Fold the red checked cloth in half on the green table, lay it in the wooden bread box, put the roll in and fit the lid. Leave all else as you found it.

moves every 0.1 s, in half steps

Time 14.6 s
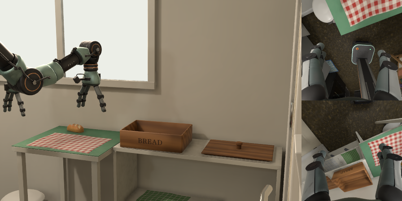C511 R441580643500600500426500567126t500425646i512574647m488574647e392545585 L342596694500600500574500433126t500575645i512426647m488426647e292562638

R499498498t500501500i500499500m500499500 L499498498t500499500i500501500m500501500
R498496501503504497500t500509500i500491500m500491500 L502496499503502497500t500491500i500509500m500509500
R497496503507508494500t500512500i500488500m500488500 L508492500510508491500t500488500i500512500m500512500
R495494510508518493500t500511500i500489500m500489500 L517484501514516490500t500489500i500511500m500511500
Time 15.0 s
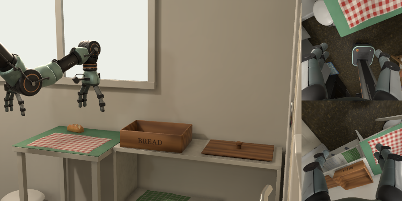C511 R441579644503600503429500570112t500435646i512564647m488564647e391545585 L344595695504600504572500430112t500565646i512436647m488436647e291562637

R494490516507528496500t500508499i500490499m500490499 L528474502512524490500t500492500i500511500m500511500
R497486524506536498500t500507500i500489500m500489500 L542468506510530491500t500493500i500511500m500511500
R497486532502544501500t500506500i500489500m500489500 L553462509510536491500t500494500i500511500m500511500
R496486535499548504500t500506500i500495500m500495500 L557460510510540493500t500494500i500504500m500504500
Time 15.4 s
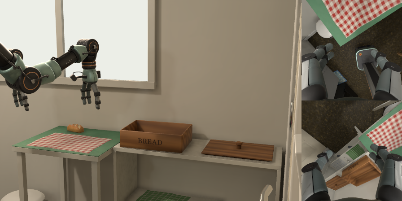C511 R441577650504600504450498587091t500443646i512551647m488551647e390544587 L353589696512599509554502416092t500557646i512448647m488448647e296561635

R496484537497550505500t500507500i500496500m500496500 L557458510508544493500t500494500i500504500m500504500
R496484535497550505500t500504500i500500499m500500499 L557458510508544493500t500493500i500503500m500503500
R494482535497550505500i500494500m500494500 L555456511508542491500t500498500i500506500m500506500
R493482533497552505500i500498500m500498500 L557456510510542491500i500502500m500502500
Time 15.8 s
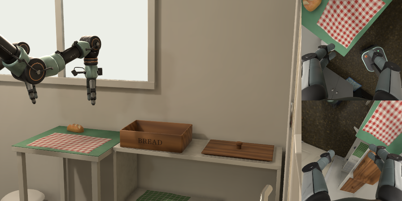C511 R440574658501600501484499599083t500448646i512548646m488548646e393536594 L365580699520598510526505404082t500551646i512452647m488452647e305557638

R495484533497550503500t500501500i500498500m500498500 L555458509510542491500t500499500
R496486530499546502500t500511500i500492500m500492500 L552460507509540489500t500491500i500506500m500506500
R496486528500540500500t500503500i500501500m500501500 L546464507507536489500t500497500i500499500m500499500
R496488520502532499500 L533472507506526492500t500495500i500504500m500504500
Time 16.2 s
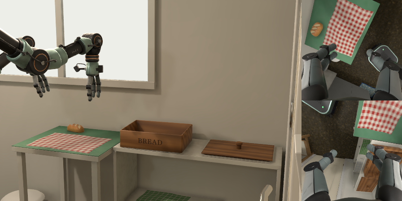C511 R440572664500600499515501599074t500453646i512545647m488545647e395529599 L376573701529595509500510400075t500547646i512454647m488454647e311553641

R495490512502522499500 L522482504505518494500t500503500i500497500m500497500
R497494505502512499500 L511488501503510497500
hold
hold
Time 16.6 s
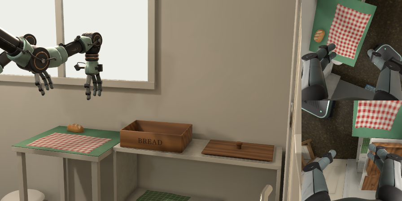C511 R440571665500600500523500597080t500451646i512548647m488548647e395527600 L378571701531595509494512401080t500549646i512453647m488453647e313552643

hold
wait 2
R496496495 L497498497
hold
hold
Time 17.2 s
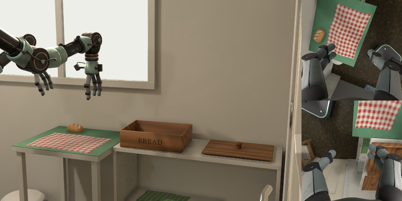C511 R439571665500600500523500597080t500451646i512548647m488548647e395528600 L378571701531595509494512401080t500549646i512452647m488452647e313552643

hold
hold
B501497503
B502492508
B503485514
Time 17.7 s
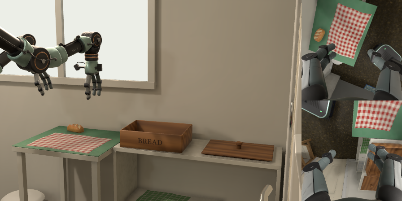C511 R439571666500600500521500598080t500451646i512548647m488548647e396527600 L378571701531595510496511401080t500549646i512452647m488452647e313552642

B505479518
B507473524
B508467529
B509462534
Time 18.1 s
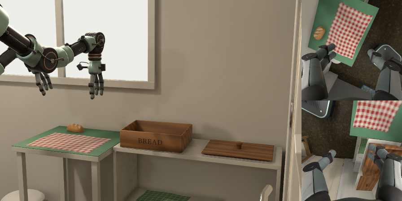C511 R443571670500600500514500599080t500451646i512548647m488548647e403527601 L379571700530595512503511401080t500549646i512452647m488452647e317552638

B511456540
B513453544
B514448548
B515444551
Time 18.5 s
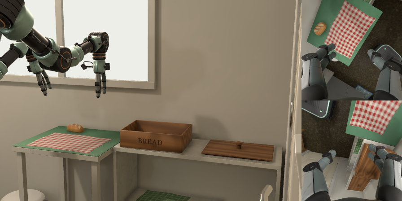C511 R447571677500600500502500600080t500451646i512548647m488548647e415527604 L379571699528595516515512402080t500549646i512452647m488452647e326552630

B516440554
B518435559
B519432563
B520430565
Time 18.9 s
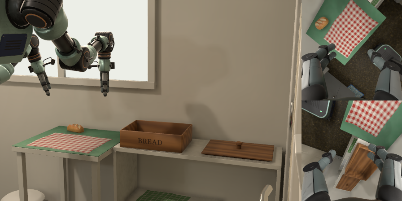C511 R451571688500600500485500599080t500451646i512548647m488548647e432527610 L381571698525595520532512406080t500549646i512452647m488452647e340552621

B520429565
B522426568
B522425570
B522425569
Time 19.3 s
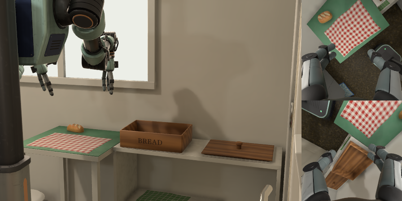C511 R454571701500600500466500594080t500451646i512548647m488548647e450527620 L383571697521595525549512414080t500549646i512452647m488452647e357552614

B521425569
B522424570
B522424571
L499498498 B522425569
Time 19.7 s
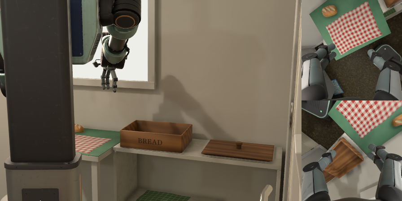C511 R453571714500600500448500585080t500451646i512548647m488548647e466527635 L385571697516595528565512425080t500549646i512452647m488452647e376552610

B521428566
B520429565
B519431563
B518436559
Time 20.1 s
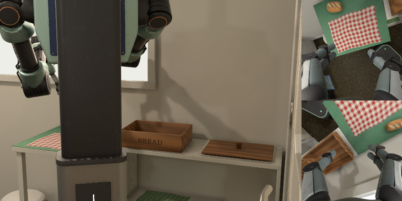C511 R452571726500600500433500575080t500451646i512548647m488548647e478527650 L387571697510595531578512438080t500549646i512452647m488452647e395552609

B518437558
B516442554
B515445550
B513449547
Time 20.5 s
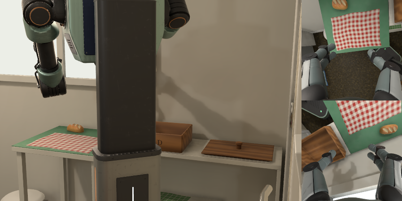C511 R448571736500600500423500564080t500451646i512548647m488548647e485527665 L389571697505595532586512451080t500549646i512452647m488452647e410552612

B512453543
B510459537
B509464533
B507471527
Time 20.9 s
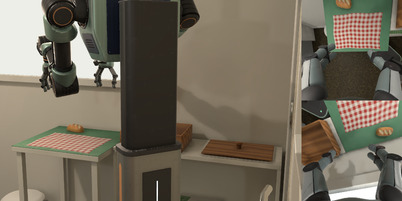C511 R445571742500600500417500555080t500451646i512548647m488548647e490527676 L390571698502595532591512460080t500549646i512452647m488452647e420552615

B506476522
B505482516
B503487512
B501494506
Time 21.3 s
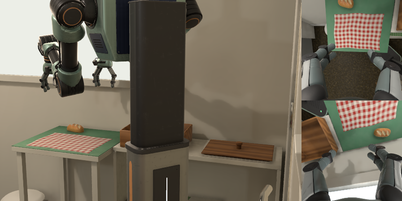C511 R443571745500600500414500552080t500451646i512548647m488548647e491527682 L390571698501595532593512464080t500549646i512452647m488452647e425552617

hold
hold
hold
hold
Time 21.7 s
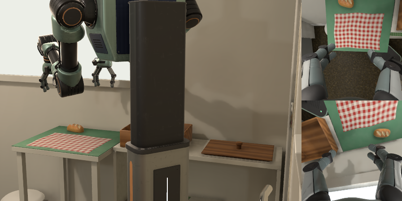C511 R443571744500600500414500551080t500451646i512548647m488548647e491528682 L390571697501595532593512464080t500549646i512452647m488452647e425552617

hold
hold
hold
hold
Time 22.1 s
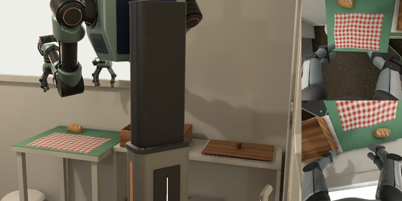C511 R443571745500600500414500552080t500451646i512548647m488548647e491527682 L390571697501595532593512464080t500549646i512452647m488452647e425552617

hold
R501500498 L501502498
R501510498e499506504 L501510498e497510503
R501522498e499520504 L502522499e497524503
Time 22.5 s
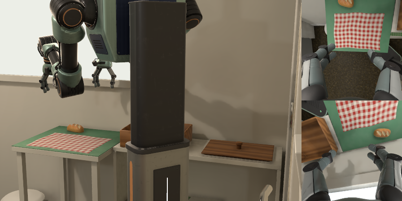C511 R443573744500600500414500552080t500451646i512548647m488548647e491528682 L390573697501595532593512464080t500549646i512452647m488452647e425553617

R503536497e499534504 L502534499e497536503
R501544498e501538504 L502544499e498542501
R501554498e501542502 L501554498e499546498
R501548498e501540504 L501550498e498544499
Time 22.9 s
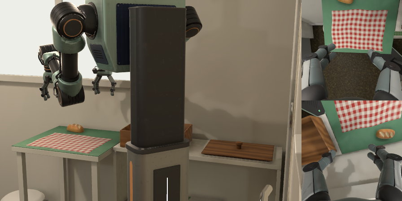C511 R443583744500600500414500551080t500451646i512548647m488548647e491537682 L390583697501595532593512464080t500549646i512452647m488452647e425561617

R503542497e499540504 L501544498e496542501
R502538499e499538504 L501538498e497540503
R501542498e499540504 L501540498e497542503
R501542498e499540504 L501542498e497542503
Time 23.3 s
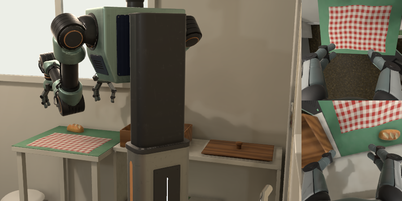C511 R443592745500600500414500552080t500451646i512548647m488548647e491546682 L390592697501595532593512464080t500549646i512452647m488452647e425570616

R501544498e499542502 L501544498e496544501
R503544497e499542502 L501544498e497544503
R503542497e499540504 L502542499e497542503
R501540498e499538504 L502540499e497540503
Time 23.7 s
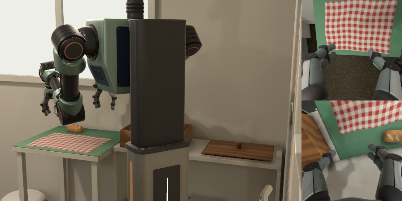C511 R443601744500600500414500551080t500451646i512548647m488548647e491555682 L390601697501595532593512464080t500549646i512452647m488452647e425580616

R501542498e499538504 L502542499e497542503
R501540498e499538504 L501540498e497542503
R501540498e499540504 L501542498e496542501
R501542498e499540504 L501542498e496544501
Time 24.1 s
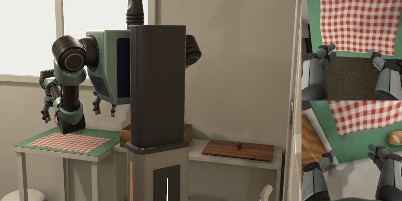C511 R443610744500600500414500552080t500451646i512548647m488548647e491564682 L390610697501595532593512464080t500549646i512452647m488452647e425589616

R501536498e499538504 L501538498e497542503
R501528498e499536504 L501528498e496538507
R501516498e499522504 L502516499e495524506
L500504500
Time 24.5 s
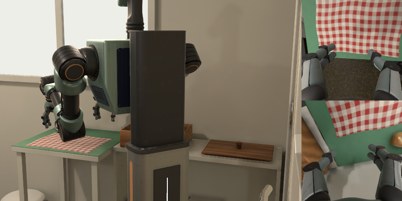C511 R443615744500600500414500551080t500451646i512548647m488548647e491572682 L390615697501595532593512464080t500549646i512452647m488452647e425596617

hold
hold
hold
hold
R502498499 L500514494494500500500
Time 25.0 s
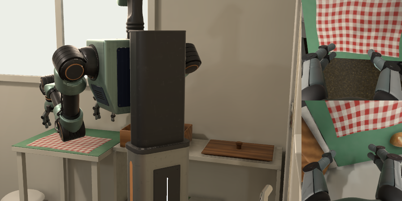C511 R443615744500600500414500551080t500451646i512548647m488548647e491572682 L390615697501595532593512464080t500549646i512452647m488452647e425596617

L501530489485498500500
L499552484473498502500
L499568482465498502500
L498576480465498502500
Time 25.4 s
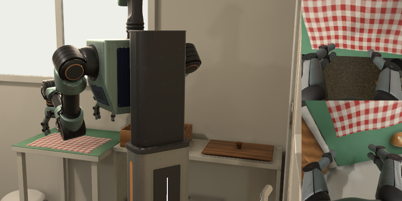C511 R443615744500600500414500552080t500451646i512548647m488548647e491571682 L389625694500599516593506464080t500549646i512452647m488452647e425595619

L499568482470498503500
L500550487482498501500
L502534493490500501500
L501522496
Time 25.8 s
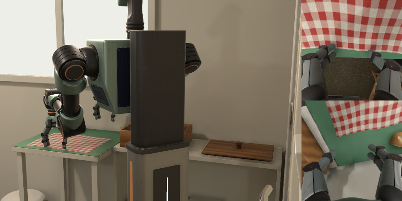C511 R443615745500600500414500552080t500451646i512548647m488548647e491571682 L389637692499600501593501464080t500549646i512452647m488452647e425593621

L501512498
hold
L501508498t500500499
hold
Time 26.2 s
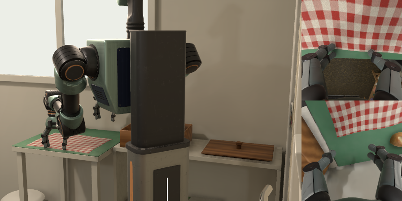C511 R443615744500600500414500551080t500451646i512548647m488548647e491571682 L389638692499600500593501464080t500550645i512452647m488452647e424593621

L501508498
Lt500497500i500502500m500502500
L501506498t500493501i500504500m500504500
L501504498t500487500i500509500m500509500
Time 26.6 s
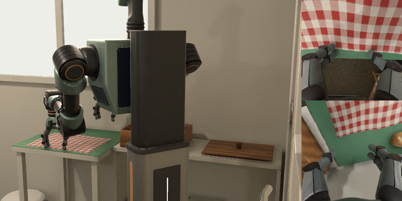C511 R443615744500600500414500552080t500451646i512548647m488548647e491571682 L389638692499600501593501464079t500549645i512453646m488455647e425593621

Lt500480499i500515499m500513499
Lt500479498i500516499m500512499
Lt500480497i500517498m500512498
Lt500481497i500515498m500512498
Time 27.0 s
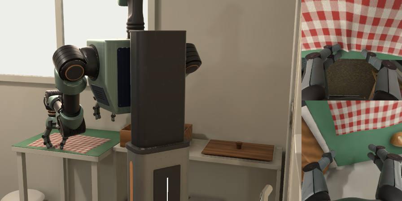C511 R443615744500600500414500552080t500451646i512548647m488548647e491571682 L389638692499600501593501464045t500530643i512467645m488469645e425593621

Lt500484497i500515498m500512498
Lt500487497i500514498m500512498
Lt500490498i500513498m500510498
Lt500492499i500512499m500509499
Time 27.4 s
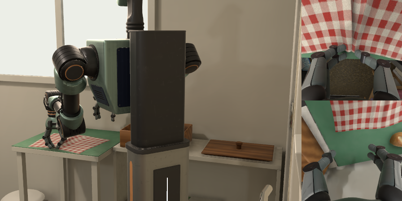C511 R443615744500600500414500552080t500451646i512548647m488548647e491571682 L389638692498600501593502464016t500515641i512480644m488482643e425594621

Lt500493499i500510499m500507499
Lt500494499i500509499m500506500
Lt500494499i500509499m500506500
Lt500495500i500508499m500505500
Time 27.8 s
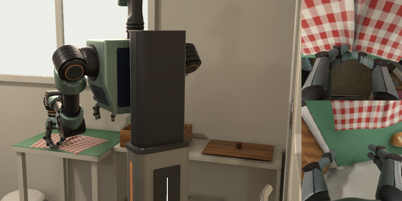C511 R443615744500600500414500551080t500451646i512548647m488548647e491571682 L389638692498600501593502464003t500508640i512487644m488489643e425594621

Lt500495499i500508498m500505499
Lt500495499i500509498m500505499
Lt500495499i500509498
Lt500495499i500509498m500504500
Lt500494498i500510497
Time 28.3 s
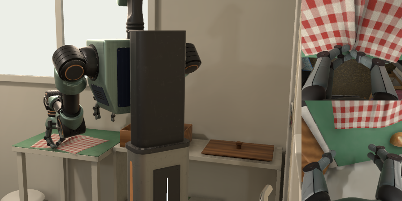C511 R443615744500600500414500551080t500451646i512548647m488548647e491571682 L389638692498600501593502464000t500505641i512488645m488495643e425594621

Li500511497m500503500
Lt500497499i500508498m500501500
Lt500509502i500496500m500489502
Lt500520504i500482501m500480503
Lt500527504i500477502m500475503
Lt500527503i500474502m500477502
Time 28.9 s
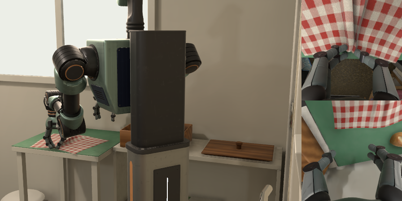C511 R443615744500600500414500552080t500451646i512548647m488548647e491571682 L389638692498600501593502464022t500518643i512478645m488479646e425594621

Lt500526502i500478501
Lt500523501i500483500
Lt500519501i500488500
Lt500515500
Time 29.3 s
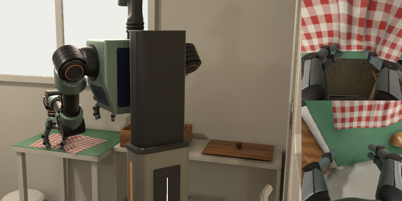C511 R443615744500600500414500551080t500451646i512548647m488548647e491571682 L389638692499600501593502464060t500538645i512457646m488465647e425593621

Lt500508501i500495500m500501500
Lt500493500i500506500m500506499
Lt500483499i500513500m500511499
Lt500478497i500517499m500513498
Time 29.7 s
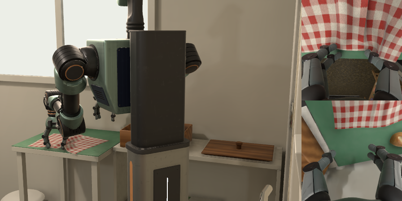C511 R443615744500600500414500552080t500451646i512548647m488548647e491571682 L389638692499600501593501464058t500538645i512458646m488469646e425593621

Li500515499m500510498
Lt500490499i500513499m500507499
Lt500498501
Lt500501502i500508500m500501501
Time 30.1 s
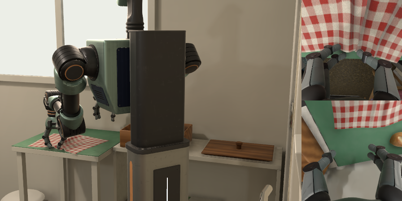C511 R443615744500600500414500552080t500451646i512548647m488548647e491571682 L389638692498600501593502464031t500521643i512467646m488480645e425594621

L505502496t500502501
Lt500503501m500500501
hold
Lt500504502i500503501m500500501
Lm500499501
Li500503500
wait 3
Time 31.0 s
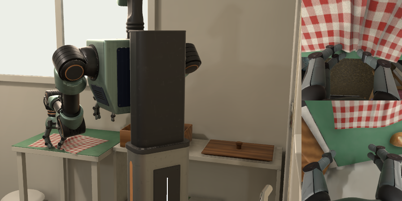C511 R443615744500600500414500552080t500451646i512548647m488548647e491571682 L389638692498600501593502464031t500521644i512469647m488479647e425593621

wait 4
L505502496
L505498496
L506494498
L505486503
L505480509
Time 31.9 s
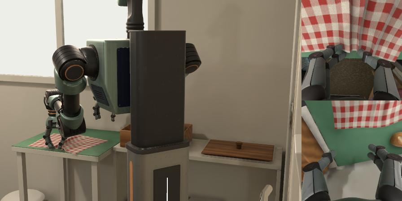C511 R443615745500600500414500552080t500451646i512548647m488548647e491571682 L389637692499600500593501464032t500524645i512471646m488479647e425593621

L507484517t500504500i500502500m500494500
L510496520t500512500i500493500m500486500
L508506519500502500500t500512500i500492500m500486500
L505512511
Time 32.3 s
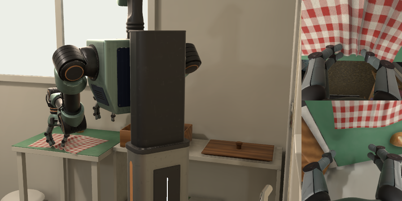C511 R443615745500600500414500552080t500451646i512548647m488548647e491571682 L391636696499600500593501463048t500533645i512468646m488468647e425591624

L504514505
L502510501
hold
L501504498
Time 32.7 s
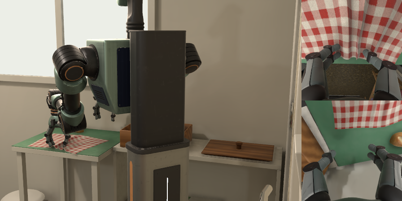C511 R443615744500600500414500551080t500451646i512548647m488548647e491571682 L391638696499600500593501463055t500536645i512464646m488465646e425590625

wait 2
Lt500498500i500501500m500501500
Lt500492499i500506499m500506499
Lt500487498i500510499m500510499
Lt500485497i500511498m500511498
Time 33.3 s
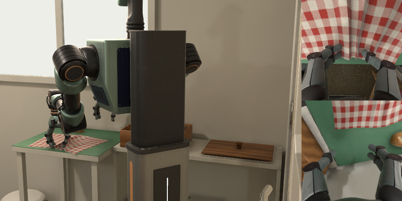C511 R443615744500600500414500552080t500451646i512548647m488548647e491571682 L391638697499600500593501463043t500529644i512471645m488469646e425591625

Lt500484496i500512498m500514498
L501502498t500486497i500511498m500514498
Lt500489498i500510499m500514498
Lt500492499i500509499m500512498
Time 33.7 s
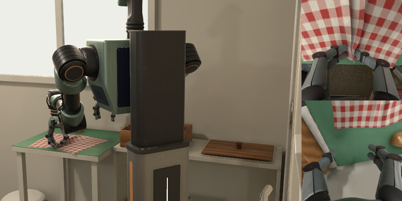C511 R443615745500600500414500552080t500451646i512548647m488548647e491571682 L391638697498600500593502463014t500513641i512483644m488482644e425591625

Lt500493499i500508499m500510498
Lt500494499i500507499m500509499
Lt500494499i500506499m500507499
Lt500494499i500506499m500506499
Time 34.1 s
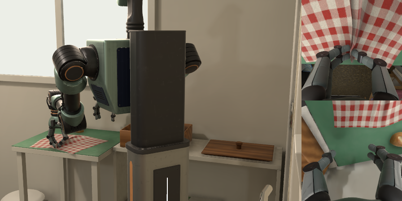C511 R443615744500600500414500552080t500451646i512548647m488548647e491571682 L391638697499600500593501463002t500508641i512489643m488490643e425591624

Lt500494498i500506499m500506499
Lt500493498i500507499
Li500507498m500507498
Lt500492497i500507498
Lt500491497i500508498m500507498
hold
Li500509497m500508497
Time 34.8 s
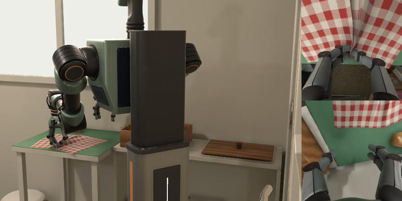C511 R443615744500600500414500551080t500451646i512548647m488548647e491571682 L391638697499600500593501463000t500508642i512490645m488491644e425591625

L501500498501500498500t500490496m500509497
L499498498505500490500
L497492497509500481500
R501498498 L496486495514500469500t500489495i500510496m500510496
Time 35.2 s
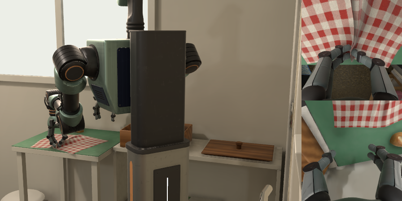C511 R443615744500600500414500551080t500451646i512548647m488548647e491571682 L391638697505600503593497463000t500508643i512490645m488491645e422591623

L497482497518500461500
L497480497519500459500
L497482497518500463500
L497486497514500471500
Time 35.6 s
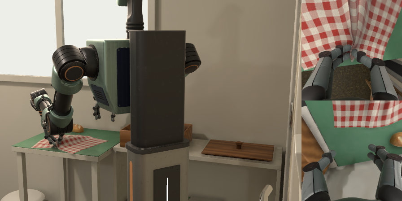C511 R443615744500600500414500552080t500451646i512548647m488548647e491572682 L391634697531594515589477461000t500508643i512491645m488490645e412591619

L499492496509500481500
hold
hold
hold
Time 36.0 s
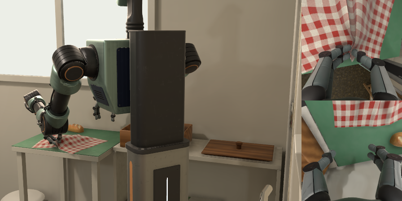C511 R443615744500600500414500552080t500451646i512548647m488548647e491572682 L391633696539590518587471460000t500508643i512491645m488491645e408591617

hold
L504498499 B500500501
L511498501500502500500 B502500503
L521496502500504500500 B505501508
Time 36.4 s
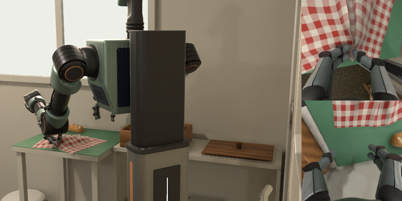C511 R442615744500600500414500551080t500451646i512548647m488548647e491572682 L391633696539590518587471460000t500508643i512491645m488491645e409591617

L531498505500506500500 B508501512
L538500508500506500500 B511502516
L546500507500508500500 B513502519
L550498506500508500500 B514502521
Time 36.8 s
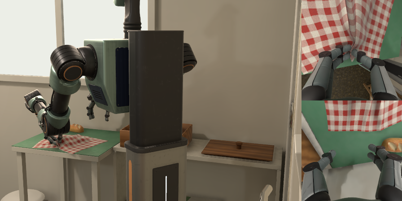C511 R433615745500600500412500548080t500451646i512548647m488548647e484571685 L391633697539590518587471460000t500508643i512491645m488491645e410592619

L550496506500508500500 B514502521
L552496507500508500500 B514502522
L550498508500508500500 B513502521
L543498506500508500500 B512502519
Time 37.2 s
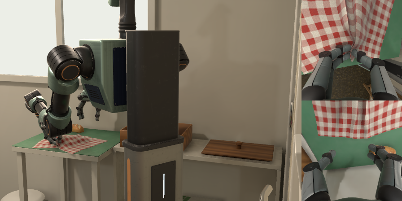C511 R420615746500600500409500542080t500451646i512548647m488548647e475572689 L391633697539590518587471461000t500508643i512491645m488491645e412593620

L537498506500508500500 B510502516
L530498504 B508501512
L519498501500502500500 B505500508
hold
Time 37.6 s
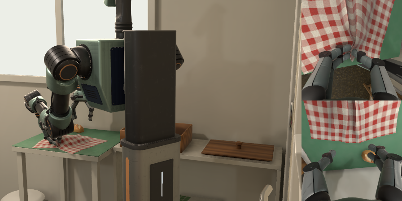C511 R412615745500600500408500539080t500451646i512548647m488548647e469572691 L391633697539590518587471461000t500508643i512491645m488491645e413594621

L504496499
hold
hold
hold
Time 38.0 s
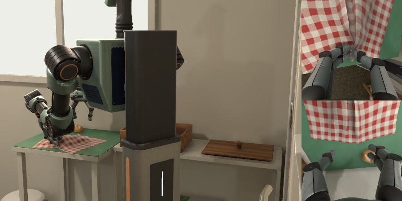C511 R412615745500600500408500539080t500451646i512548647m488548647e469572691 L391633696539590518587471461000t500508643i512491645m488491645e413594621

hold
R501512496
R498530492
R495554485500498500500
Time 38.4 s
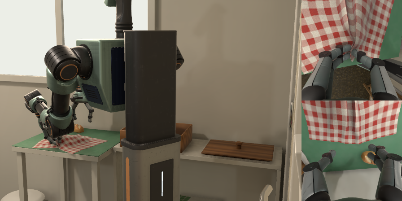C511 R412618745500600500408500539080t500451646i512548647m488548647e469572690 L391633697539590518587471461000t500508643i512491645m488491645e413593621

R493568483501498502500
R494574485501498502500
R494570487501498502500
R495550491
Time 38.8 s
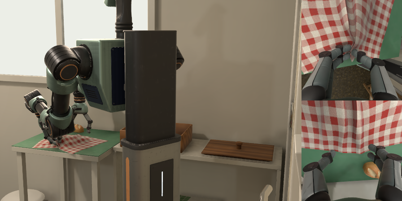C511 R410633742499600500407499537080t500451646i512548647m488548647e469575688 L391633697539590518587471461000t500508643i512491645m488491645e413593621

R498534494
R501518498
R503510497
hold
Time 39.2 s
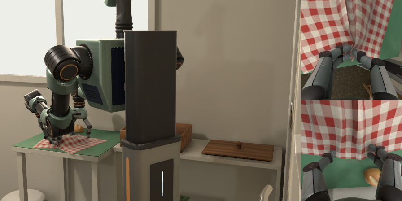C511 R409638742499600500407499537080t500451646i512548647m488548647e469575688 L391633696539590518587471461000t500508643i512491645m488491645e413593621

hold
hold
Rt500502500i500498500m500497500
Rt500510500i500492500m500492500
Rt500517499i500486500m500487500
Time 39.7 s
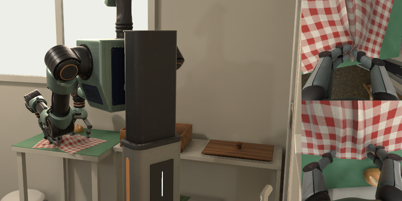C511 R409638742499600500407499537076t500453646i512545647m488546646e469575688 L391633696539590518587471461000t500508643i512491645m488491645e413593621

Rt500520498i500485499m500485499 L502498499
Rt500519498i500487499m500485499
Rt500519497i500486498m500484498
Rt500517497i500486498m500485498
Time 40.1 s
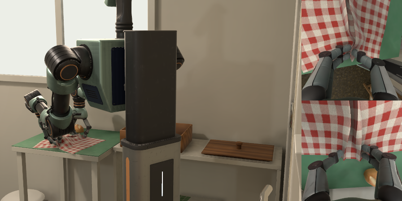C511 R409638742499600500407499537040t500473644i512529645m488530645e469575688 L391633697539590518587471461000t500508643i512491645m488491645e413593621

Rt500515497i500486498m500486498
Rt500512497i500488498m500487498
Rt500509498i500490498m500488498
Rt500508498i500491498m500489498
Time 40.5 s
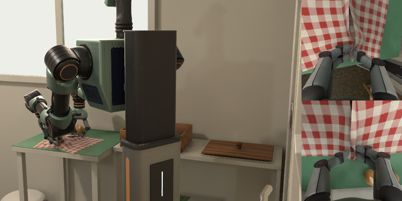C511 R409638742499600500407499537012t500487641i512516643m488517644e469575688 L391633697539590518587471461000t500508643i512491645m488491645e413593621

Rt500507499i500492499m500491499
Rt500506499i500493499m500493499
Rt500505499i500494499m500494499
Rt500505499i500493499m500494499
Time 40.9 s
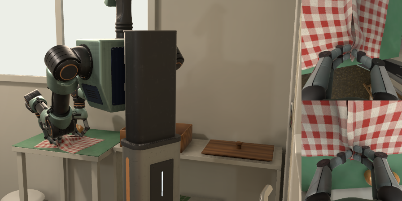C511 R409638742499600500407499537001t500492640i512511643m488509643e469575688 L391633697539590518587471461000t500508643i512491645m488491645e413593621

Rt500505499i500493499
Rt500506499i500493499m500495499
Rt500507498i500493498m500494499
Ri500492498
Rt500508497m500493498
Ri500491497m500492497
Rt500509496
Rm500492497
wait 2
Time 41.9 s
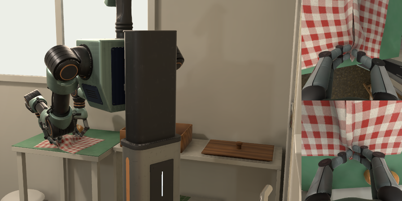C511 R409638742499600500407499537000t500493642i512509645m488508644e469575688 L391633697539590518587471461000t500508643i512491645m488491645e413593621

R505492496503502510500 L501492498506500500500
R511480495505504517500 L503484495515500500500
R517462489506506521500m500491497 L503470491519504501500
R521444485504508522500i500492497 L505460488521506500500
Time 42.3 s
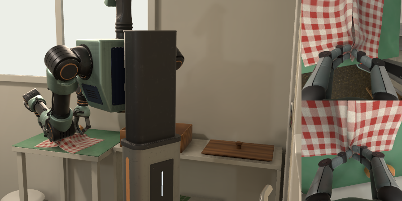C511 R411633741488599504409487540000t500493642i512508644m488508645e474583683 L391629696539588526586475457000t500508643i512491645m488491645e414596618

R524434482504510520500t500510496 L505452488521508500500
R528430481502512520500 L506450486523508499500
R532434474500514521500i500491496 L509448483523508501500
R540436467499516523500m500490496 L515448479525510501500
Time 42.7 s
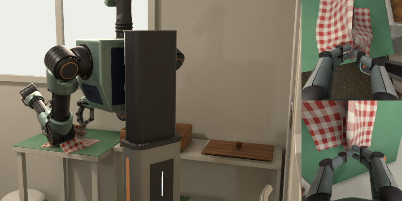C511 R416619736473596507416473547000t500493643i512508645m488509645e479591677 L393619693540583538584483449000t500508643i512491645m488491645e415599613

R548440459497516524500t500511495 L522446475528512502500
R553444455495516525500 L525446472528512502500
R557448452492518528500 L526448469528512502500
R557448452490518528500i500491497m500490496 L526448469528514502500
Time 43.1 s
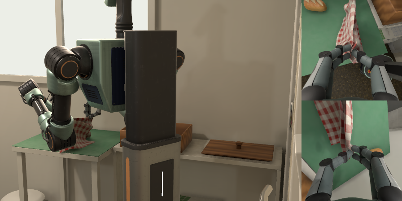C511 R427608727456590508429460558000t500494643i512507644m488508645e489599670 L397608688543575550579496439000t500508643i512491645m488491645e417603606

R557450452487516527500 L527448471525514501500
R555450452488514524500 L525450472523514501500
R553452453488514522500t500511495i500491496m500490496 L525452472521514500500
R548454459489514520500 L524454474519512501500
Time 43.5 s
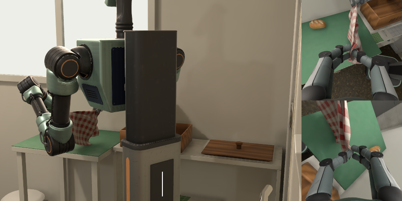C511 R437598717443582507443454568000t500494643i512506645m488508645e504605668 L403598682547567558573507432000t500508643i512491645m488491645e417605600

R536466468494512514500 L517466480515510500500
R523478479497508509500i500490496m500489496 L511478486512506498500
R511488488 L506488492508504498500
R503496497499500502500m500489495
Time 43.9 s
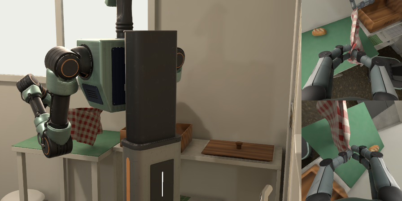C511 R441594713438578509449452572000t500493643i512506645m488507646e513607668 L405594680550562560571511430000t500508643i512491645m488491645e415606596

Rm500489495
Rt500512494
hold
hold
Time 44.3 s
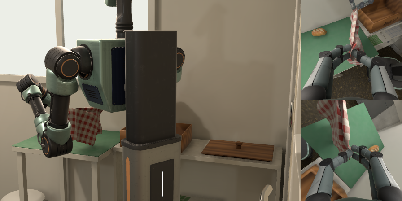C511 R441594714438578508449452572000t500493643i512506645m488507646e514607669 L405594680550562560571511430000t500508643i512491645m488491645e415606596

L499498498
hold
R499498498
hold
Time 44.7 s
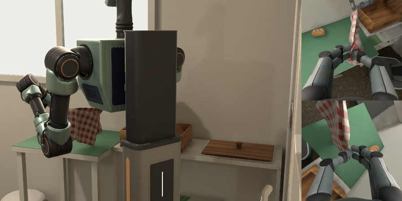C511 R441594714438578508449452572000t500493643i512506645m488507646e513607669 L405594680550562560571511430000t500508643i512491645m488491645e415606596

hold
hold
R502498499
hold
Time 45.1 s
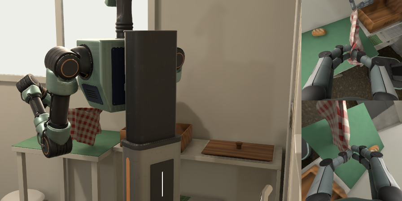C511 R441594714438578508449452572000t500493643i512506645m488507646e513607669 L405594680550562560571511430000t500508643i512491645m488491645e415606596

hold
R501508498503500495500 L501510498495500504500
R501522498503502489500 L501524498490500507500
R499544498502502485500 L500542500488500508500
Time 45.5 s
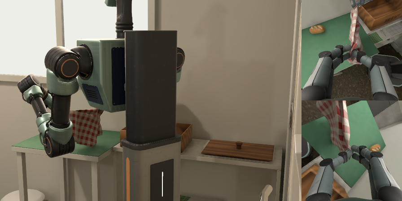C511 R441597714442581509448454572000t500493643i512506645m488507646e510607666 L405598680548567557570510430000t500508643i512491645m488491645e417606598

R495558506499500484500 L495556504486500508500
R484562517499500482500 L486562515483502507500
R473562529498500480500 L475562528481502508500
R463560538496500478500 L464560540481502508500
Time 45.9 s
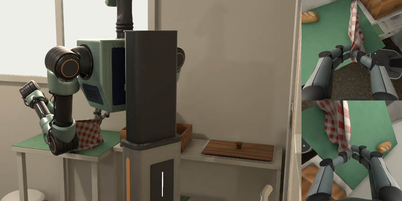C511 R437611718453588508442463572000t500493643i512506645m488507646e503607661 L401611684545575548569505428000t500508643i512491645m488491645e420605602

R458558542496500478500 L459558544479502508500
R459554544496500478500 L461554545479502513500
R459554544498500480500 L461554545478502517500
R461548543499500482500 L463548542477500519500
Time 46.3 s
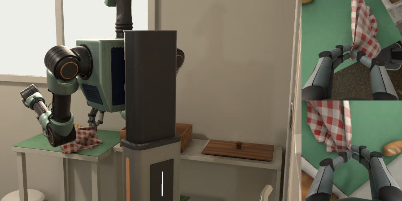C511 R429623727467594504437474573000t500493643i512506645m488507646e493602667 L392623694539585535567500426000t500508643i512491645m488491645e416600612

R461546543499500482500 L461544543475500522500
R461536543499502482500 L462536541475500522500
R462528541499502482500 L464528540478500523500
R462524541499500482500 L462522541480500525500
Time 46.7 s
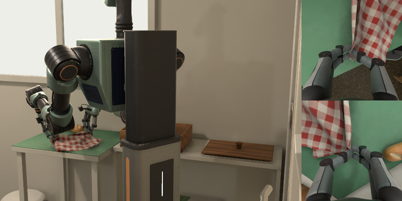C511 R421631736480598502434485574000t500493643i512506645m488507646e484595675 L384631702525595519567497426000t500508643i512491645m488491645e413591624

R463522542499500482500 L464522540480500525500
R464520542501500481500 L465522537480500525500
R467518537501500481500 L467518535480500525500
R475514528499500484500 L476512526482500524500
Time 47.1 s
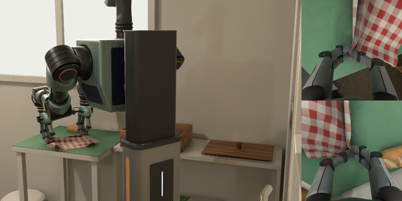C511 R414635744494600501433495574000t500493643i512506645m488507646e475582686 L377636710509599505567498426000t500508643i512491645m488491645e409579635

R487508519499500484500 L484506515486498523500m500510496
R497500509t500504497i500498498m500497497 L492502507492498515500t500497498i500502499m500503499
R499496504t500488501i500513501m500512500 L494498502t500512501i500489501m500490501
R499498504t500477502i500523501m500520501 L494498500t500522502i500480501m500481501
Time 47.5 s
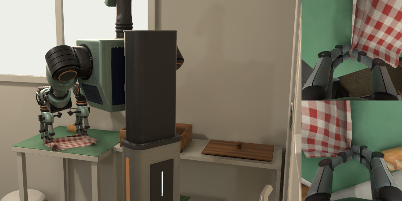C511 R412636747500600501432500574005t500489643i512511645m488511645e470573691 L375637712500600500568500426009t500513643i512487645m488487645e408572640

R497498505t500475503i500523502m500523502 L494498502t500523502i500479501m500479501
R497496505t500484502i500515501m500515501 L497498503t500514502i500486501m500486501
R497496505t500494500 L497496503501500502500
R497496503t500499500 L496496501503500503500
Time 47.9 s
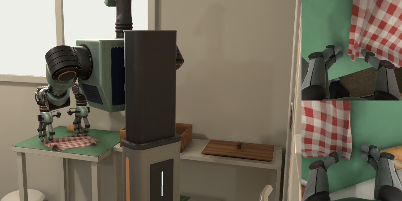C511 R411636748500600501432499574044t500469646i512530647m488530647e470571693 L373637713499600500568500427044t500531646i512470646m488470647e406570640

R497496503 L494496502503500503500
R497496503503500503500 L496498501503500503500
R497496505 L495496504
R499496504503500503500 L497498503
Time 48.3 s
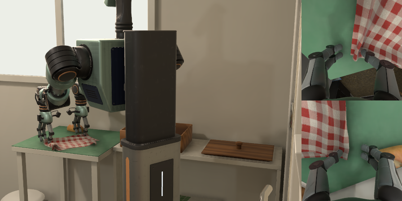C511 R410636750498600502433497574044t500469646i512530647m488530647e469569694 L372637715498600502568503427044t500531646i512470646m488470647e406570641

R497496505 L494494502504500499500
R497498503 L494496502
R497492503 L494494502503500497500
R500484500 L498484501503500497500
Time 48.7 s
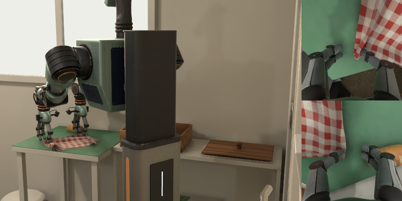C511 R409636751498600502433497574044t500469646i512530647m488530647e468566695 L371636716499600504568503427044t500531646i512470646m488470647e404567641

R501472496 L501472498
R502456491 L507456496
R502444487 L512444497
R504450486 L513450496
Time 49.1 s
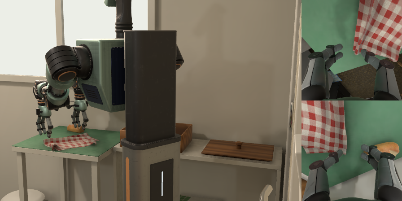C511 R409627750497600503433496574044t500469646i512530647m488530647e469568694 L372627716500600505568504427044t500531646i512470646m488470647e406569641

R503464489 L510462497
R502480493500500500500 L505480496
hold
hold
hold
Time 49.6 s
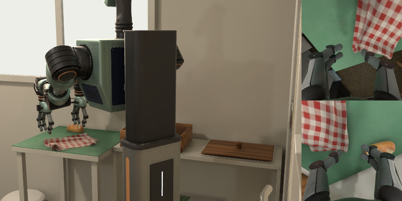C511 R409624749497600503433496574044t500469646i512530647m488530647e468570693 L373624716500600504568503427044t500531646i512470646m488470647e407570641

R506510492500502500500 L502510493500502500500
R511526486498504499500 L505526488498504501500
R515546479497504497500 L507544481496506499500
R516552476497506497500 L509552481494506500500
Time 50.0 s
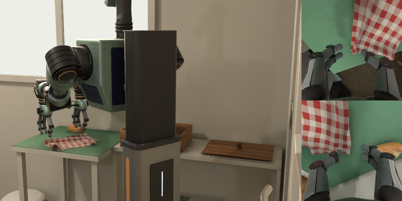C511 R410629747498600501434498575044t500469646i512530647m488530647e469572691 L373629714500600503566502425044t500531646i512470646m488470647e407571640

R513550480 L506548486494506500500
R507534489499502498500 L505534490
R505522494 L503520495
R501512498 L503512495
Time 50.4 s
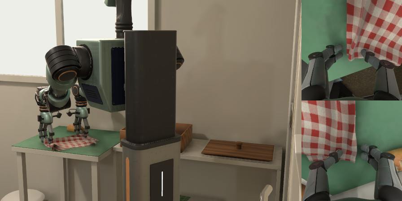C511 R412637745500600500436500576044t500469646i512530647m488530647e470574690 L374637712500600500564500423044t500531646i512470646m488470647e407572640

hold
L501504498
hold
hold
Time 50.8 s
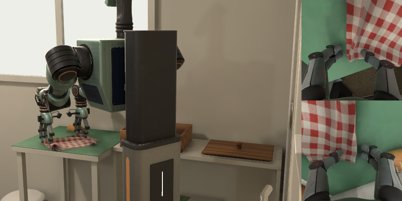C511 R412637745500600500436500576044t500469645i512530647m488530647e470574690 L374637712500600500564500423044t500531646i512470646m488470647e407571640

R503502497t500504500i500495500m500496500 L503502495t500496500i500504500m500505500
R505500494t500505500m500495500 L505500494t500495500i500505500
R507500494i500495500m500495500 L505500494t500495500m500505500
R507500494t500505500i500494500m500495500 L505500494t500495500i500505500m500505500
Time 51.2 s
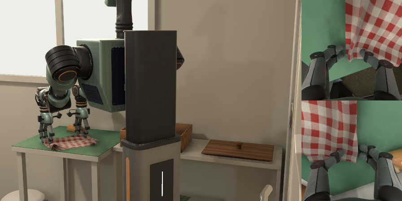C511 R412638744500600500436500577036t500473645i512526647m488526647e470575689 L374637712500600500564500423037t500528646i512474646m488474647e407572639

R507500494t500505500i500495500m500495500 L504500493t500495500i500505500m500505500
R505500494t500505500i500494500m500495500 L506500492t500495500i500505500m500505500
R505500494t500505500i500494500m500495500 L505500494t500495500i500505500m500505500
R505500494t500505500i500494500m500495500 L505502494t500495500i500505500m500505500
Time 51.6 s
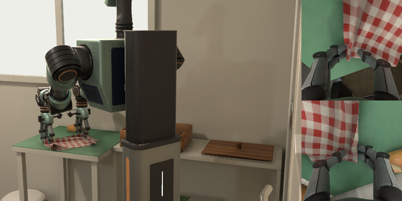C511 R413638743500600500436500577025t500478645i512520647m488521647e471577688 L375637711500600500564500423026t500523646i512479646m488480647e409574638

R505500494t500505500i500494500m500495500 L505502494t500495500i500505500m500505500
R505500494t500505500i500494500m500495500 L506502492t500495500i500505500m500505500
R505500494t500505500i500494500m500495500 Lt500495500i500505500m500506500
R505500494t500505500i500494500m500495500 L505502494t500495500i500505500m500506500
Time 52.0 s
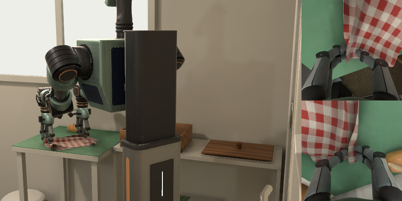C511 R414637742500600500436500577015t500482646i512513647m488515647e472578687 L376637710500600500564500423015t500517645i512485647m488485647e410576638

Rt500505500i500494500m500495500 L505502494t500495500i500505500m500506500
R505500496t500505500i500493499m500495500 L506502492t500495500i500505500m500506500
R505502494t500506500i500493499m500495500 L506502492t500495500i500505500m500506500
R505502494t500506500i500494500m500494500 L506502492t500495500i500506500m500506500
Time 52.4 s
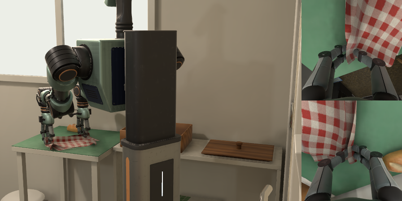C511 R414637741500600500436500577005t500487646i512507647m488510647e472580686 L376637709500600500564500423006t500512646i512488647m488491647e411577637

Rt500506500i500494500m500494500 Lt500495500i500507499m500507499
Rt500501499i500494499m500493499 Lt500494500i500507499m500508499
Ri500496499m500493499 Lt500498500i500503499m500505499
Rm500492499 Lt500491496i500509497m500509496
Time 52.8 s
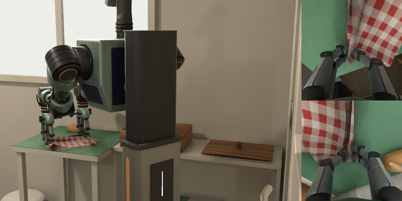C511 R414637741500600501436499576002t500487647i512505648m488506647e472580686 L377637709500600501564501423002t500510647i512490648m488493649e411578637

Rt500511496i500492496m500495497 Lt500484492i500514494m500514493
Rt500518493i500488494m500491495 Lt500480490i500518492m500518491
Rt500523490i500484492m500488493
Rt500521490
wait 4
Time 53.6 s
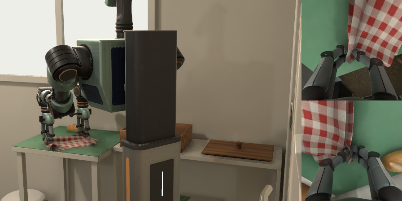C511 R414637741500600500436500577000t500489646i512504647m488505647e472580686 L377637709500600501564501423000t500509646i512491647m488494648e411578637

R503490497501500510500 L502492493510500491500
R503474495502500520500 L501476489521500481500
R502448493503500524500i500485493 L498450486526500482500
R499424490504500526500 L499426484525500486500
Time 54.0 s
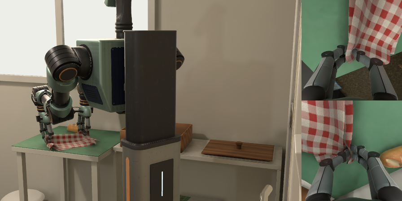C511 R414632741489599502436492577000t500490646i512503647m488505647e476585683 L377632708509599512564503423000t500509646i512493647m488494648e411583632

R498412488504498526500 L500412479525498493500
R497408488502498527500 L499408477525496494500
R494406485503496524500 L499404477528494496500
R491408484505492524500 L499408475527492498500
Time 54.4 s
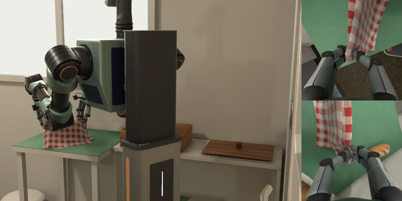C511 R413614738471596504438478575000t500490646i512503647m488505647e478589680 L376614705513594530567515427000t500509646i512493647m488494648e412589626

R490406480506490525500 L498406471529490500500
R490404480506490525500 L500406471529488500500
R490404480506490525500 L500406471532488501500
R489406483507490525500 L500408471532488501500
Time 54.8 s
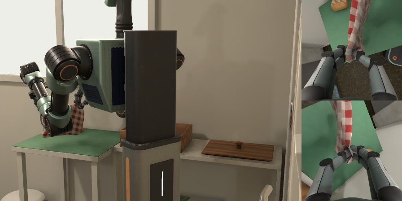C511 R410595735454589506438464570000t500490646i512503647m488505647e478588680 L376595699509586551572530437000t500508646i512493647m488494648e411593621

R491410484507492525500 L500410471530488502500
R491418484507492523500 L501420475526488503500
R496438487507494523500 L501440481524492503500
R497458490505496524500 L502458487522494504500
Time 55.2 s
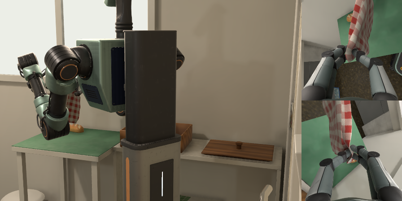C511 R408578732440579507442450564000t500490645i512503647m488505647e477587682 L375578695503574567576542450000t500508646i512493647m488494648e409595617

R500480494503498516500 L502478491513496502500
R501492498
R502498499501500502500t500518491
hold
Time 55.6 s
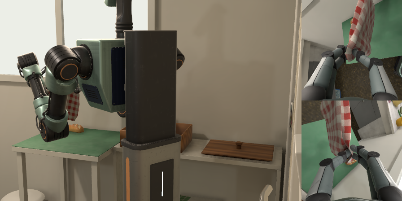C511 R407576731434575508445445563000t500490645i512503647m488505647e479588681 L375576694501570571576545454000t500508646i512493647m488494648e409596615

hold
hold
hold
hold
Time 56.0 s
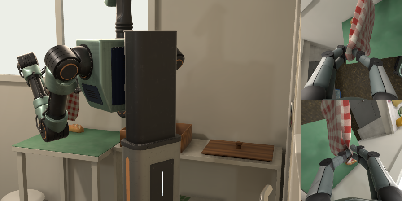C511 R407576731434575508445445563000t500490645i512503647m488505647e479588681 L375576694501570571576545454000t500508646i512493647m488494648e409596615

hold
hold
hold
hold
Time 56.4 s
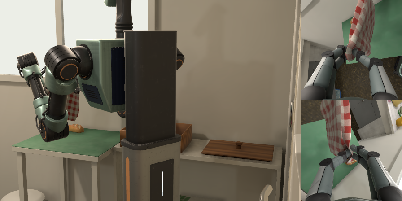C511 R407576731434575508445445563000t500490645i512503647m488505647e479588681 L375576694501570571576545454000t500508646i512493647m488494648e409596615

B500501498
B498503491
B497506482
B495509473
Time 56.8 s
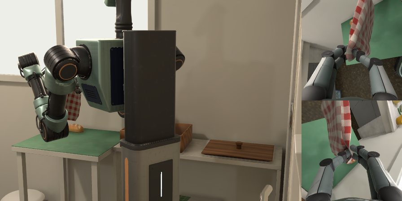C511 R410576732434575509447445564000t500490645i512503647m488505647e480588680 L377576696503570571575545452000t500508646i512493647m488494648e409596616

B494512464
B492515455
B491518447
B489521440
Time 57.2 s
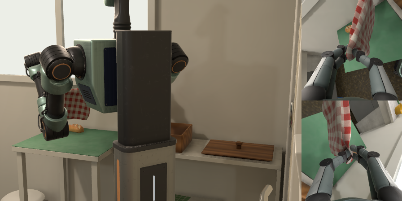C511 R424576734436575517455445570000t500491645i512503647m488505647e487588675 L387576702511570570569545443000t500508646i512493647m488494648e408596619

B488523433
B488524429
B488526423
B487529417
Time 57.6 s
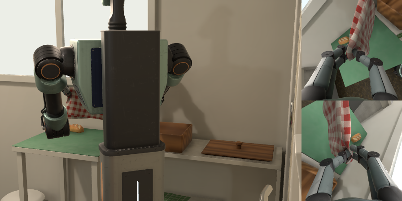C511 R448576734441575530470445578000t500491645i512503647m488505647e498588663 L405576710525570566556545431000t500508646i512493647m488494648e409596625

B486530415
B486530412
L499496496502500499500 B486530413
B486530413
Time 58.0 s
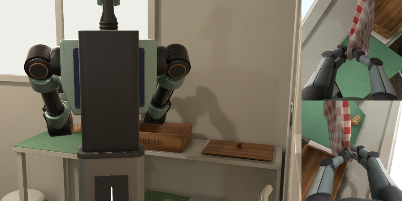C511 R475575728449575543489445583000t500491645i512503647m488505647e507588647 L428576715540570559538546419000t500508646i512493647m488494648e412596631

B486530412
B487529415
B487528419
B488526425
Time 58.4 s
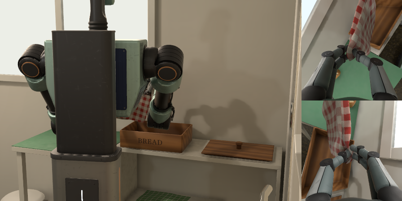C511 R500576716461575554509445583000t500491645i512503647m488505647e512588629 L451576714553570547517546413000t500508646i512494647m488494648e415596637

B488524428
B489522434
B490520441
B491517449
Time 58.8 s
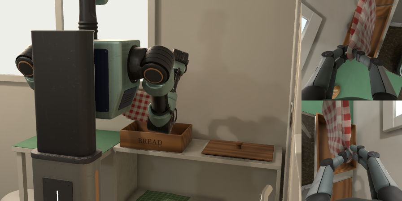C511 R517576702472575560525445580000t500491645i512503647m488505647e512588615 L469576710561570537501546411000t500508646i512494647m488494648e419596640

B492515456
B494512465
B496509475
B497505484
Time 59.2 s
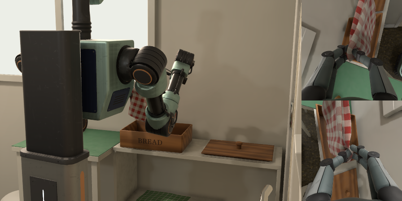C511 R526576693479575563533445576000t500491645i512503647m488505647e512588607 L478576706565570530491546412000t500508646i512494647m488494648e421596642

B499502493
hold
hold
hold
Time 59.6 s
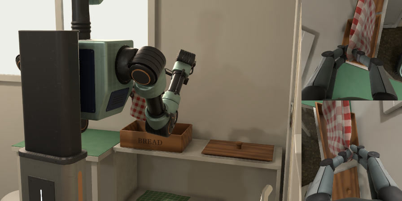C511 R527576692480575563534445576000t500491645i512503647m488505647e511588606 L480576706565570529490546412000t500508646i512494647m488494648e422596642

hold
hold
hold
hold
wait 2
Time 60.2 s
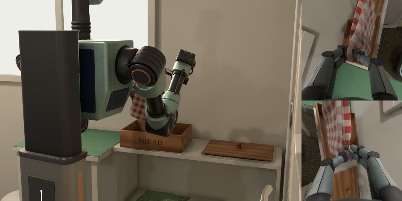C511 R527576692480575563534445576000t500491645i512503647m488505647e511588606 L480576706565570529490546412000t500508646i512494647m488494648e422596642

R500508494496500501500 L501508496498502501500
R499524490490500501500 L502524491495504504500
R501546483482500503500 L502546487491506505500
R500560479478500504500 L503562482488506508500
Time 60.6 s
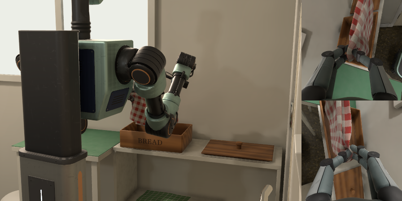C511 R527583690478580557535452581000t500491645i512503647m488505647e511589605 L480583704564573524486542410000t500508646i512494647m488494648e421597641

R501572477474500504500 L503574482484506511500
R501578481473500500500 L504580484484506515500
R499580490474500495500 L503578491487506519500
R500580500477500492500 L504578499490504522500
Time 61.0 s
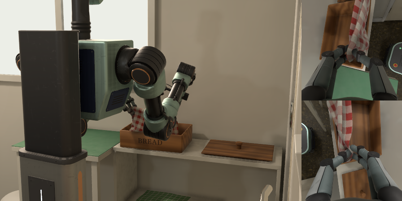C511 R527599687479589541535468588000t500491645i512503647m488505647e510591604 L481599701556582513478530407000t500508646i512494647m488494648e421599636

R502570514484500488500 L506570515494500523500
R506566527489502484500 L510564528498498521500
R510560541495502483500 L514560540504498520500
R515556550497502484500 L516556547510498518500
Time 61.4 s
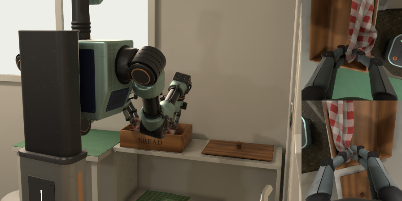C511 R529613693488593534532471590000t500491645i512503647m488505647e506590605 L483613708543589513475526407000t500508646i512494647m488494648e425597636

R516554554501502483500 L518556553512496519500
R515552552501504483500 L519552551512496519500
R514548552503504482500 L519548551514494519500
R514542552505504482500 L517542551514496519500
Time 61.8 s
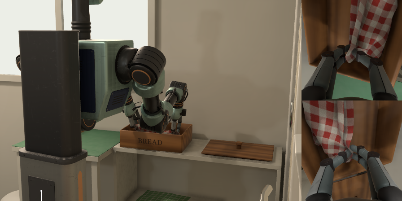C511 R533624704500594534531467589000t500491645i512503647m488505647e506586610 L487624719531593522474530408000t500508646i512494647m488494648e430593639

R514534552507504481500 L517534551513496517500
R515526550509504483500 L517528549513496517500
R514522548511502486500 L516522545513496517500
R514518540509502489500 L514518540511496517500
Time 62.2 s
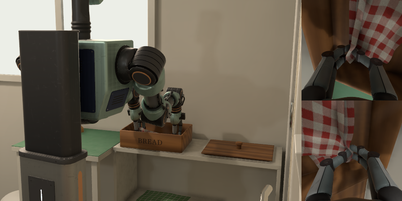C511 R536630715510592539528460587000t500491645i512503647m488505647e507580615 L490630729519593530472535411000t500508646i512494647m488494648e435587645

R511512530 L511512530510496514500
R506508519505502496500 L508508519509496510500
R503502510 L502504508506498507500
hold
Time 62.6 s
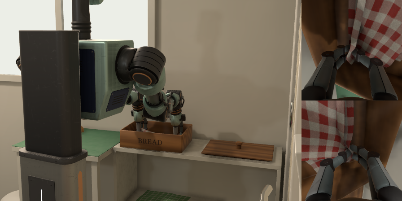C511 R537632719513590541528457586000t500491645i512503647m488505647e509576617 L492632733511593535471537412000t500508646i512494647m488494648e438583648

hold
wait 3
R501498496
R501498496499500498500
hold
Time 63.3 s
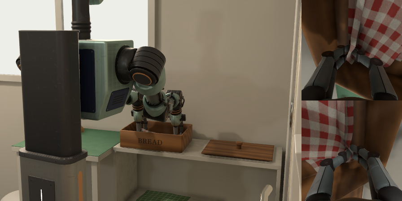C511 R538632719513590541528457586000t500491645i512503647m488505647e509577617 L492632733512593535471537412000t500508646i512494647m488494648e438583648

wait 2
R499496498t500514493i500488494m500490495 Lt500485492i500511494m500514493
R502496499t500502497i500501497m500502498 L498496501t500497497i500500498m500501497
R502496501t500489500i500515499m500515500 L499496504t500512500i500487500m500487499
R503498503t500484500i500519499m500518500 L500496506t500517500i500483500m500484499
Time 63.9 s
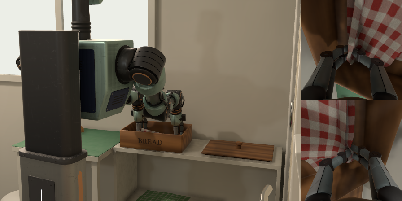C511 R538632719514590541528457586000t500490644i512506646m488508646e509576618 L492632734511593535471537412001t500510645i512491646m488492647e438582649

R502498506t500483502i500519501m500518501 L500498506t500518501i500483501m500481500
R504496505t500491501i500511501m500510501 L499498504t500509500i500490500m500489500
R503496503m500504500 L500498506i500496500m500495500
R503496503i500501500 L502496506
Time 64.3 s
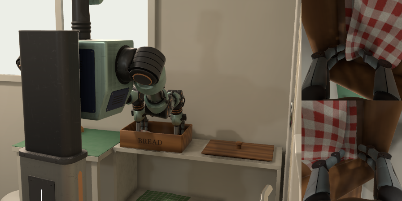C511 R539632721514590541528457586032t500475646i512524647m488524647e510573619 L492632736511593535471537412033t500525645i512476647m488476647e438581650

R501496504 L501494504
R501490504 L499492504
R500474500 L501478502
R496458495 L499462498499500498500
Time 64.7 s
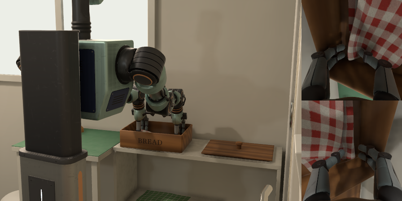C511 R540630722514590541528457586032t500475646i512524647m488524646e511571621 L492631737511593535471537412033t500525645i512476647m488476647e438579652

R491440484501500502500 L497440484497500497500
R489426470 L491428471496502495500
R491420450499498504500 L482420461496502495500
R500424437t500496500i500504500m500504500 L468424462496502499500t500505500i500496500m500496500
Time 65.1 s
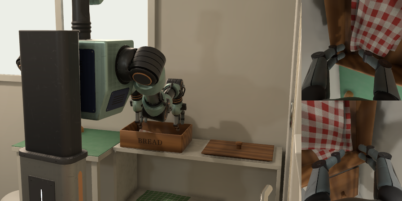C511 R538617716512590541528457586032t500475646i512524647m488524646e507577617 L491617732515593533472536411033t500525645i512476647m488476647e438582648

R527444429t500491500i500509500m500509500 L444440479498504507500t500513500i500487500m500487500
R555468425499500498500 L420462503500506513500t500521500i500479500m500479500
R580488420499502496500 L393482528501506518500t500518500i500481500m500481500
R591498419 L383496541502508522500
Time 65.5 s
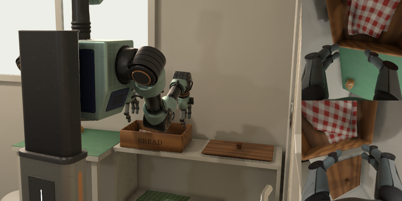C511 R547609702512590542528457586049t500466646i512532647m488532646e510585609 L476609732510594533466534412068t500543646i512458647m488458647e433585650

R598500416 L373500548502510522500
R596500417 L376500547500510521500
R598498416 L374498548499510519500
R596500417 L374498548499508519500
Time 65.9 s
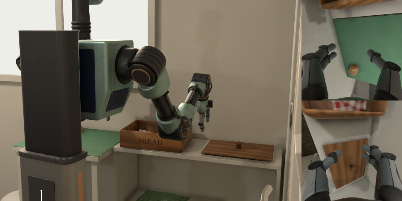C511 R567609685513590541528457586050t500466646i512533647m488533646e526591597 L450609743498594533455529415077t500548645i512453647m488453647e418586658

R597500419 L376500547499508517500
R595500420 L378500547499510517500
R597500419 L376500545499510517500
R596500417 L374500546499510517500
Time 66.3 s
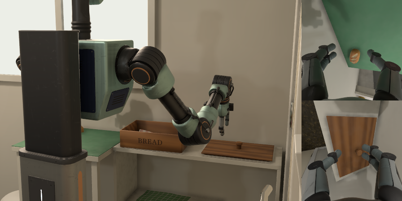C511 R587609668513590541528457586050t500466646i512533647m488533646e544590581 L425610753489594533446522419078t500548645i512453647m488453647e403584665

R596500417 L382500544499510517500
R596500417 L389498541498508515500
R592498423 L417498531499506511500
R587500426 L442498522500504508500
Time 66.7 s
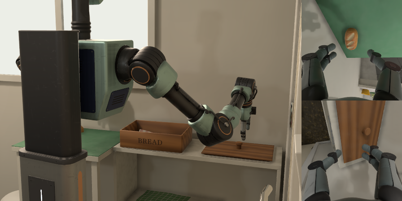C511 R606610652513590541528457586050t500466646i512533647m488533646e558584564 L402610762481593532440515422078t500548645i512453647m488453647e391579670

R564498443 L473500508
R543500462
R520498482 L499498498
R504498493499500498500
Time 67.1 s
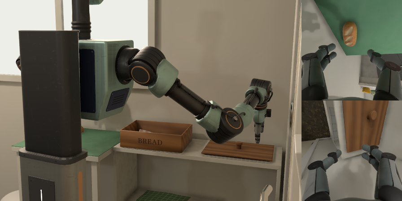C511 R617610643513590541528457586050t500466646i512533647m488533646e563579558 L399610763479592533439514422078t500548645i512453647m488453647e390578670

hold
hold
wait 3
R498498499 L499498498
hold
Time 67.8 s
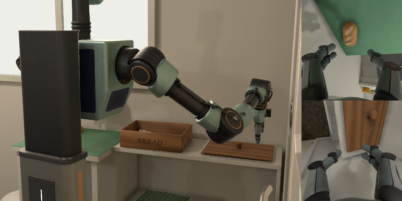C511 R616610643513590541528457586050t500466646i512533647m488533646e563579557 L399610763479592533439514422078t500548645i512453647m488453647e390579670

R498498499
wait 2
R480496510498500501500
R457496525496498501500
R426494545494496502500
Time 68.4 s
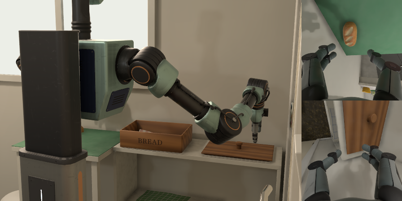C511 R613610646513591540528458586050t500466646i512533647m488533646e561581560 L399610763479592533439514422078t500548645i512453647m488453647e390579670

R401494561493496504500
R385492570491494505500
R384492572491494505500
R382494573491494505500
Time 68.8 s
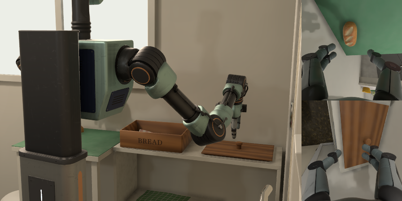C511 R591609659509593535526464590050t500466646i512533647m488533646e550588576 L399610763479592533439514422078t500548645i512453647m488453647e390579670

R384494572491496505500
R383492570490494503500
R383492570488494503500
R385494570491494505500
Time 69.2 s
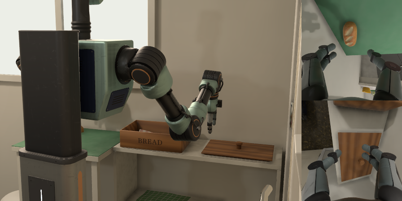C511 R568608674505596529523471593050t500466646i512533647m488533646e532590595 L399610763479592533439514422078t500548645i512453647m488453647e390579670

R388494571491496505500
R387496569491494505500
R391496568489494505500
R401504561488494510500
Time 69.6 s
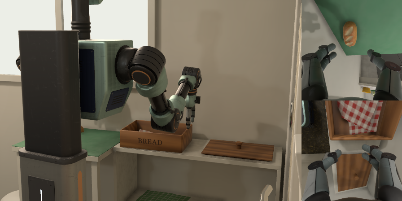C511 R545608689500598522520479596050t500466646i512533647m488533646e515584610 L399610763479592533439514422078t500548645i512453647m488453647e390579670

R410508556489494512500
R423514548489494512500
R431520541491496511500
R452534527496498507500
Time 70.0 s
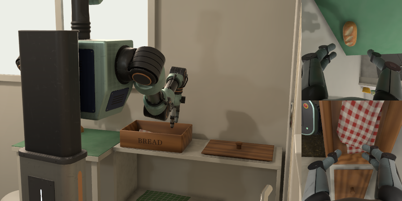C511 R528611700492599513518488598050t500466646i512533647m488533646e509574619 L399610763479592533439514422078t500548645i512453647m488453647e390579670

R471544515501498504500
R487542504
R496532499504500501500
R501518498
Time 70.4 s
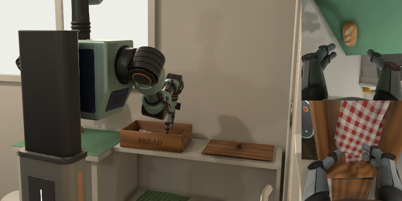C511 R524619702490599514517488598050t500466646i512533647m488533646e507575619 L399610763479592533439514422078t500548645i512453647m488453647e390579670

hold
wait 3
R501498496
R503498495
hold
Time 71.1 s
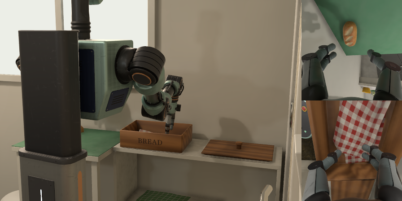C511 R524620702490598514518487598050t500466646i512533647m488533646e507576618 L399610763479592533439514422078t500548645i512453647m488453647e390579670

hold
hold
R501510496
R501526496499500498500
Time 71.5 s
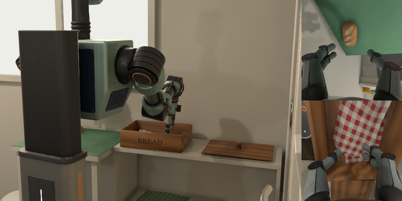C511 R524622702490598514518488598050t500466646i512533647m488533646e507576618 L399610763480592533439514422078t500548645i512453647m488453647e390579670

R501544496
R499552498499500498500
R501548498
R501536498
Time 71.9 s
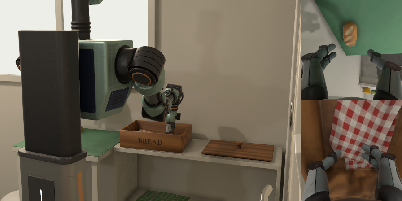C511 R524632702491599513517488598050t500466646i512533647m488533646e508577617 L399610763479592533439514422078t500548645i512453647m488453647e390579670

R501520496
R499514496
hold
hold
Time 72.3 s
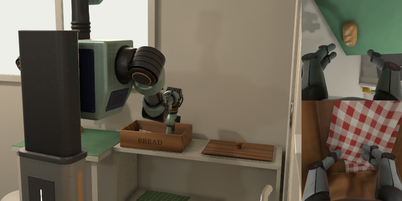C511 R524634702492599514517488598050t500466646i512533647m488533646e508577617 L399610763480592533439514422078t500548645i512453647m488453647e390579670

hold
R507498496
R513498496
R522498496
R524498495
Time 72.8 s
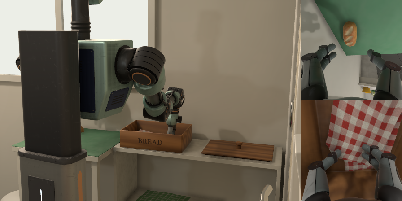C511 R527634702492599514518488598050t500466646i512533647m488533646e509577617 L399610763479592533439514422078t500548645i512453647m488453647e390579670

R525498494
R525498494t500501499
R526498496
R526498496
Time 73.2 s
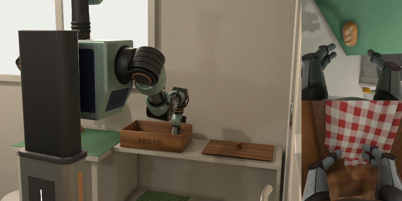C511 R532634702492599514518488598049t500467645i512533647m488533646e513576617 L399610763480592533439514422078t500548645i512453647m488453647e390579670

R524496497
R522492496t500499501
R514480498
R505466503
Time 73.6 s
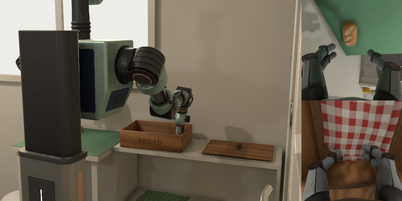C511 R536633702492599514518488598050t500466645i512533647m488533646e516574618 L399610763479592533439514422078t500548645i512453647m488453647e390579670

R499450502
R494442500
R495444497
R497454497
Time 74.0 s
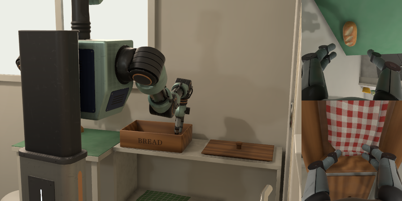C511 R535623703492599514517488598050t500466646i512533647m488533646e515573619 L399610763479592533439514422078t500548645i512453647m488453647e390579670

R499472496
hold
hold
hold
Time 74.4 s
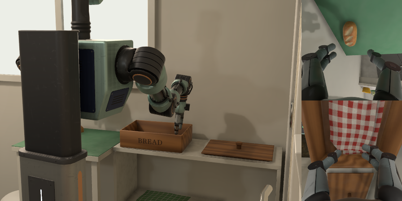C511 R535619703492599514517488598050t500466646i512533647m488533646e515572619 L399610763479592533439514422078t500548645i512453647m488453647e390579670

R501504504508500498500
R502512512515500495500
R501526523525500493500
R500534534533502490500
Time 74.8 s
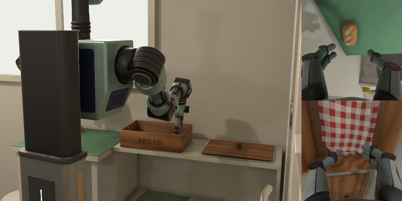C511 R535623707495596526517475595050t500466646i512533647m488533646e513576617 L399610763479592533439514422078t500548645i512453647m488453647e390579670

R499536532533502490500
R501532523525502493500
R501526510513500496500
R501524502506500498500
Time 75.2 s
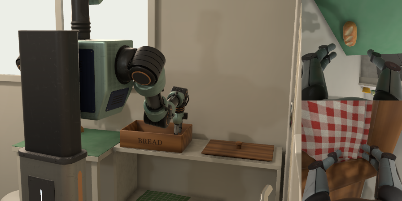C511 R535630712500592539516461591050t500466646i512533647m488533646e510582613 L399610763479592533439514422078t500548645i512453647m488453647e390579670

R501516498
R501510498
R501502498
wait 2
R501500496
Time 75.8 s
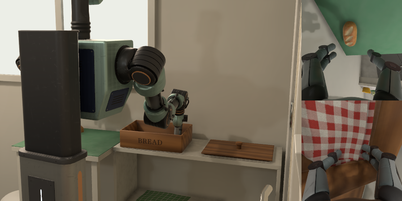C511 R535632712500592540516461591050t500466646i512533647m488533646e510582613 L399610763479592533439514422078t500548645i512453647m488453647e390579670

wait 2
R499500498
Rt500500499
hold
R501500498
R502498501t500499500
R506498507
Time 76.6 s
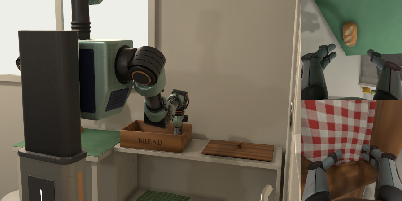C511 R535632712500592540516461591049t500467645i512533647m488533646e510582613 L399610763479592533439514422078t500548645i512453647m488453647e390579670

R508498512t500499501
R511498516
R511498517t500499501
R511498516
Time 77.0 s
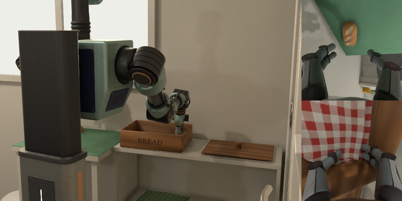C511 R537632715500592540516461591050t500466645i512533647m488533646e513577616 L399610763480592533439514422078t500548645i512453647m488453647e390579670

R508488512
R504476505
R501456496
R498440486t500501500
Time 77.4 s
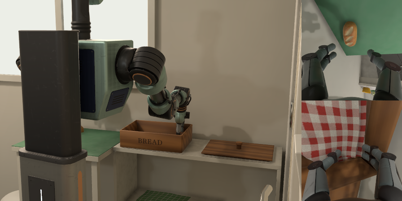C511 R538628717500592540516461591051t500465646i512533647m488533646e514575618 L399610763479592533439514422078t500548645i512453647m488453647e390579670

R499424475
R504416465
R518418455
R533432444
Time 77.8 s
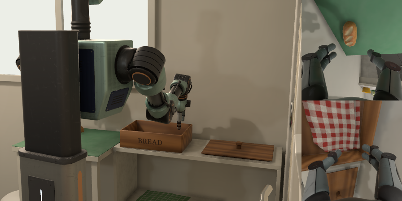C511 R539612711500592540516460590050t500466646i512533647m488533646e512579615 L399610763480592533439514422078t500548645i512453647m488453647e390579670

R561452432
R583474421
R596488417
R598492415500502500500
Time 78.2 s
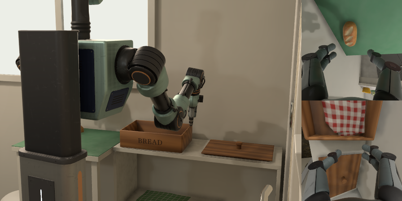C511 R554606696500592540516460590050t500466646i512533647m488533646e522584607 L399610763480592533439514422078t500548645i512453647m488453647e390579670

R596498417499506498500
R600504414501508498500
R600508414501508498500
R598506416501508498500
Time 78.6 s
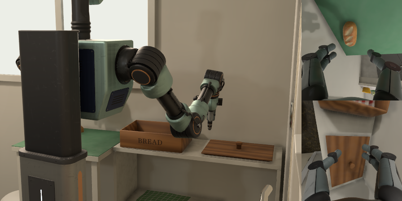C511 R574606679503591541520459589050t500466646i512533647m488533646e537588593 L399610763480592533439514422078t500548645i512453647m488453647e390579670

R600506416501508496500
R596506417501506496500
R600508414501508496500
R598506416501508496500
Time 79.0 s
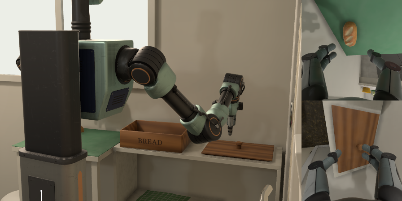C511 R594608663508591541523458588050t500466646i512533647m488533646e551587576 L399610763479592533439514422078t500548645i512453647m488453647e390579670

R598508416501508498500
R594506418501508498500
R581504430501506498500
R556502450501504498500
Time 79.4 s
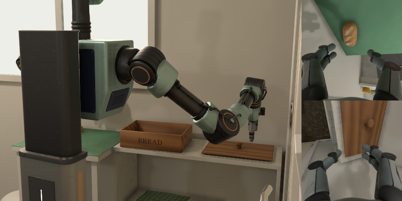C511 R613609646512590541527457586050t500466646i512533647m488533646e562580561 L399610763479592533439514422078t500548645i512453647m488453647e390579670

R529500472
R509500489499502498500
hold
hold
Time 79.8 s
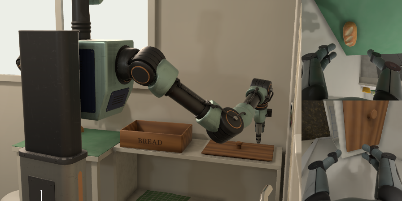C511 R617610643513590541528457586050t500466646i512533647m488533646e563579558 L399610763479592533439514422078t500548645i512453647m488453647e390578670

hold
hold
R496498499
hold
hold
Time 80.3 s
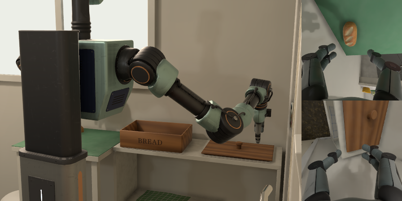C511 R616610643513590541528457586050t500466646i512533647m488533646e563579558 L399610763479592533439514422078t500548645i512453647m488453647e390579670

R498498499
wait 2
L499512502
L500528508499502502500
L502550514
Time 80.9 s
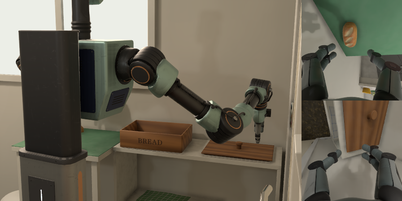C511 R616610643513590541528457586050t500466646i512533647m488533646e563579558 L399613764479592532438513422078t500548645i512453647m488453647e391578671

L504562520499504502500
L499566519
L497560518501502502500
L494550514
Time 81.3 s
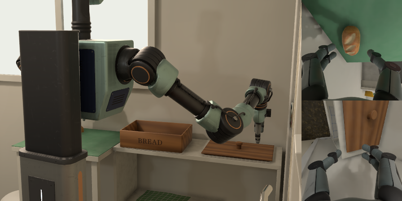C511 R616610643513590541528457586050t500466646i512533647m488533646e563579558 L400626768478592532437511423078t500548645i512453647m488453647e395577672

L491542513
L489534512
L490530509
L492524507
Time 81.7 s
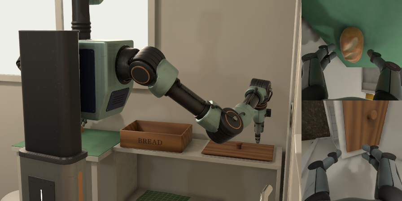C511 R616610643513590541528457586050t500466646i512533647m488533646e563579558 L398634771478592532437511423078t500548645i512453647m488453647e397574674

L495516504
hold
hold
hold
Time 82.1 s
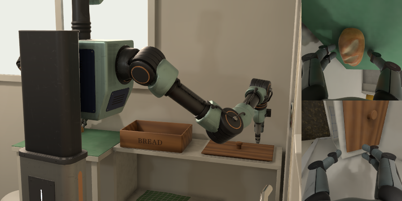C511 R616610643513590541528457586050t500466646i512533647m488533646e563579558 L398636772478592532437511423078t500548645i512453647m488453647e397572675

Lt500491500i500508500m500508500
Lt500487500i500512500m500512500
Li500512500m500512500
Lt500489500i500512500m500512500
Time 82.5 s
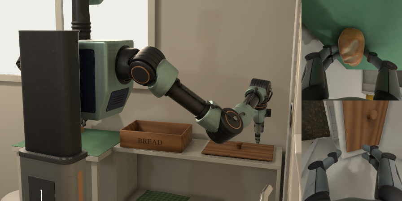C511 R616610643513590541528457586050t500466646i512533647m488533646e563579558 L398636772478592532437512423056t500536645i512464647m488464647e397572675

Lm500507500
Lt500497500i500502500m500501500
Lt500494498i500503499m500502499
Lt500492498i500505499m500504499
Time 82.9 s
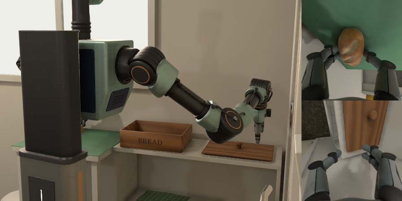C511 R616610643513590541528457586050t500466646i512533647m488533646e563579558 L398636772478592532437512423052t500534645i512465647m488466647e397572675

L499492496
L502482493t500491499i500509499m500507499
L508464485
L516444476m500508499
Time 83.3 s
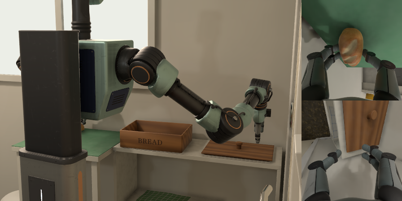C511 R616610643513590541528457586050t500466646i512533647m488533646e563579558 L399632770478592532437512424049t500533645i512467647m488468647e396574674

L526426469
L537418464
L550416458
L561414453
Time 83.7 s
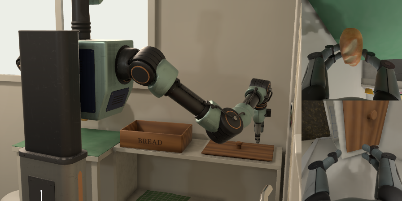C511 R616610643513590541528457586050t500466646i512533647m488533646e563579558 L407615763478592533437512424046t500532645i512468647m488469647e396579670

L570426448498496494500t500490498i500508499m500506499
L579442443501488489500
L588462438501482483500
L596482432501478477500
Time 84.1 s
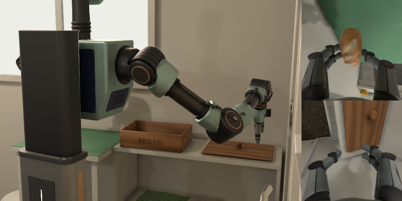C511 R616610643513590541528457586050t500466646i512533647m488533646e563579558 L424605751483593532445518419044t500531645i512469647m488470647e404583666

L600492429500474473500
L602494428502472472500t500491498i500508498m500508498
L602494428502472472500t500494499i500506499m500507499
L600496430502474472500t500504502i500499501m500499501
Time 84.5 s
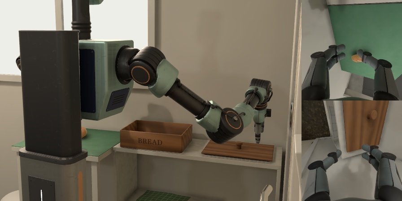C511 R617610643513590541528457586050t500466646i512533647m488533646e563579558 L445604736496595531466528410026t500521643i512478645m488478645e415588658

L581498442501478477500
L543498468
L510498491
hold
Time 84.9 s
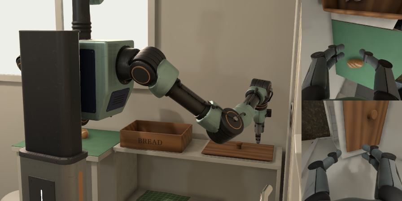C511 R617610643513590541528457586050t500466646i512533647m488533646e563579558 L454604730501595532475531408035t500527646i512475647m488474646e422590651

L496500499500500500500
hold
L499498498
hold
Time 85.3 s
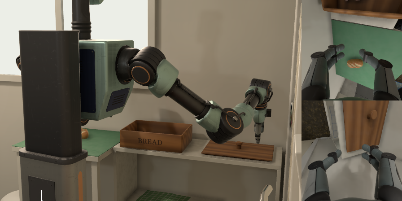C511 R617610643513590541528457586050t500466646i512533647m488533646e563579558 L454604730500595532475531408035t500527646i512475647m488474646e422590651

L494498500500502500500t500506500i500494500m500494500
L484502503498510501500t500514500i500486500m500486500
L473504506496520501500t500520500i500479500m500480500
L453508512495534504500t500516500
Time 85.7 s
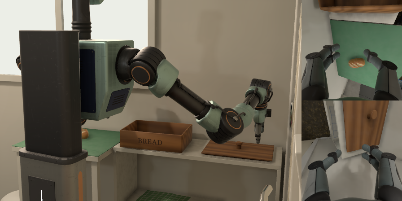C511 R617610643513590541528457586050t500466646i512533647m488533646e563579558 L451605731503595530466529411065t500542646i512460647m488459647e419590653

L438512516493546506500
L427516520493554506500
L423516521492558507500
L420516520492560507500
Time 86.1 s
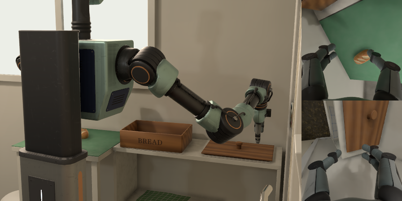C511 R616610643513590541528457586050t500466646i512533647m488533646e563579558 L437608736508597523433522429077t500548646i512453647m488454647e403590658

L421516522492560507500
L423516521492560507500
L425514522492558507500
L429514519492554507500
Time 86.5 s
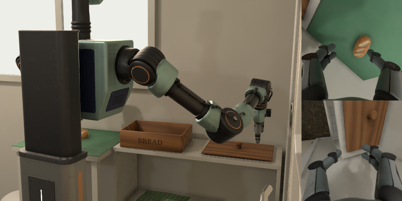C511 R616610643513590541528457586050t500466646i512533647m488533646e563579558 L421612740511599513409515462077t500548646i512453647m488453647e389586664

L436512517493548506500
L455508511495536504500
L473504506497524503500
L486502502
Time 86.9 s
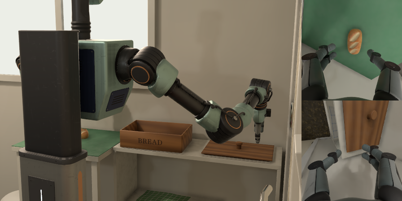C511 R616610643513590541528457586050t500466646i512533647m488533646e563579558 L413614742510599507402512483077t500548646i512453647m488453647e384582667

hold
hold
L498510501499500502500
L499528504496500507500
L499548511493500512500
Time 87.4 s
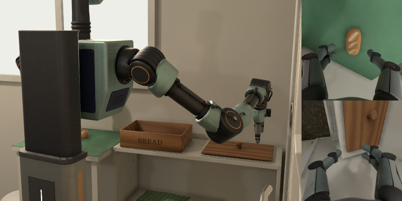C511 R616610643513590541528457586050t500466646i512533647m488533646e563579558 L413617743508600505402509483077t500548646i512453647m488453647e385582667

L500560515492500515500
L501562510493502511500
L499554504495500506500
L496548501499500502500
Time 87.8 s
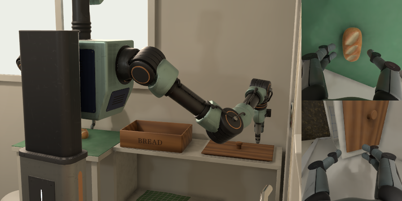C511 R617610644513590541528457586050t500466646i512533647m488533646e563579558 L413629745501600500401501483077t500548646i512453647m488453646e392581669

L498540499
L499530498
L499520498
L499510498
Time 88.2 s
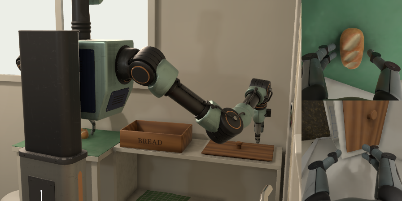C511 R616610643513590541528457586050t500466646i512533647m488533646e563579558 L413636746500600500401500484077t500548646i512453647m488453647e393581668

hold
hold
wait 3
L496498499
hold
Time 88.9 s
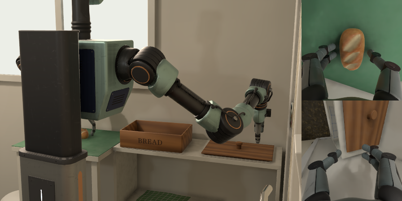C511 R616610643513590541528457586050t500466646i512533647m488533646e563579558 L413637745500600500401500484077t500548646i512453647m488453646e393582668

hold
hold
Lt500491500i500508500m500509500
Lt500488500i500512500m500512500
Lt500488500i500512500m500512500
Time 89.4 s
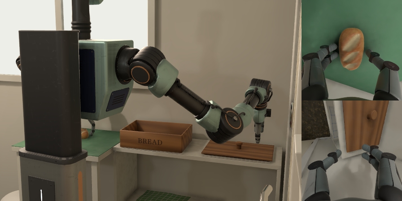C511 R616610643513590541528457586050t500466646i512533647m488533646e563579558 L412636746500600500401500484065t500541646i512459647m488460647e393582668

Lt500489500i500512500m500512500
Lt500489500i500512500m500512500
Lt500498500i500501500m500501500
Lt500494498i500503499m500503499
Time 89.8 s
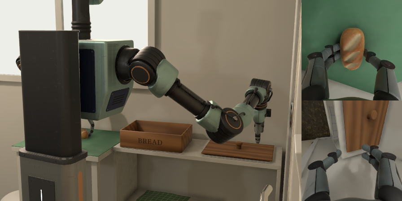C511 R616610643513590541528457586050t500466646i512533647m488533646e563579558 L412636746500600500401500484052t500535646i512466647m488467647e393582668

Lt500491497i500505498m500505498
hold
Lt500490498i500509499m500509499
Li500509499m500509499
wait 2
L498486499503500497500
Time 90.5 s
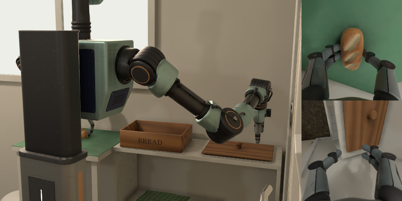C511 R616610643513590541528457586050t500466646i512533647m488533646e563579558 L412637746500600500401500484046t500532645i512468647m488469646e393582668

L499474496507500496500t500490498i500508498m500508498
L499456496508500493500
L505442494507500494500
L516430491506500492500
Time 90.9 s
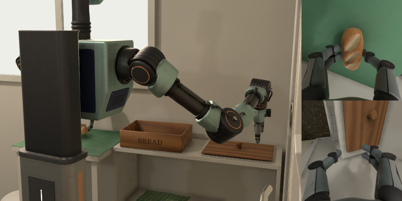C511 R616610643513590541528457586050t500466646i512533647m488533646e563579558 L413629745504600505401505484044t500531645i512470646m488470646e389583666

L531424486508500491500
L544422481512500490500
L556424477512500490500
L565430474513502488500
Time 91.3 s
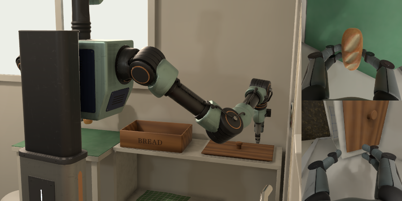C511 R616610643513590541528457586050t500466646i512533647m488533646e563579558 L421613742510599512402512484043t500530645i512470646m488470646e389585665

L571440473513506488500
L582460467511510488500
L594476464510514491500
L604488463507518494500
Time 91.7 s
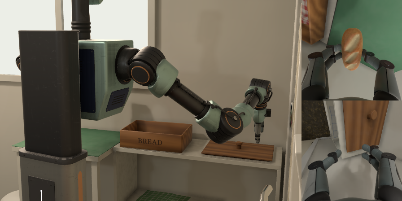C511 R616610643513590541528457586050t500466646i512533647m488533646e563579558 L438605736519596520403521492042t500530645i512470646m488470646e398588662

L606494462506522498500
L609496461502522499500
L608496462501522502500
L606496462497522505500
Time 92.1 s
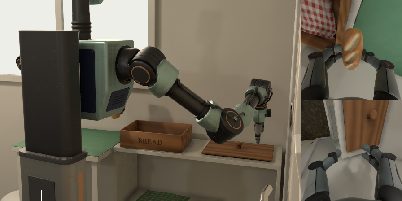C511 R617610643513590541528457586050t500466646i512533647m488533646e563579558 L460604728522596519402521507042t500529645i512470646m488470646e416589656

L608496462493522506500
L608496462490522509500
L604496465488520510500
L600496466488520510500
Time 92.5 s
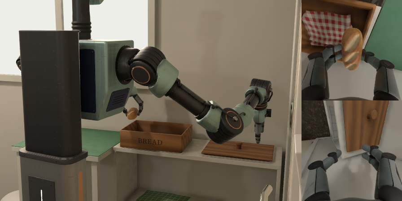C511 R617610643513590541528457586050t500466646i512533647m488533646e563579558 L483604720518598509403516521042t500529645i512470646m488471646e435581653

L593496468488520510500
L570496475486516510500
L547496484486510508500
L521498492491504505500
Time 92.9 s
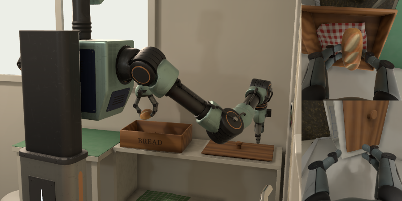C511 R617610643513590541528457586050t500466646i512533647m488533646e563579558 L498604715511599498405511530042t500529645i512470646m488470646e445568656

L503498497
hold
hold
hold
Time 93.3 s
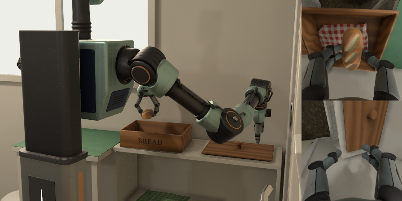C511 R617610643513590541528457586050t500466646i512533647m488533646e563579558 L499604715510599497405511531042t500529645i512470646m488470646e445566656

hold
L496498499
L494498500
hold
hold
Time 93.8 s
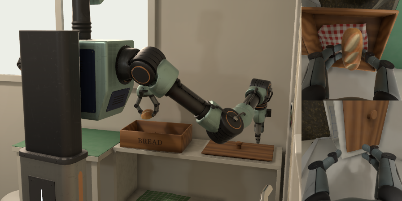C511 R617610643513590541528457586050t500466646i512533647m488533646e563579558 L499604715510599497405511531042t500529645i512470646m488471646e445567656

L498498499
hold
L498504501
L500516500502500501500
L503536503504500501500
L506558505507500502500
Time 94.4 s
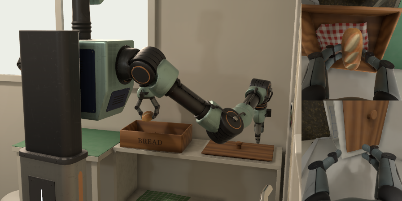C511 R617610643513590541528457586050t500466646i512533647m488533646e563579558 L500607715509600498405510531042t500529645i512470646m488470646e445567656

L507572508509500502500
L508576506509500502500
L506564505506500500500
L503554503t500491498i500507499m500508499
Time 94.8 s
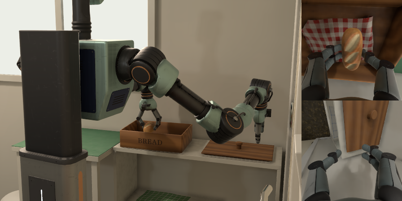C511 R617610643513590541528457586050t500466646i512533647m488533646e563579558 L502622717508600503405507531042t500529645i512470646m488470646e445569654

L501544504
L501536502502500499500
L500528500
L498520499
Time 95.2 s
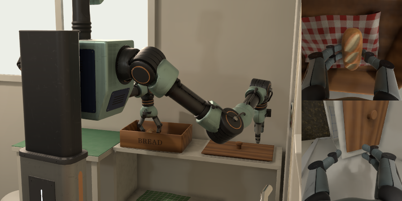C511 R617610643513590541528457586050t500466646i512533647m488533646e563579558 L502631718508600504405506531041t500529645i512471646m488471646e445568656

L498512499
hold
hold
hold
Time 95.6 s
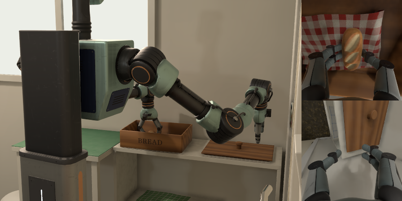C511 R617610643513590541528457586050t500466646i512533647m488533646e563579558 L503633718508600504405506531041t500529645i512471646m488471646e445568656

hold
hold
L497496497
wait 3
Lt500496499i500503499m500504499
Lt500501500i500500501m500500501
Lt500502500i500498500m500498500
Lt500502500i500497500m500497500
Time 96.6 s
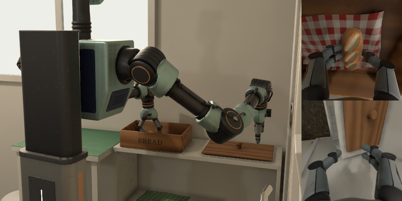C511 R617610643513590541528457586050t500466646i512533647m488533646e563579558 L503632718508600504405506531045t500531645i512469646m488470647e445568656

Lt500503500i500496500m500496500
Lt500508500i500492500m500492500
Lt500514500i500488500m500487500
hold
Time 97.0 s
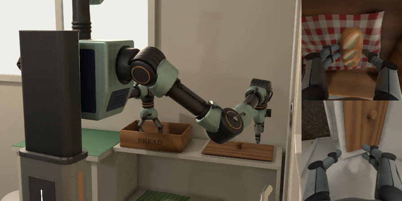C511 R617610643513590541528457586050t500466646i512533647m488533646e563579558 L503632718508600504405506531064t500541645i512460646m488460647e445568656

Li500493500
hold
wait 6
L495496497
L495494497
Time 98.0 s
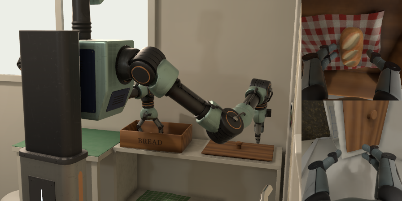C511 R617610643513590541528457586050t500466646i512533647m488533646e563579558 L503632718508600504405506531073t500546645i512456646m488456646e445568656

L495484497
L494468495
L494448495499500498500
L493430496
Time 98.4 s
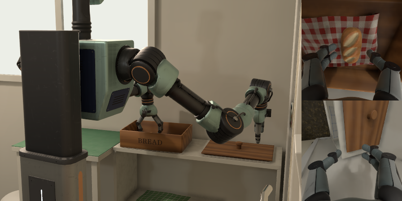C511 R617610643513590541528457586050t500466646i512533647m488533646e563579558 L502627717509600504405507531073t500546645i512456646m488456646e445570654

L487416498498500499500
L482410501
L469412515501500502500
L450432536
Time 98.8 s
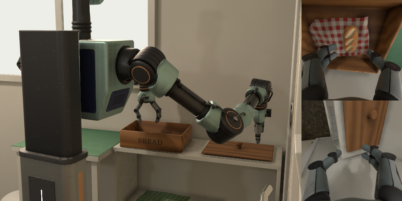C511 R617610643513590541528457586050t500466646i512533647m488533646e563579558 L499610718509600504405507531073t500546645i512456646m488456646e445568655

L429450555
L412464568
L407470574
L408474571
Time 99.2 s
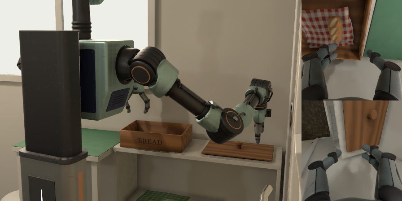C511 R616610643513590541528457586050t500466646i512533647m488533646e563579558 L483601732508600504405507531073t500546645i512456646m488456646e437565665

L423478558
L446484541
L467490522
L486494508
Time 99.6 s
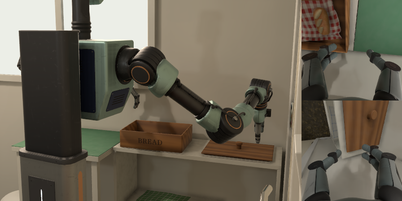C511 R616610643513590541528457586050t500466646i512533647m488533646e563579558 L472598741508600504405507531073t500546645i512456646m488456646e430561672

hold
L498498499
hold
B500498505
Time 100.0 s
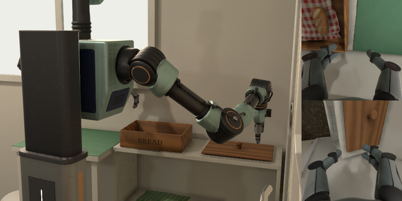C511 R617610643513590541528457586050t500466646i512533647m488533646e563579558 L471598742508600504405507531073t500546645i512456646m488456646e430561672

B502493518
B504485536
B507479552
B508475562
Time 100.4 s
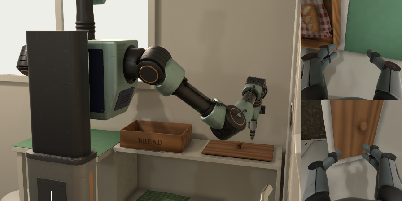C511 R613610662509590542518457588050t500466646i512533647m488533646e568579568 L457598743508600505402507520073t500546645i512456646m488456646e425560669

B508476561
B506479553
B505485538
B502493519
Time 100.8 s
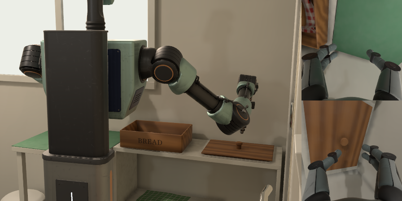C511 R607610683503590543506457590050t500466646i512533647m488533646e575579586 L442598743507600506400507507073t500546645i512456646m488456646e419561665

hold
hold
hold
hold
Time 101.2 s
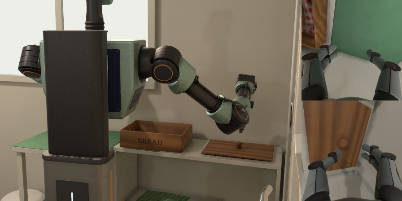C511 R606610683503590543506457590050t500466646i512533647m488533646e575579587 L441598743507600506400507507073t500546645i512456646m488456646e418561665

hold
hold
hold
hold
R498504499494504502500
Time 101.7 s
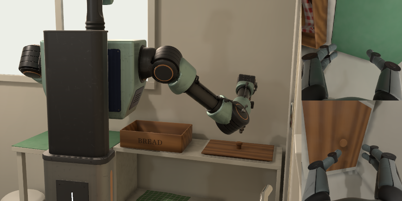C511 R606610683503590543506457590050t500466646i512533647m488533646e575579587 L441598743507600506400507507073t500546645i512456646m488456646e418561665

R498512501486508502500
R497524505476514503500
R498532507468520505500
R496536507462524507500
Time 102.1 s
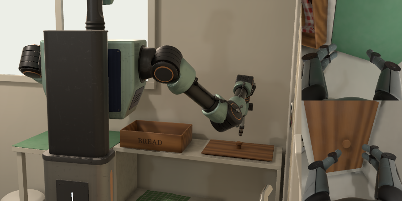C511 R606615684503596529515471594050t500466646i512533647m488533646e570579597 L441598743507600506400507507073t500546645i512456646m488456646e418561665

R495538506461524508500
R495540506466520506500
R497538503472516504500
R496538499482510501500
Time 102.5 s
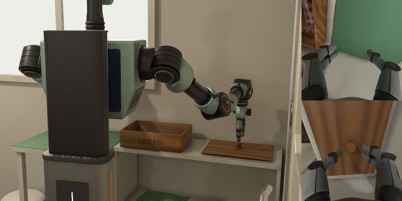C511 R606624685500600504530496595050t500466646i512533647m488533646e564572614 L441598743507600506400507507073t500546645i512456646m488456646e418561665

R498534499489506499500
R497536497
R499530498
R497526497
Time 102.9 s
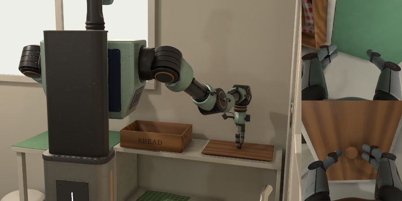C511 R606631685500600499533501594050t500466646i512533647m488533646e562570618 L441598743507600506400507507073t500546645i512456646m488456646e418561665

R498516499
hold
hold
hold
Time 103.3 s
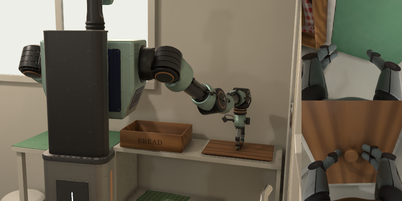C511 R606634685500600500533500595050t500466646i512533647m488533646e562570618 L441598743507600506400507507073t500546645i512456646m488456646e418561665

hold
hold
R497496497
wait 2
Rt500506500i500495500m500495500
hold
Rt500506500i500495500m500495500
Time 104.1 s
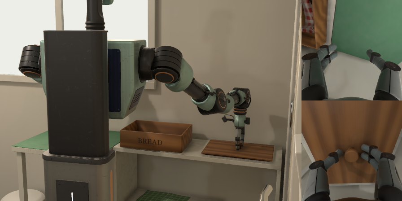C511 R606634685500600500533500595043t500470646i512530647m488530647e562570618 L441598743507600506400507507073t500546645i512456646m488456646e418561665

Rt500506500i500495500m500495500
Rt500506500i500495500m500495500
Rt500506500i500495500m500495500
Rt500506500i500495500m500495500
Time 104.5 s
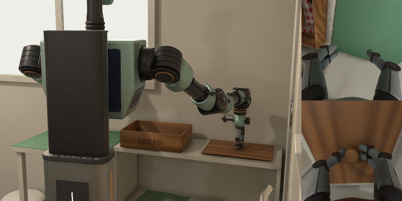C511 R606634685500600500533500595031t500476646i512524647m488525646e562570618 L441598743507600506400507507073t500546645i512456646m488456646e418561665

Rt500506500i500495500m500495500
Rt500506500i500495500m500495500
Rt500501499i500495500m500495500
Rt500500499i500495500m500495500
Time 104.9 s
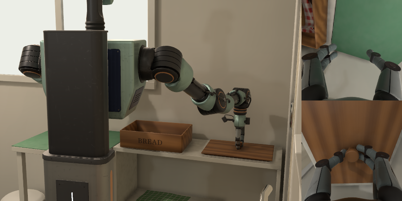C511 R606634685500600500533500594021t500481646i512519647m488519646e562570618 L441598743507600506400507507073t500546645i512456646m488456646e418561665

Ri500495500m500495500
R497496497i500494500m500495500
Ri500494500m500495500
Ri500494500m500499500
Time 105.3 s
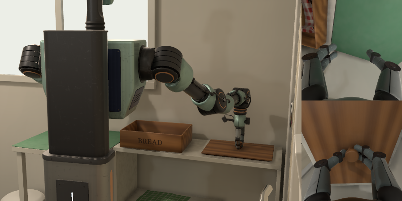C511 R606634685500600500533500595017t500479646i512513647m488515647e562570618 L441598743507600506400507507073t500546645i512456646m488456646e418561665

Ri500499500
Rt500509497i500494497m500493497
Rt500516494i500489495m500487495
R497492497t500516494i500488495m500486495
R497486497i500488495
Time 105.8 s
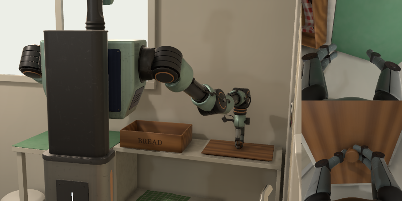C511 R606634685500600500533500595013t500482645i512511646m488514646e562571618 L441598743507600506400507507073t500546645i512456646m488456646e418561665

R495470497t500515494i500488495m500486495
R489452499t500517493i500486494m500484494
R478434504t500519492i500485493m500482493
R467418508t500519491i500484492m500481491
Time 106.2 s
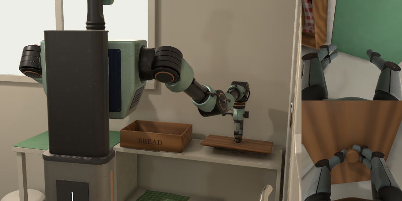C511 R603625685500600500533500594011t500483645i512510646m488514647e562571617 L441598743507600506400507507073t500546645i512456646m488456646e418561665

R459412508
R457412509
R462428507
R475446506
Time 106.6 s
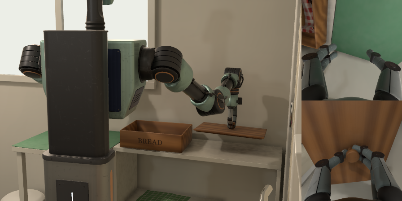C511 R596610688500600500533500595011t500484644i512510646m488514647e560571618 L441598743507600506400507507073t500546645i512456646m488456646e418561665

R484466503
hold
R495492497
hold
hold
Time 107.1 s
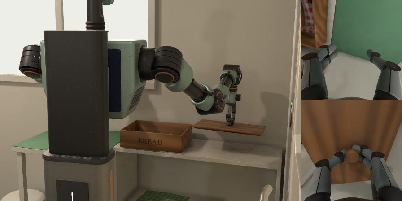C511 R595607688500600500533500594011t500484644i512510646m488514647e560571619 L441598743507600506400507507073t500546645i512456646m488456646e418561665

R484494501503500497500
R466494506507500494500
R439494514508500493500
R418492520508498491500
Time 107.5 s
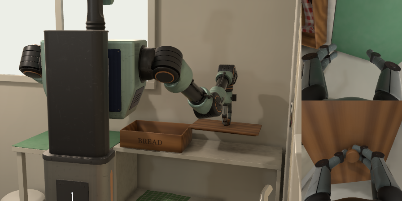C511 R589607690503600503533496594011t500484644i512510646m488514647e557575618 L441598743507600506400507507073t500546645i512456646m488456646e418561665

R401494523508498491500
R391494526508500491500
R392494528508500491500
R388494529506498492500
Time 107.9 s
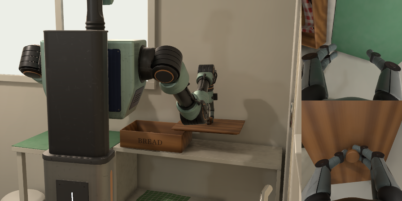C511 R569607696509599509531489594011t500484644i512510646m488514647e543582621 L441598743507600505400507507073t500546645i512456646m488456646e418561665

R390496529
R390494529501500498500
R390492531500500500500
R392494528496498501500
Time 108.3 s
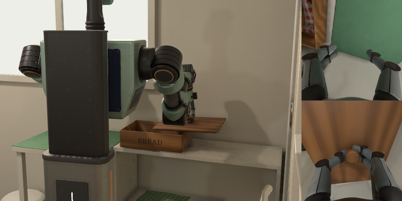C511 R547607703512599510531487594011t500484644i512510646m488514647e525583626 L441598743507600506400507507073t500546645i512456646m488456646e418561665

R393494528494498502500
R393496528495498504500
R396494529495500506500t500518492i500486493m500480490
R400496528493500506500
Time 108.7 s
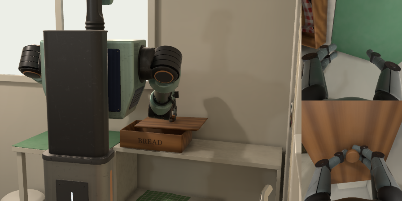C511 R525608709509599506530492595011t500484644i512510646m488514647e511577631 L441598743507600506400507507073t500546645i512456646m488456646e418561665

R415500523493500504500
R436504517493498504500
R462506507
R484506501
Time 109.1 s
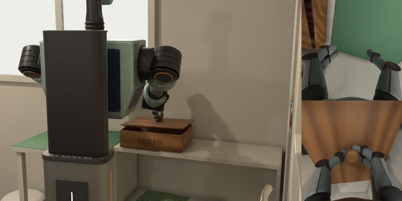C511 R511609714507600501530497596011t500484644i512509646m488513647e505570635 L441598743507600506400507507073t500546645i512456646m488456646e418561665

R497508497500500500500
R499508496
R499504498
R499504498
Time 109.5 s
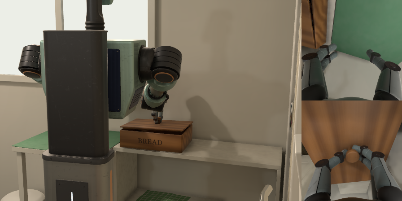C511 R511612714507600500530498595011t500484644i512509646m488513647e505570635 L441598743507600506400507507073t500546645i512456646m488456646e418561665

R499498502
R497496505
R495494506
R495494504
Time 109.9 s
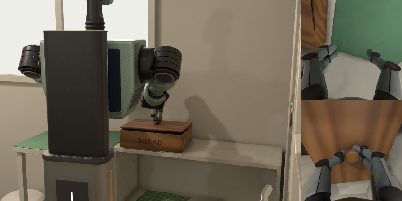C511 R510612715507600500530498595011t500484644i512509646m488513647e505569636 L441598743507600506400507507073t500546645i512456646m488456646e418561665

R495494504
R496496501501500502500
R498500499500500506500
R501500496500500508500
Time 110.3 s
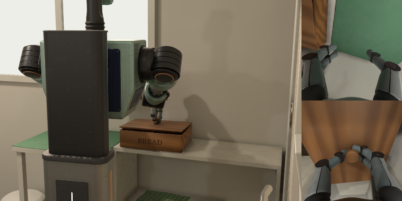C511 R510613716505600500530498595011t500483644i512509646m488513647e506568637 L441598743507600506400507507073t500546645i512456646m488456646e418561665

R501502496500500508500i500487495m500480490
R500502494500500506500
R500504494499500504500
R500506494
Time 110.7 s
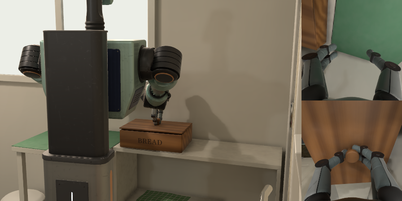C511 R510614716501600501530499595011t500483645i512509646m488513646e507569636 L441598743507600506400507507073t500546645i512456646m488456646e418561665

R500506494
R500504494
hold
hold
R500504494t500510496i500494497m500490496
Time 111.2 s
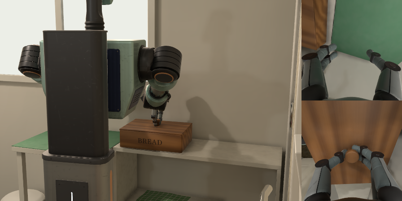C511 R510615715501600501530498595012t500483645i512509646m488514646e507570636 L441598743507600506400507507073t500546645i512456646m488456646e418561665

Rt500500501i500499500m500499500
Rt500498500i500501500m500501500
Rt500497500i500503500m500502500
Rt500496500i500504500m500503500
Rt500491500i500513500m500508500
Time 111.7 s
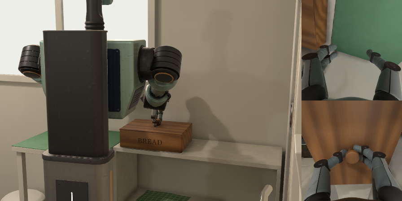C511 R510615715500600501530499595018t500480645i512513646m488517646e508570636 L441598743507600506400507507073t500546645i512456646m488456646e418561665

Rt500481500i500522500m500518500
Rt500480500i500521500m500520500
R501500498t500482499i500512500m500518499
Rt500493500i500504500m500513499
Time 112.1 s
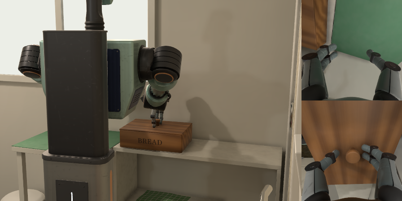C511 R510615715500600500530500595058t500459645i512532646m488536646e508570636 L441598743507600506400507507073t500546645i512456646m488456646e418561665

Rt500504501
R501496498t500508501i500501501m500497501
Rt500507500m500493501
R499494498t500506499i500495500
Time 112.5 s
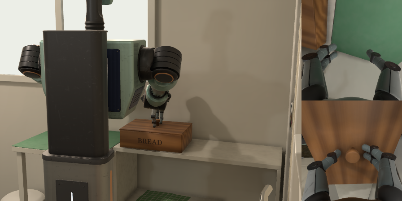C511 R510615715500600500530500595052t500465645i512532646m488536646e508570636 L441598743507600506400507507073t500546645i512456646m488456646e418561665

R499494498t500515497i500488498m500488499
R499494496t500520495i500484496m500485497
R501494496t500498501i500504500m500499500
R501494496
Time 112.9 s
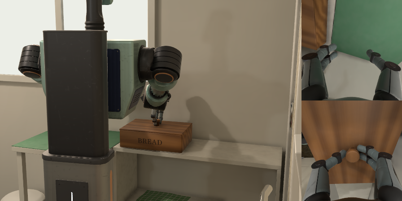C511 R510614715500600500530500595032t500476644i512524645m488526645e508569636 L441598743507600506400507507073t500546645i512456646m488456646e418561665

R501486498t500487503
R499476498i500505501
R500458500
R499438502504500501500
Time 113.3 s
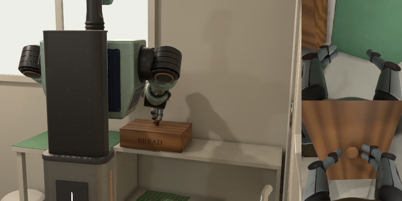C511 R510608715500600500530499595048t500467645i512532646m488531646e508568637 L441598743507600506400507507073t500546645i512456646m488456646e418561665

R498420513510500499500
R496412528518500499500
R496422535520500498500
R496438530518500499500
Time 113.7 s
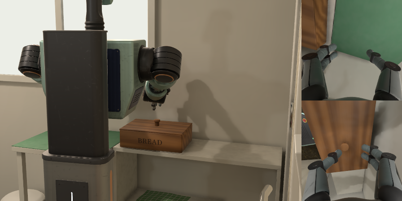C511 R509592722501599512530488595048t500467645i512532646m488531646e507563639 L441598743507600506400507507073t500546645i512456646m488456646e418561665

R497458520513500500500
hold
hold
hold
hold
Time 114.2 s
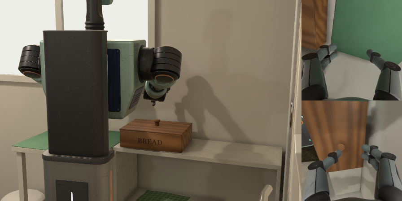C511 R509589724501599516530484594048t500467645i512532646m488531646e507561640 L441598743507600506400507507073t500546645i512456646m488456646e418561665

hold
hold
R503500497
hold
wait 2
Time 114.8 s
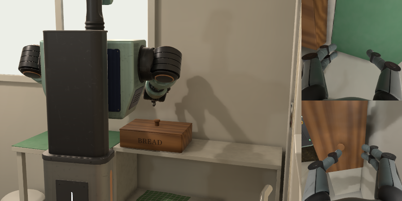C511 R509589724501599516530484594048t500467645i512532646m488531646e507561640 L441598743507600506400507507073t500546645i512456646m488456646e418561665

hold
hold
hold
hold
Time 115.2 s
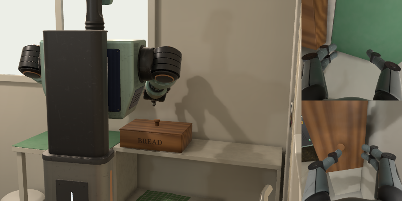C511 R509589724501599516530484594048t500467645i512532646m488531646e507561640 L441598743507600506400507507073t500546645i512456646m488456646e418561665

hold
hold
hold
hold
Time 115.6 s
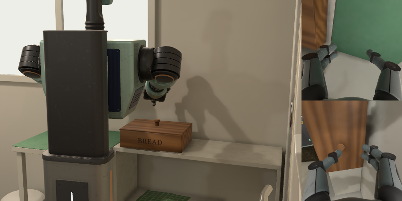C511 R509589724501599516530484594048t500467645i512532646m488531646e507561640 L441598743507600506400507507073t500546645i512456646m488456646e418561665

done
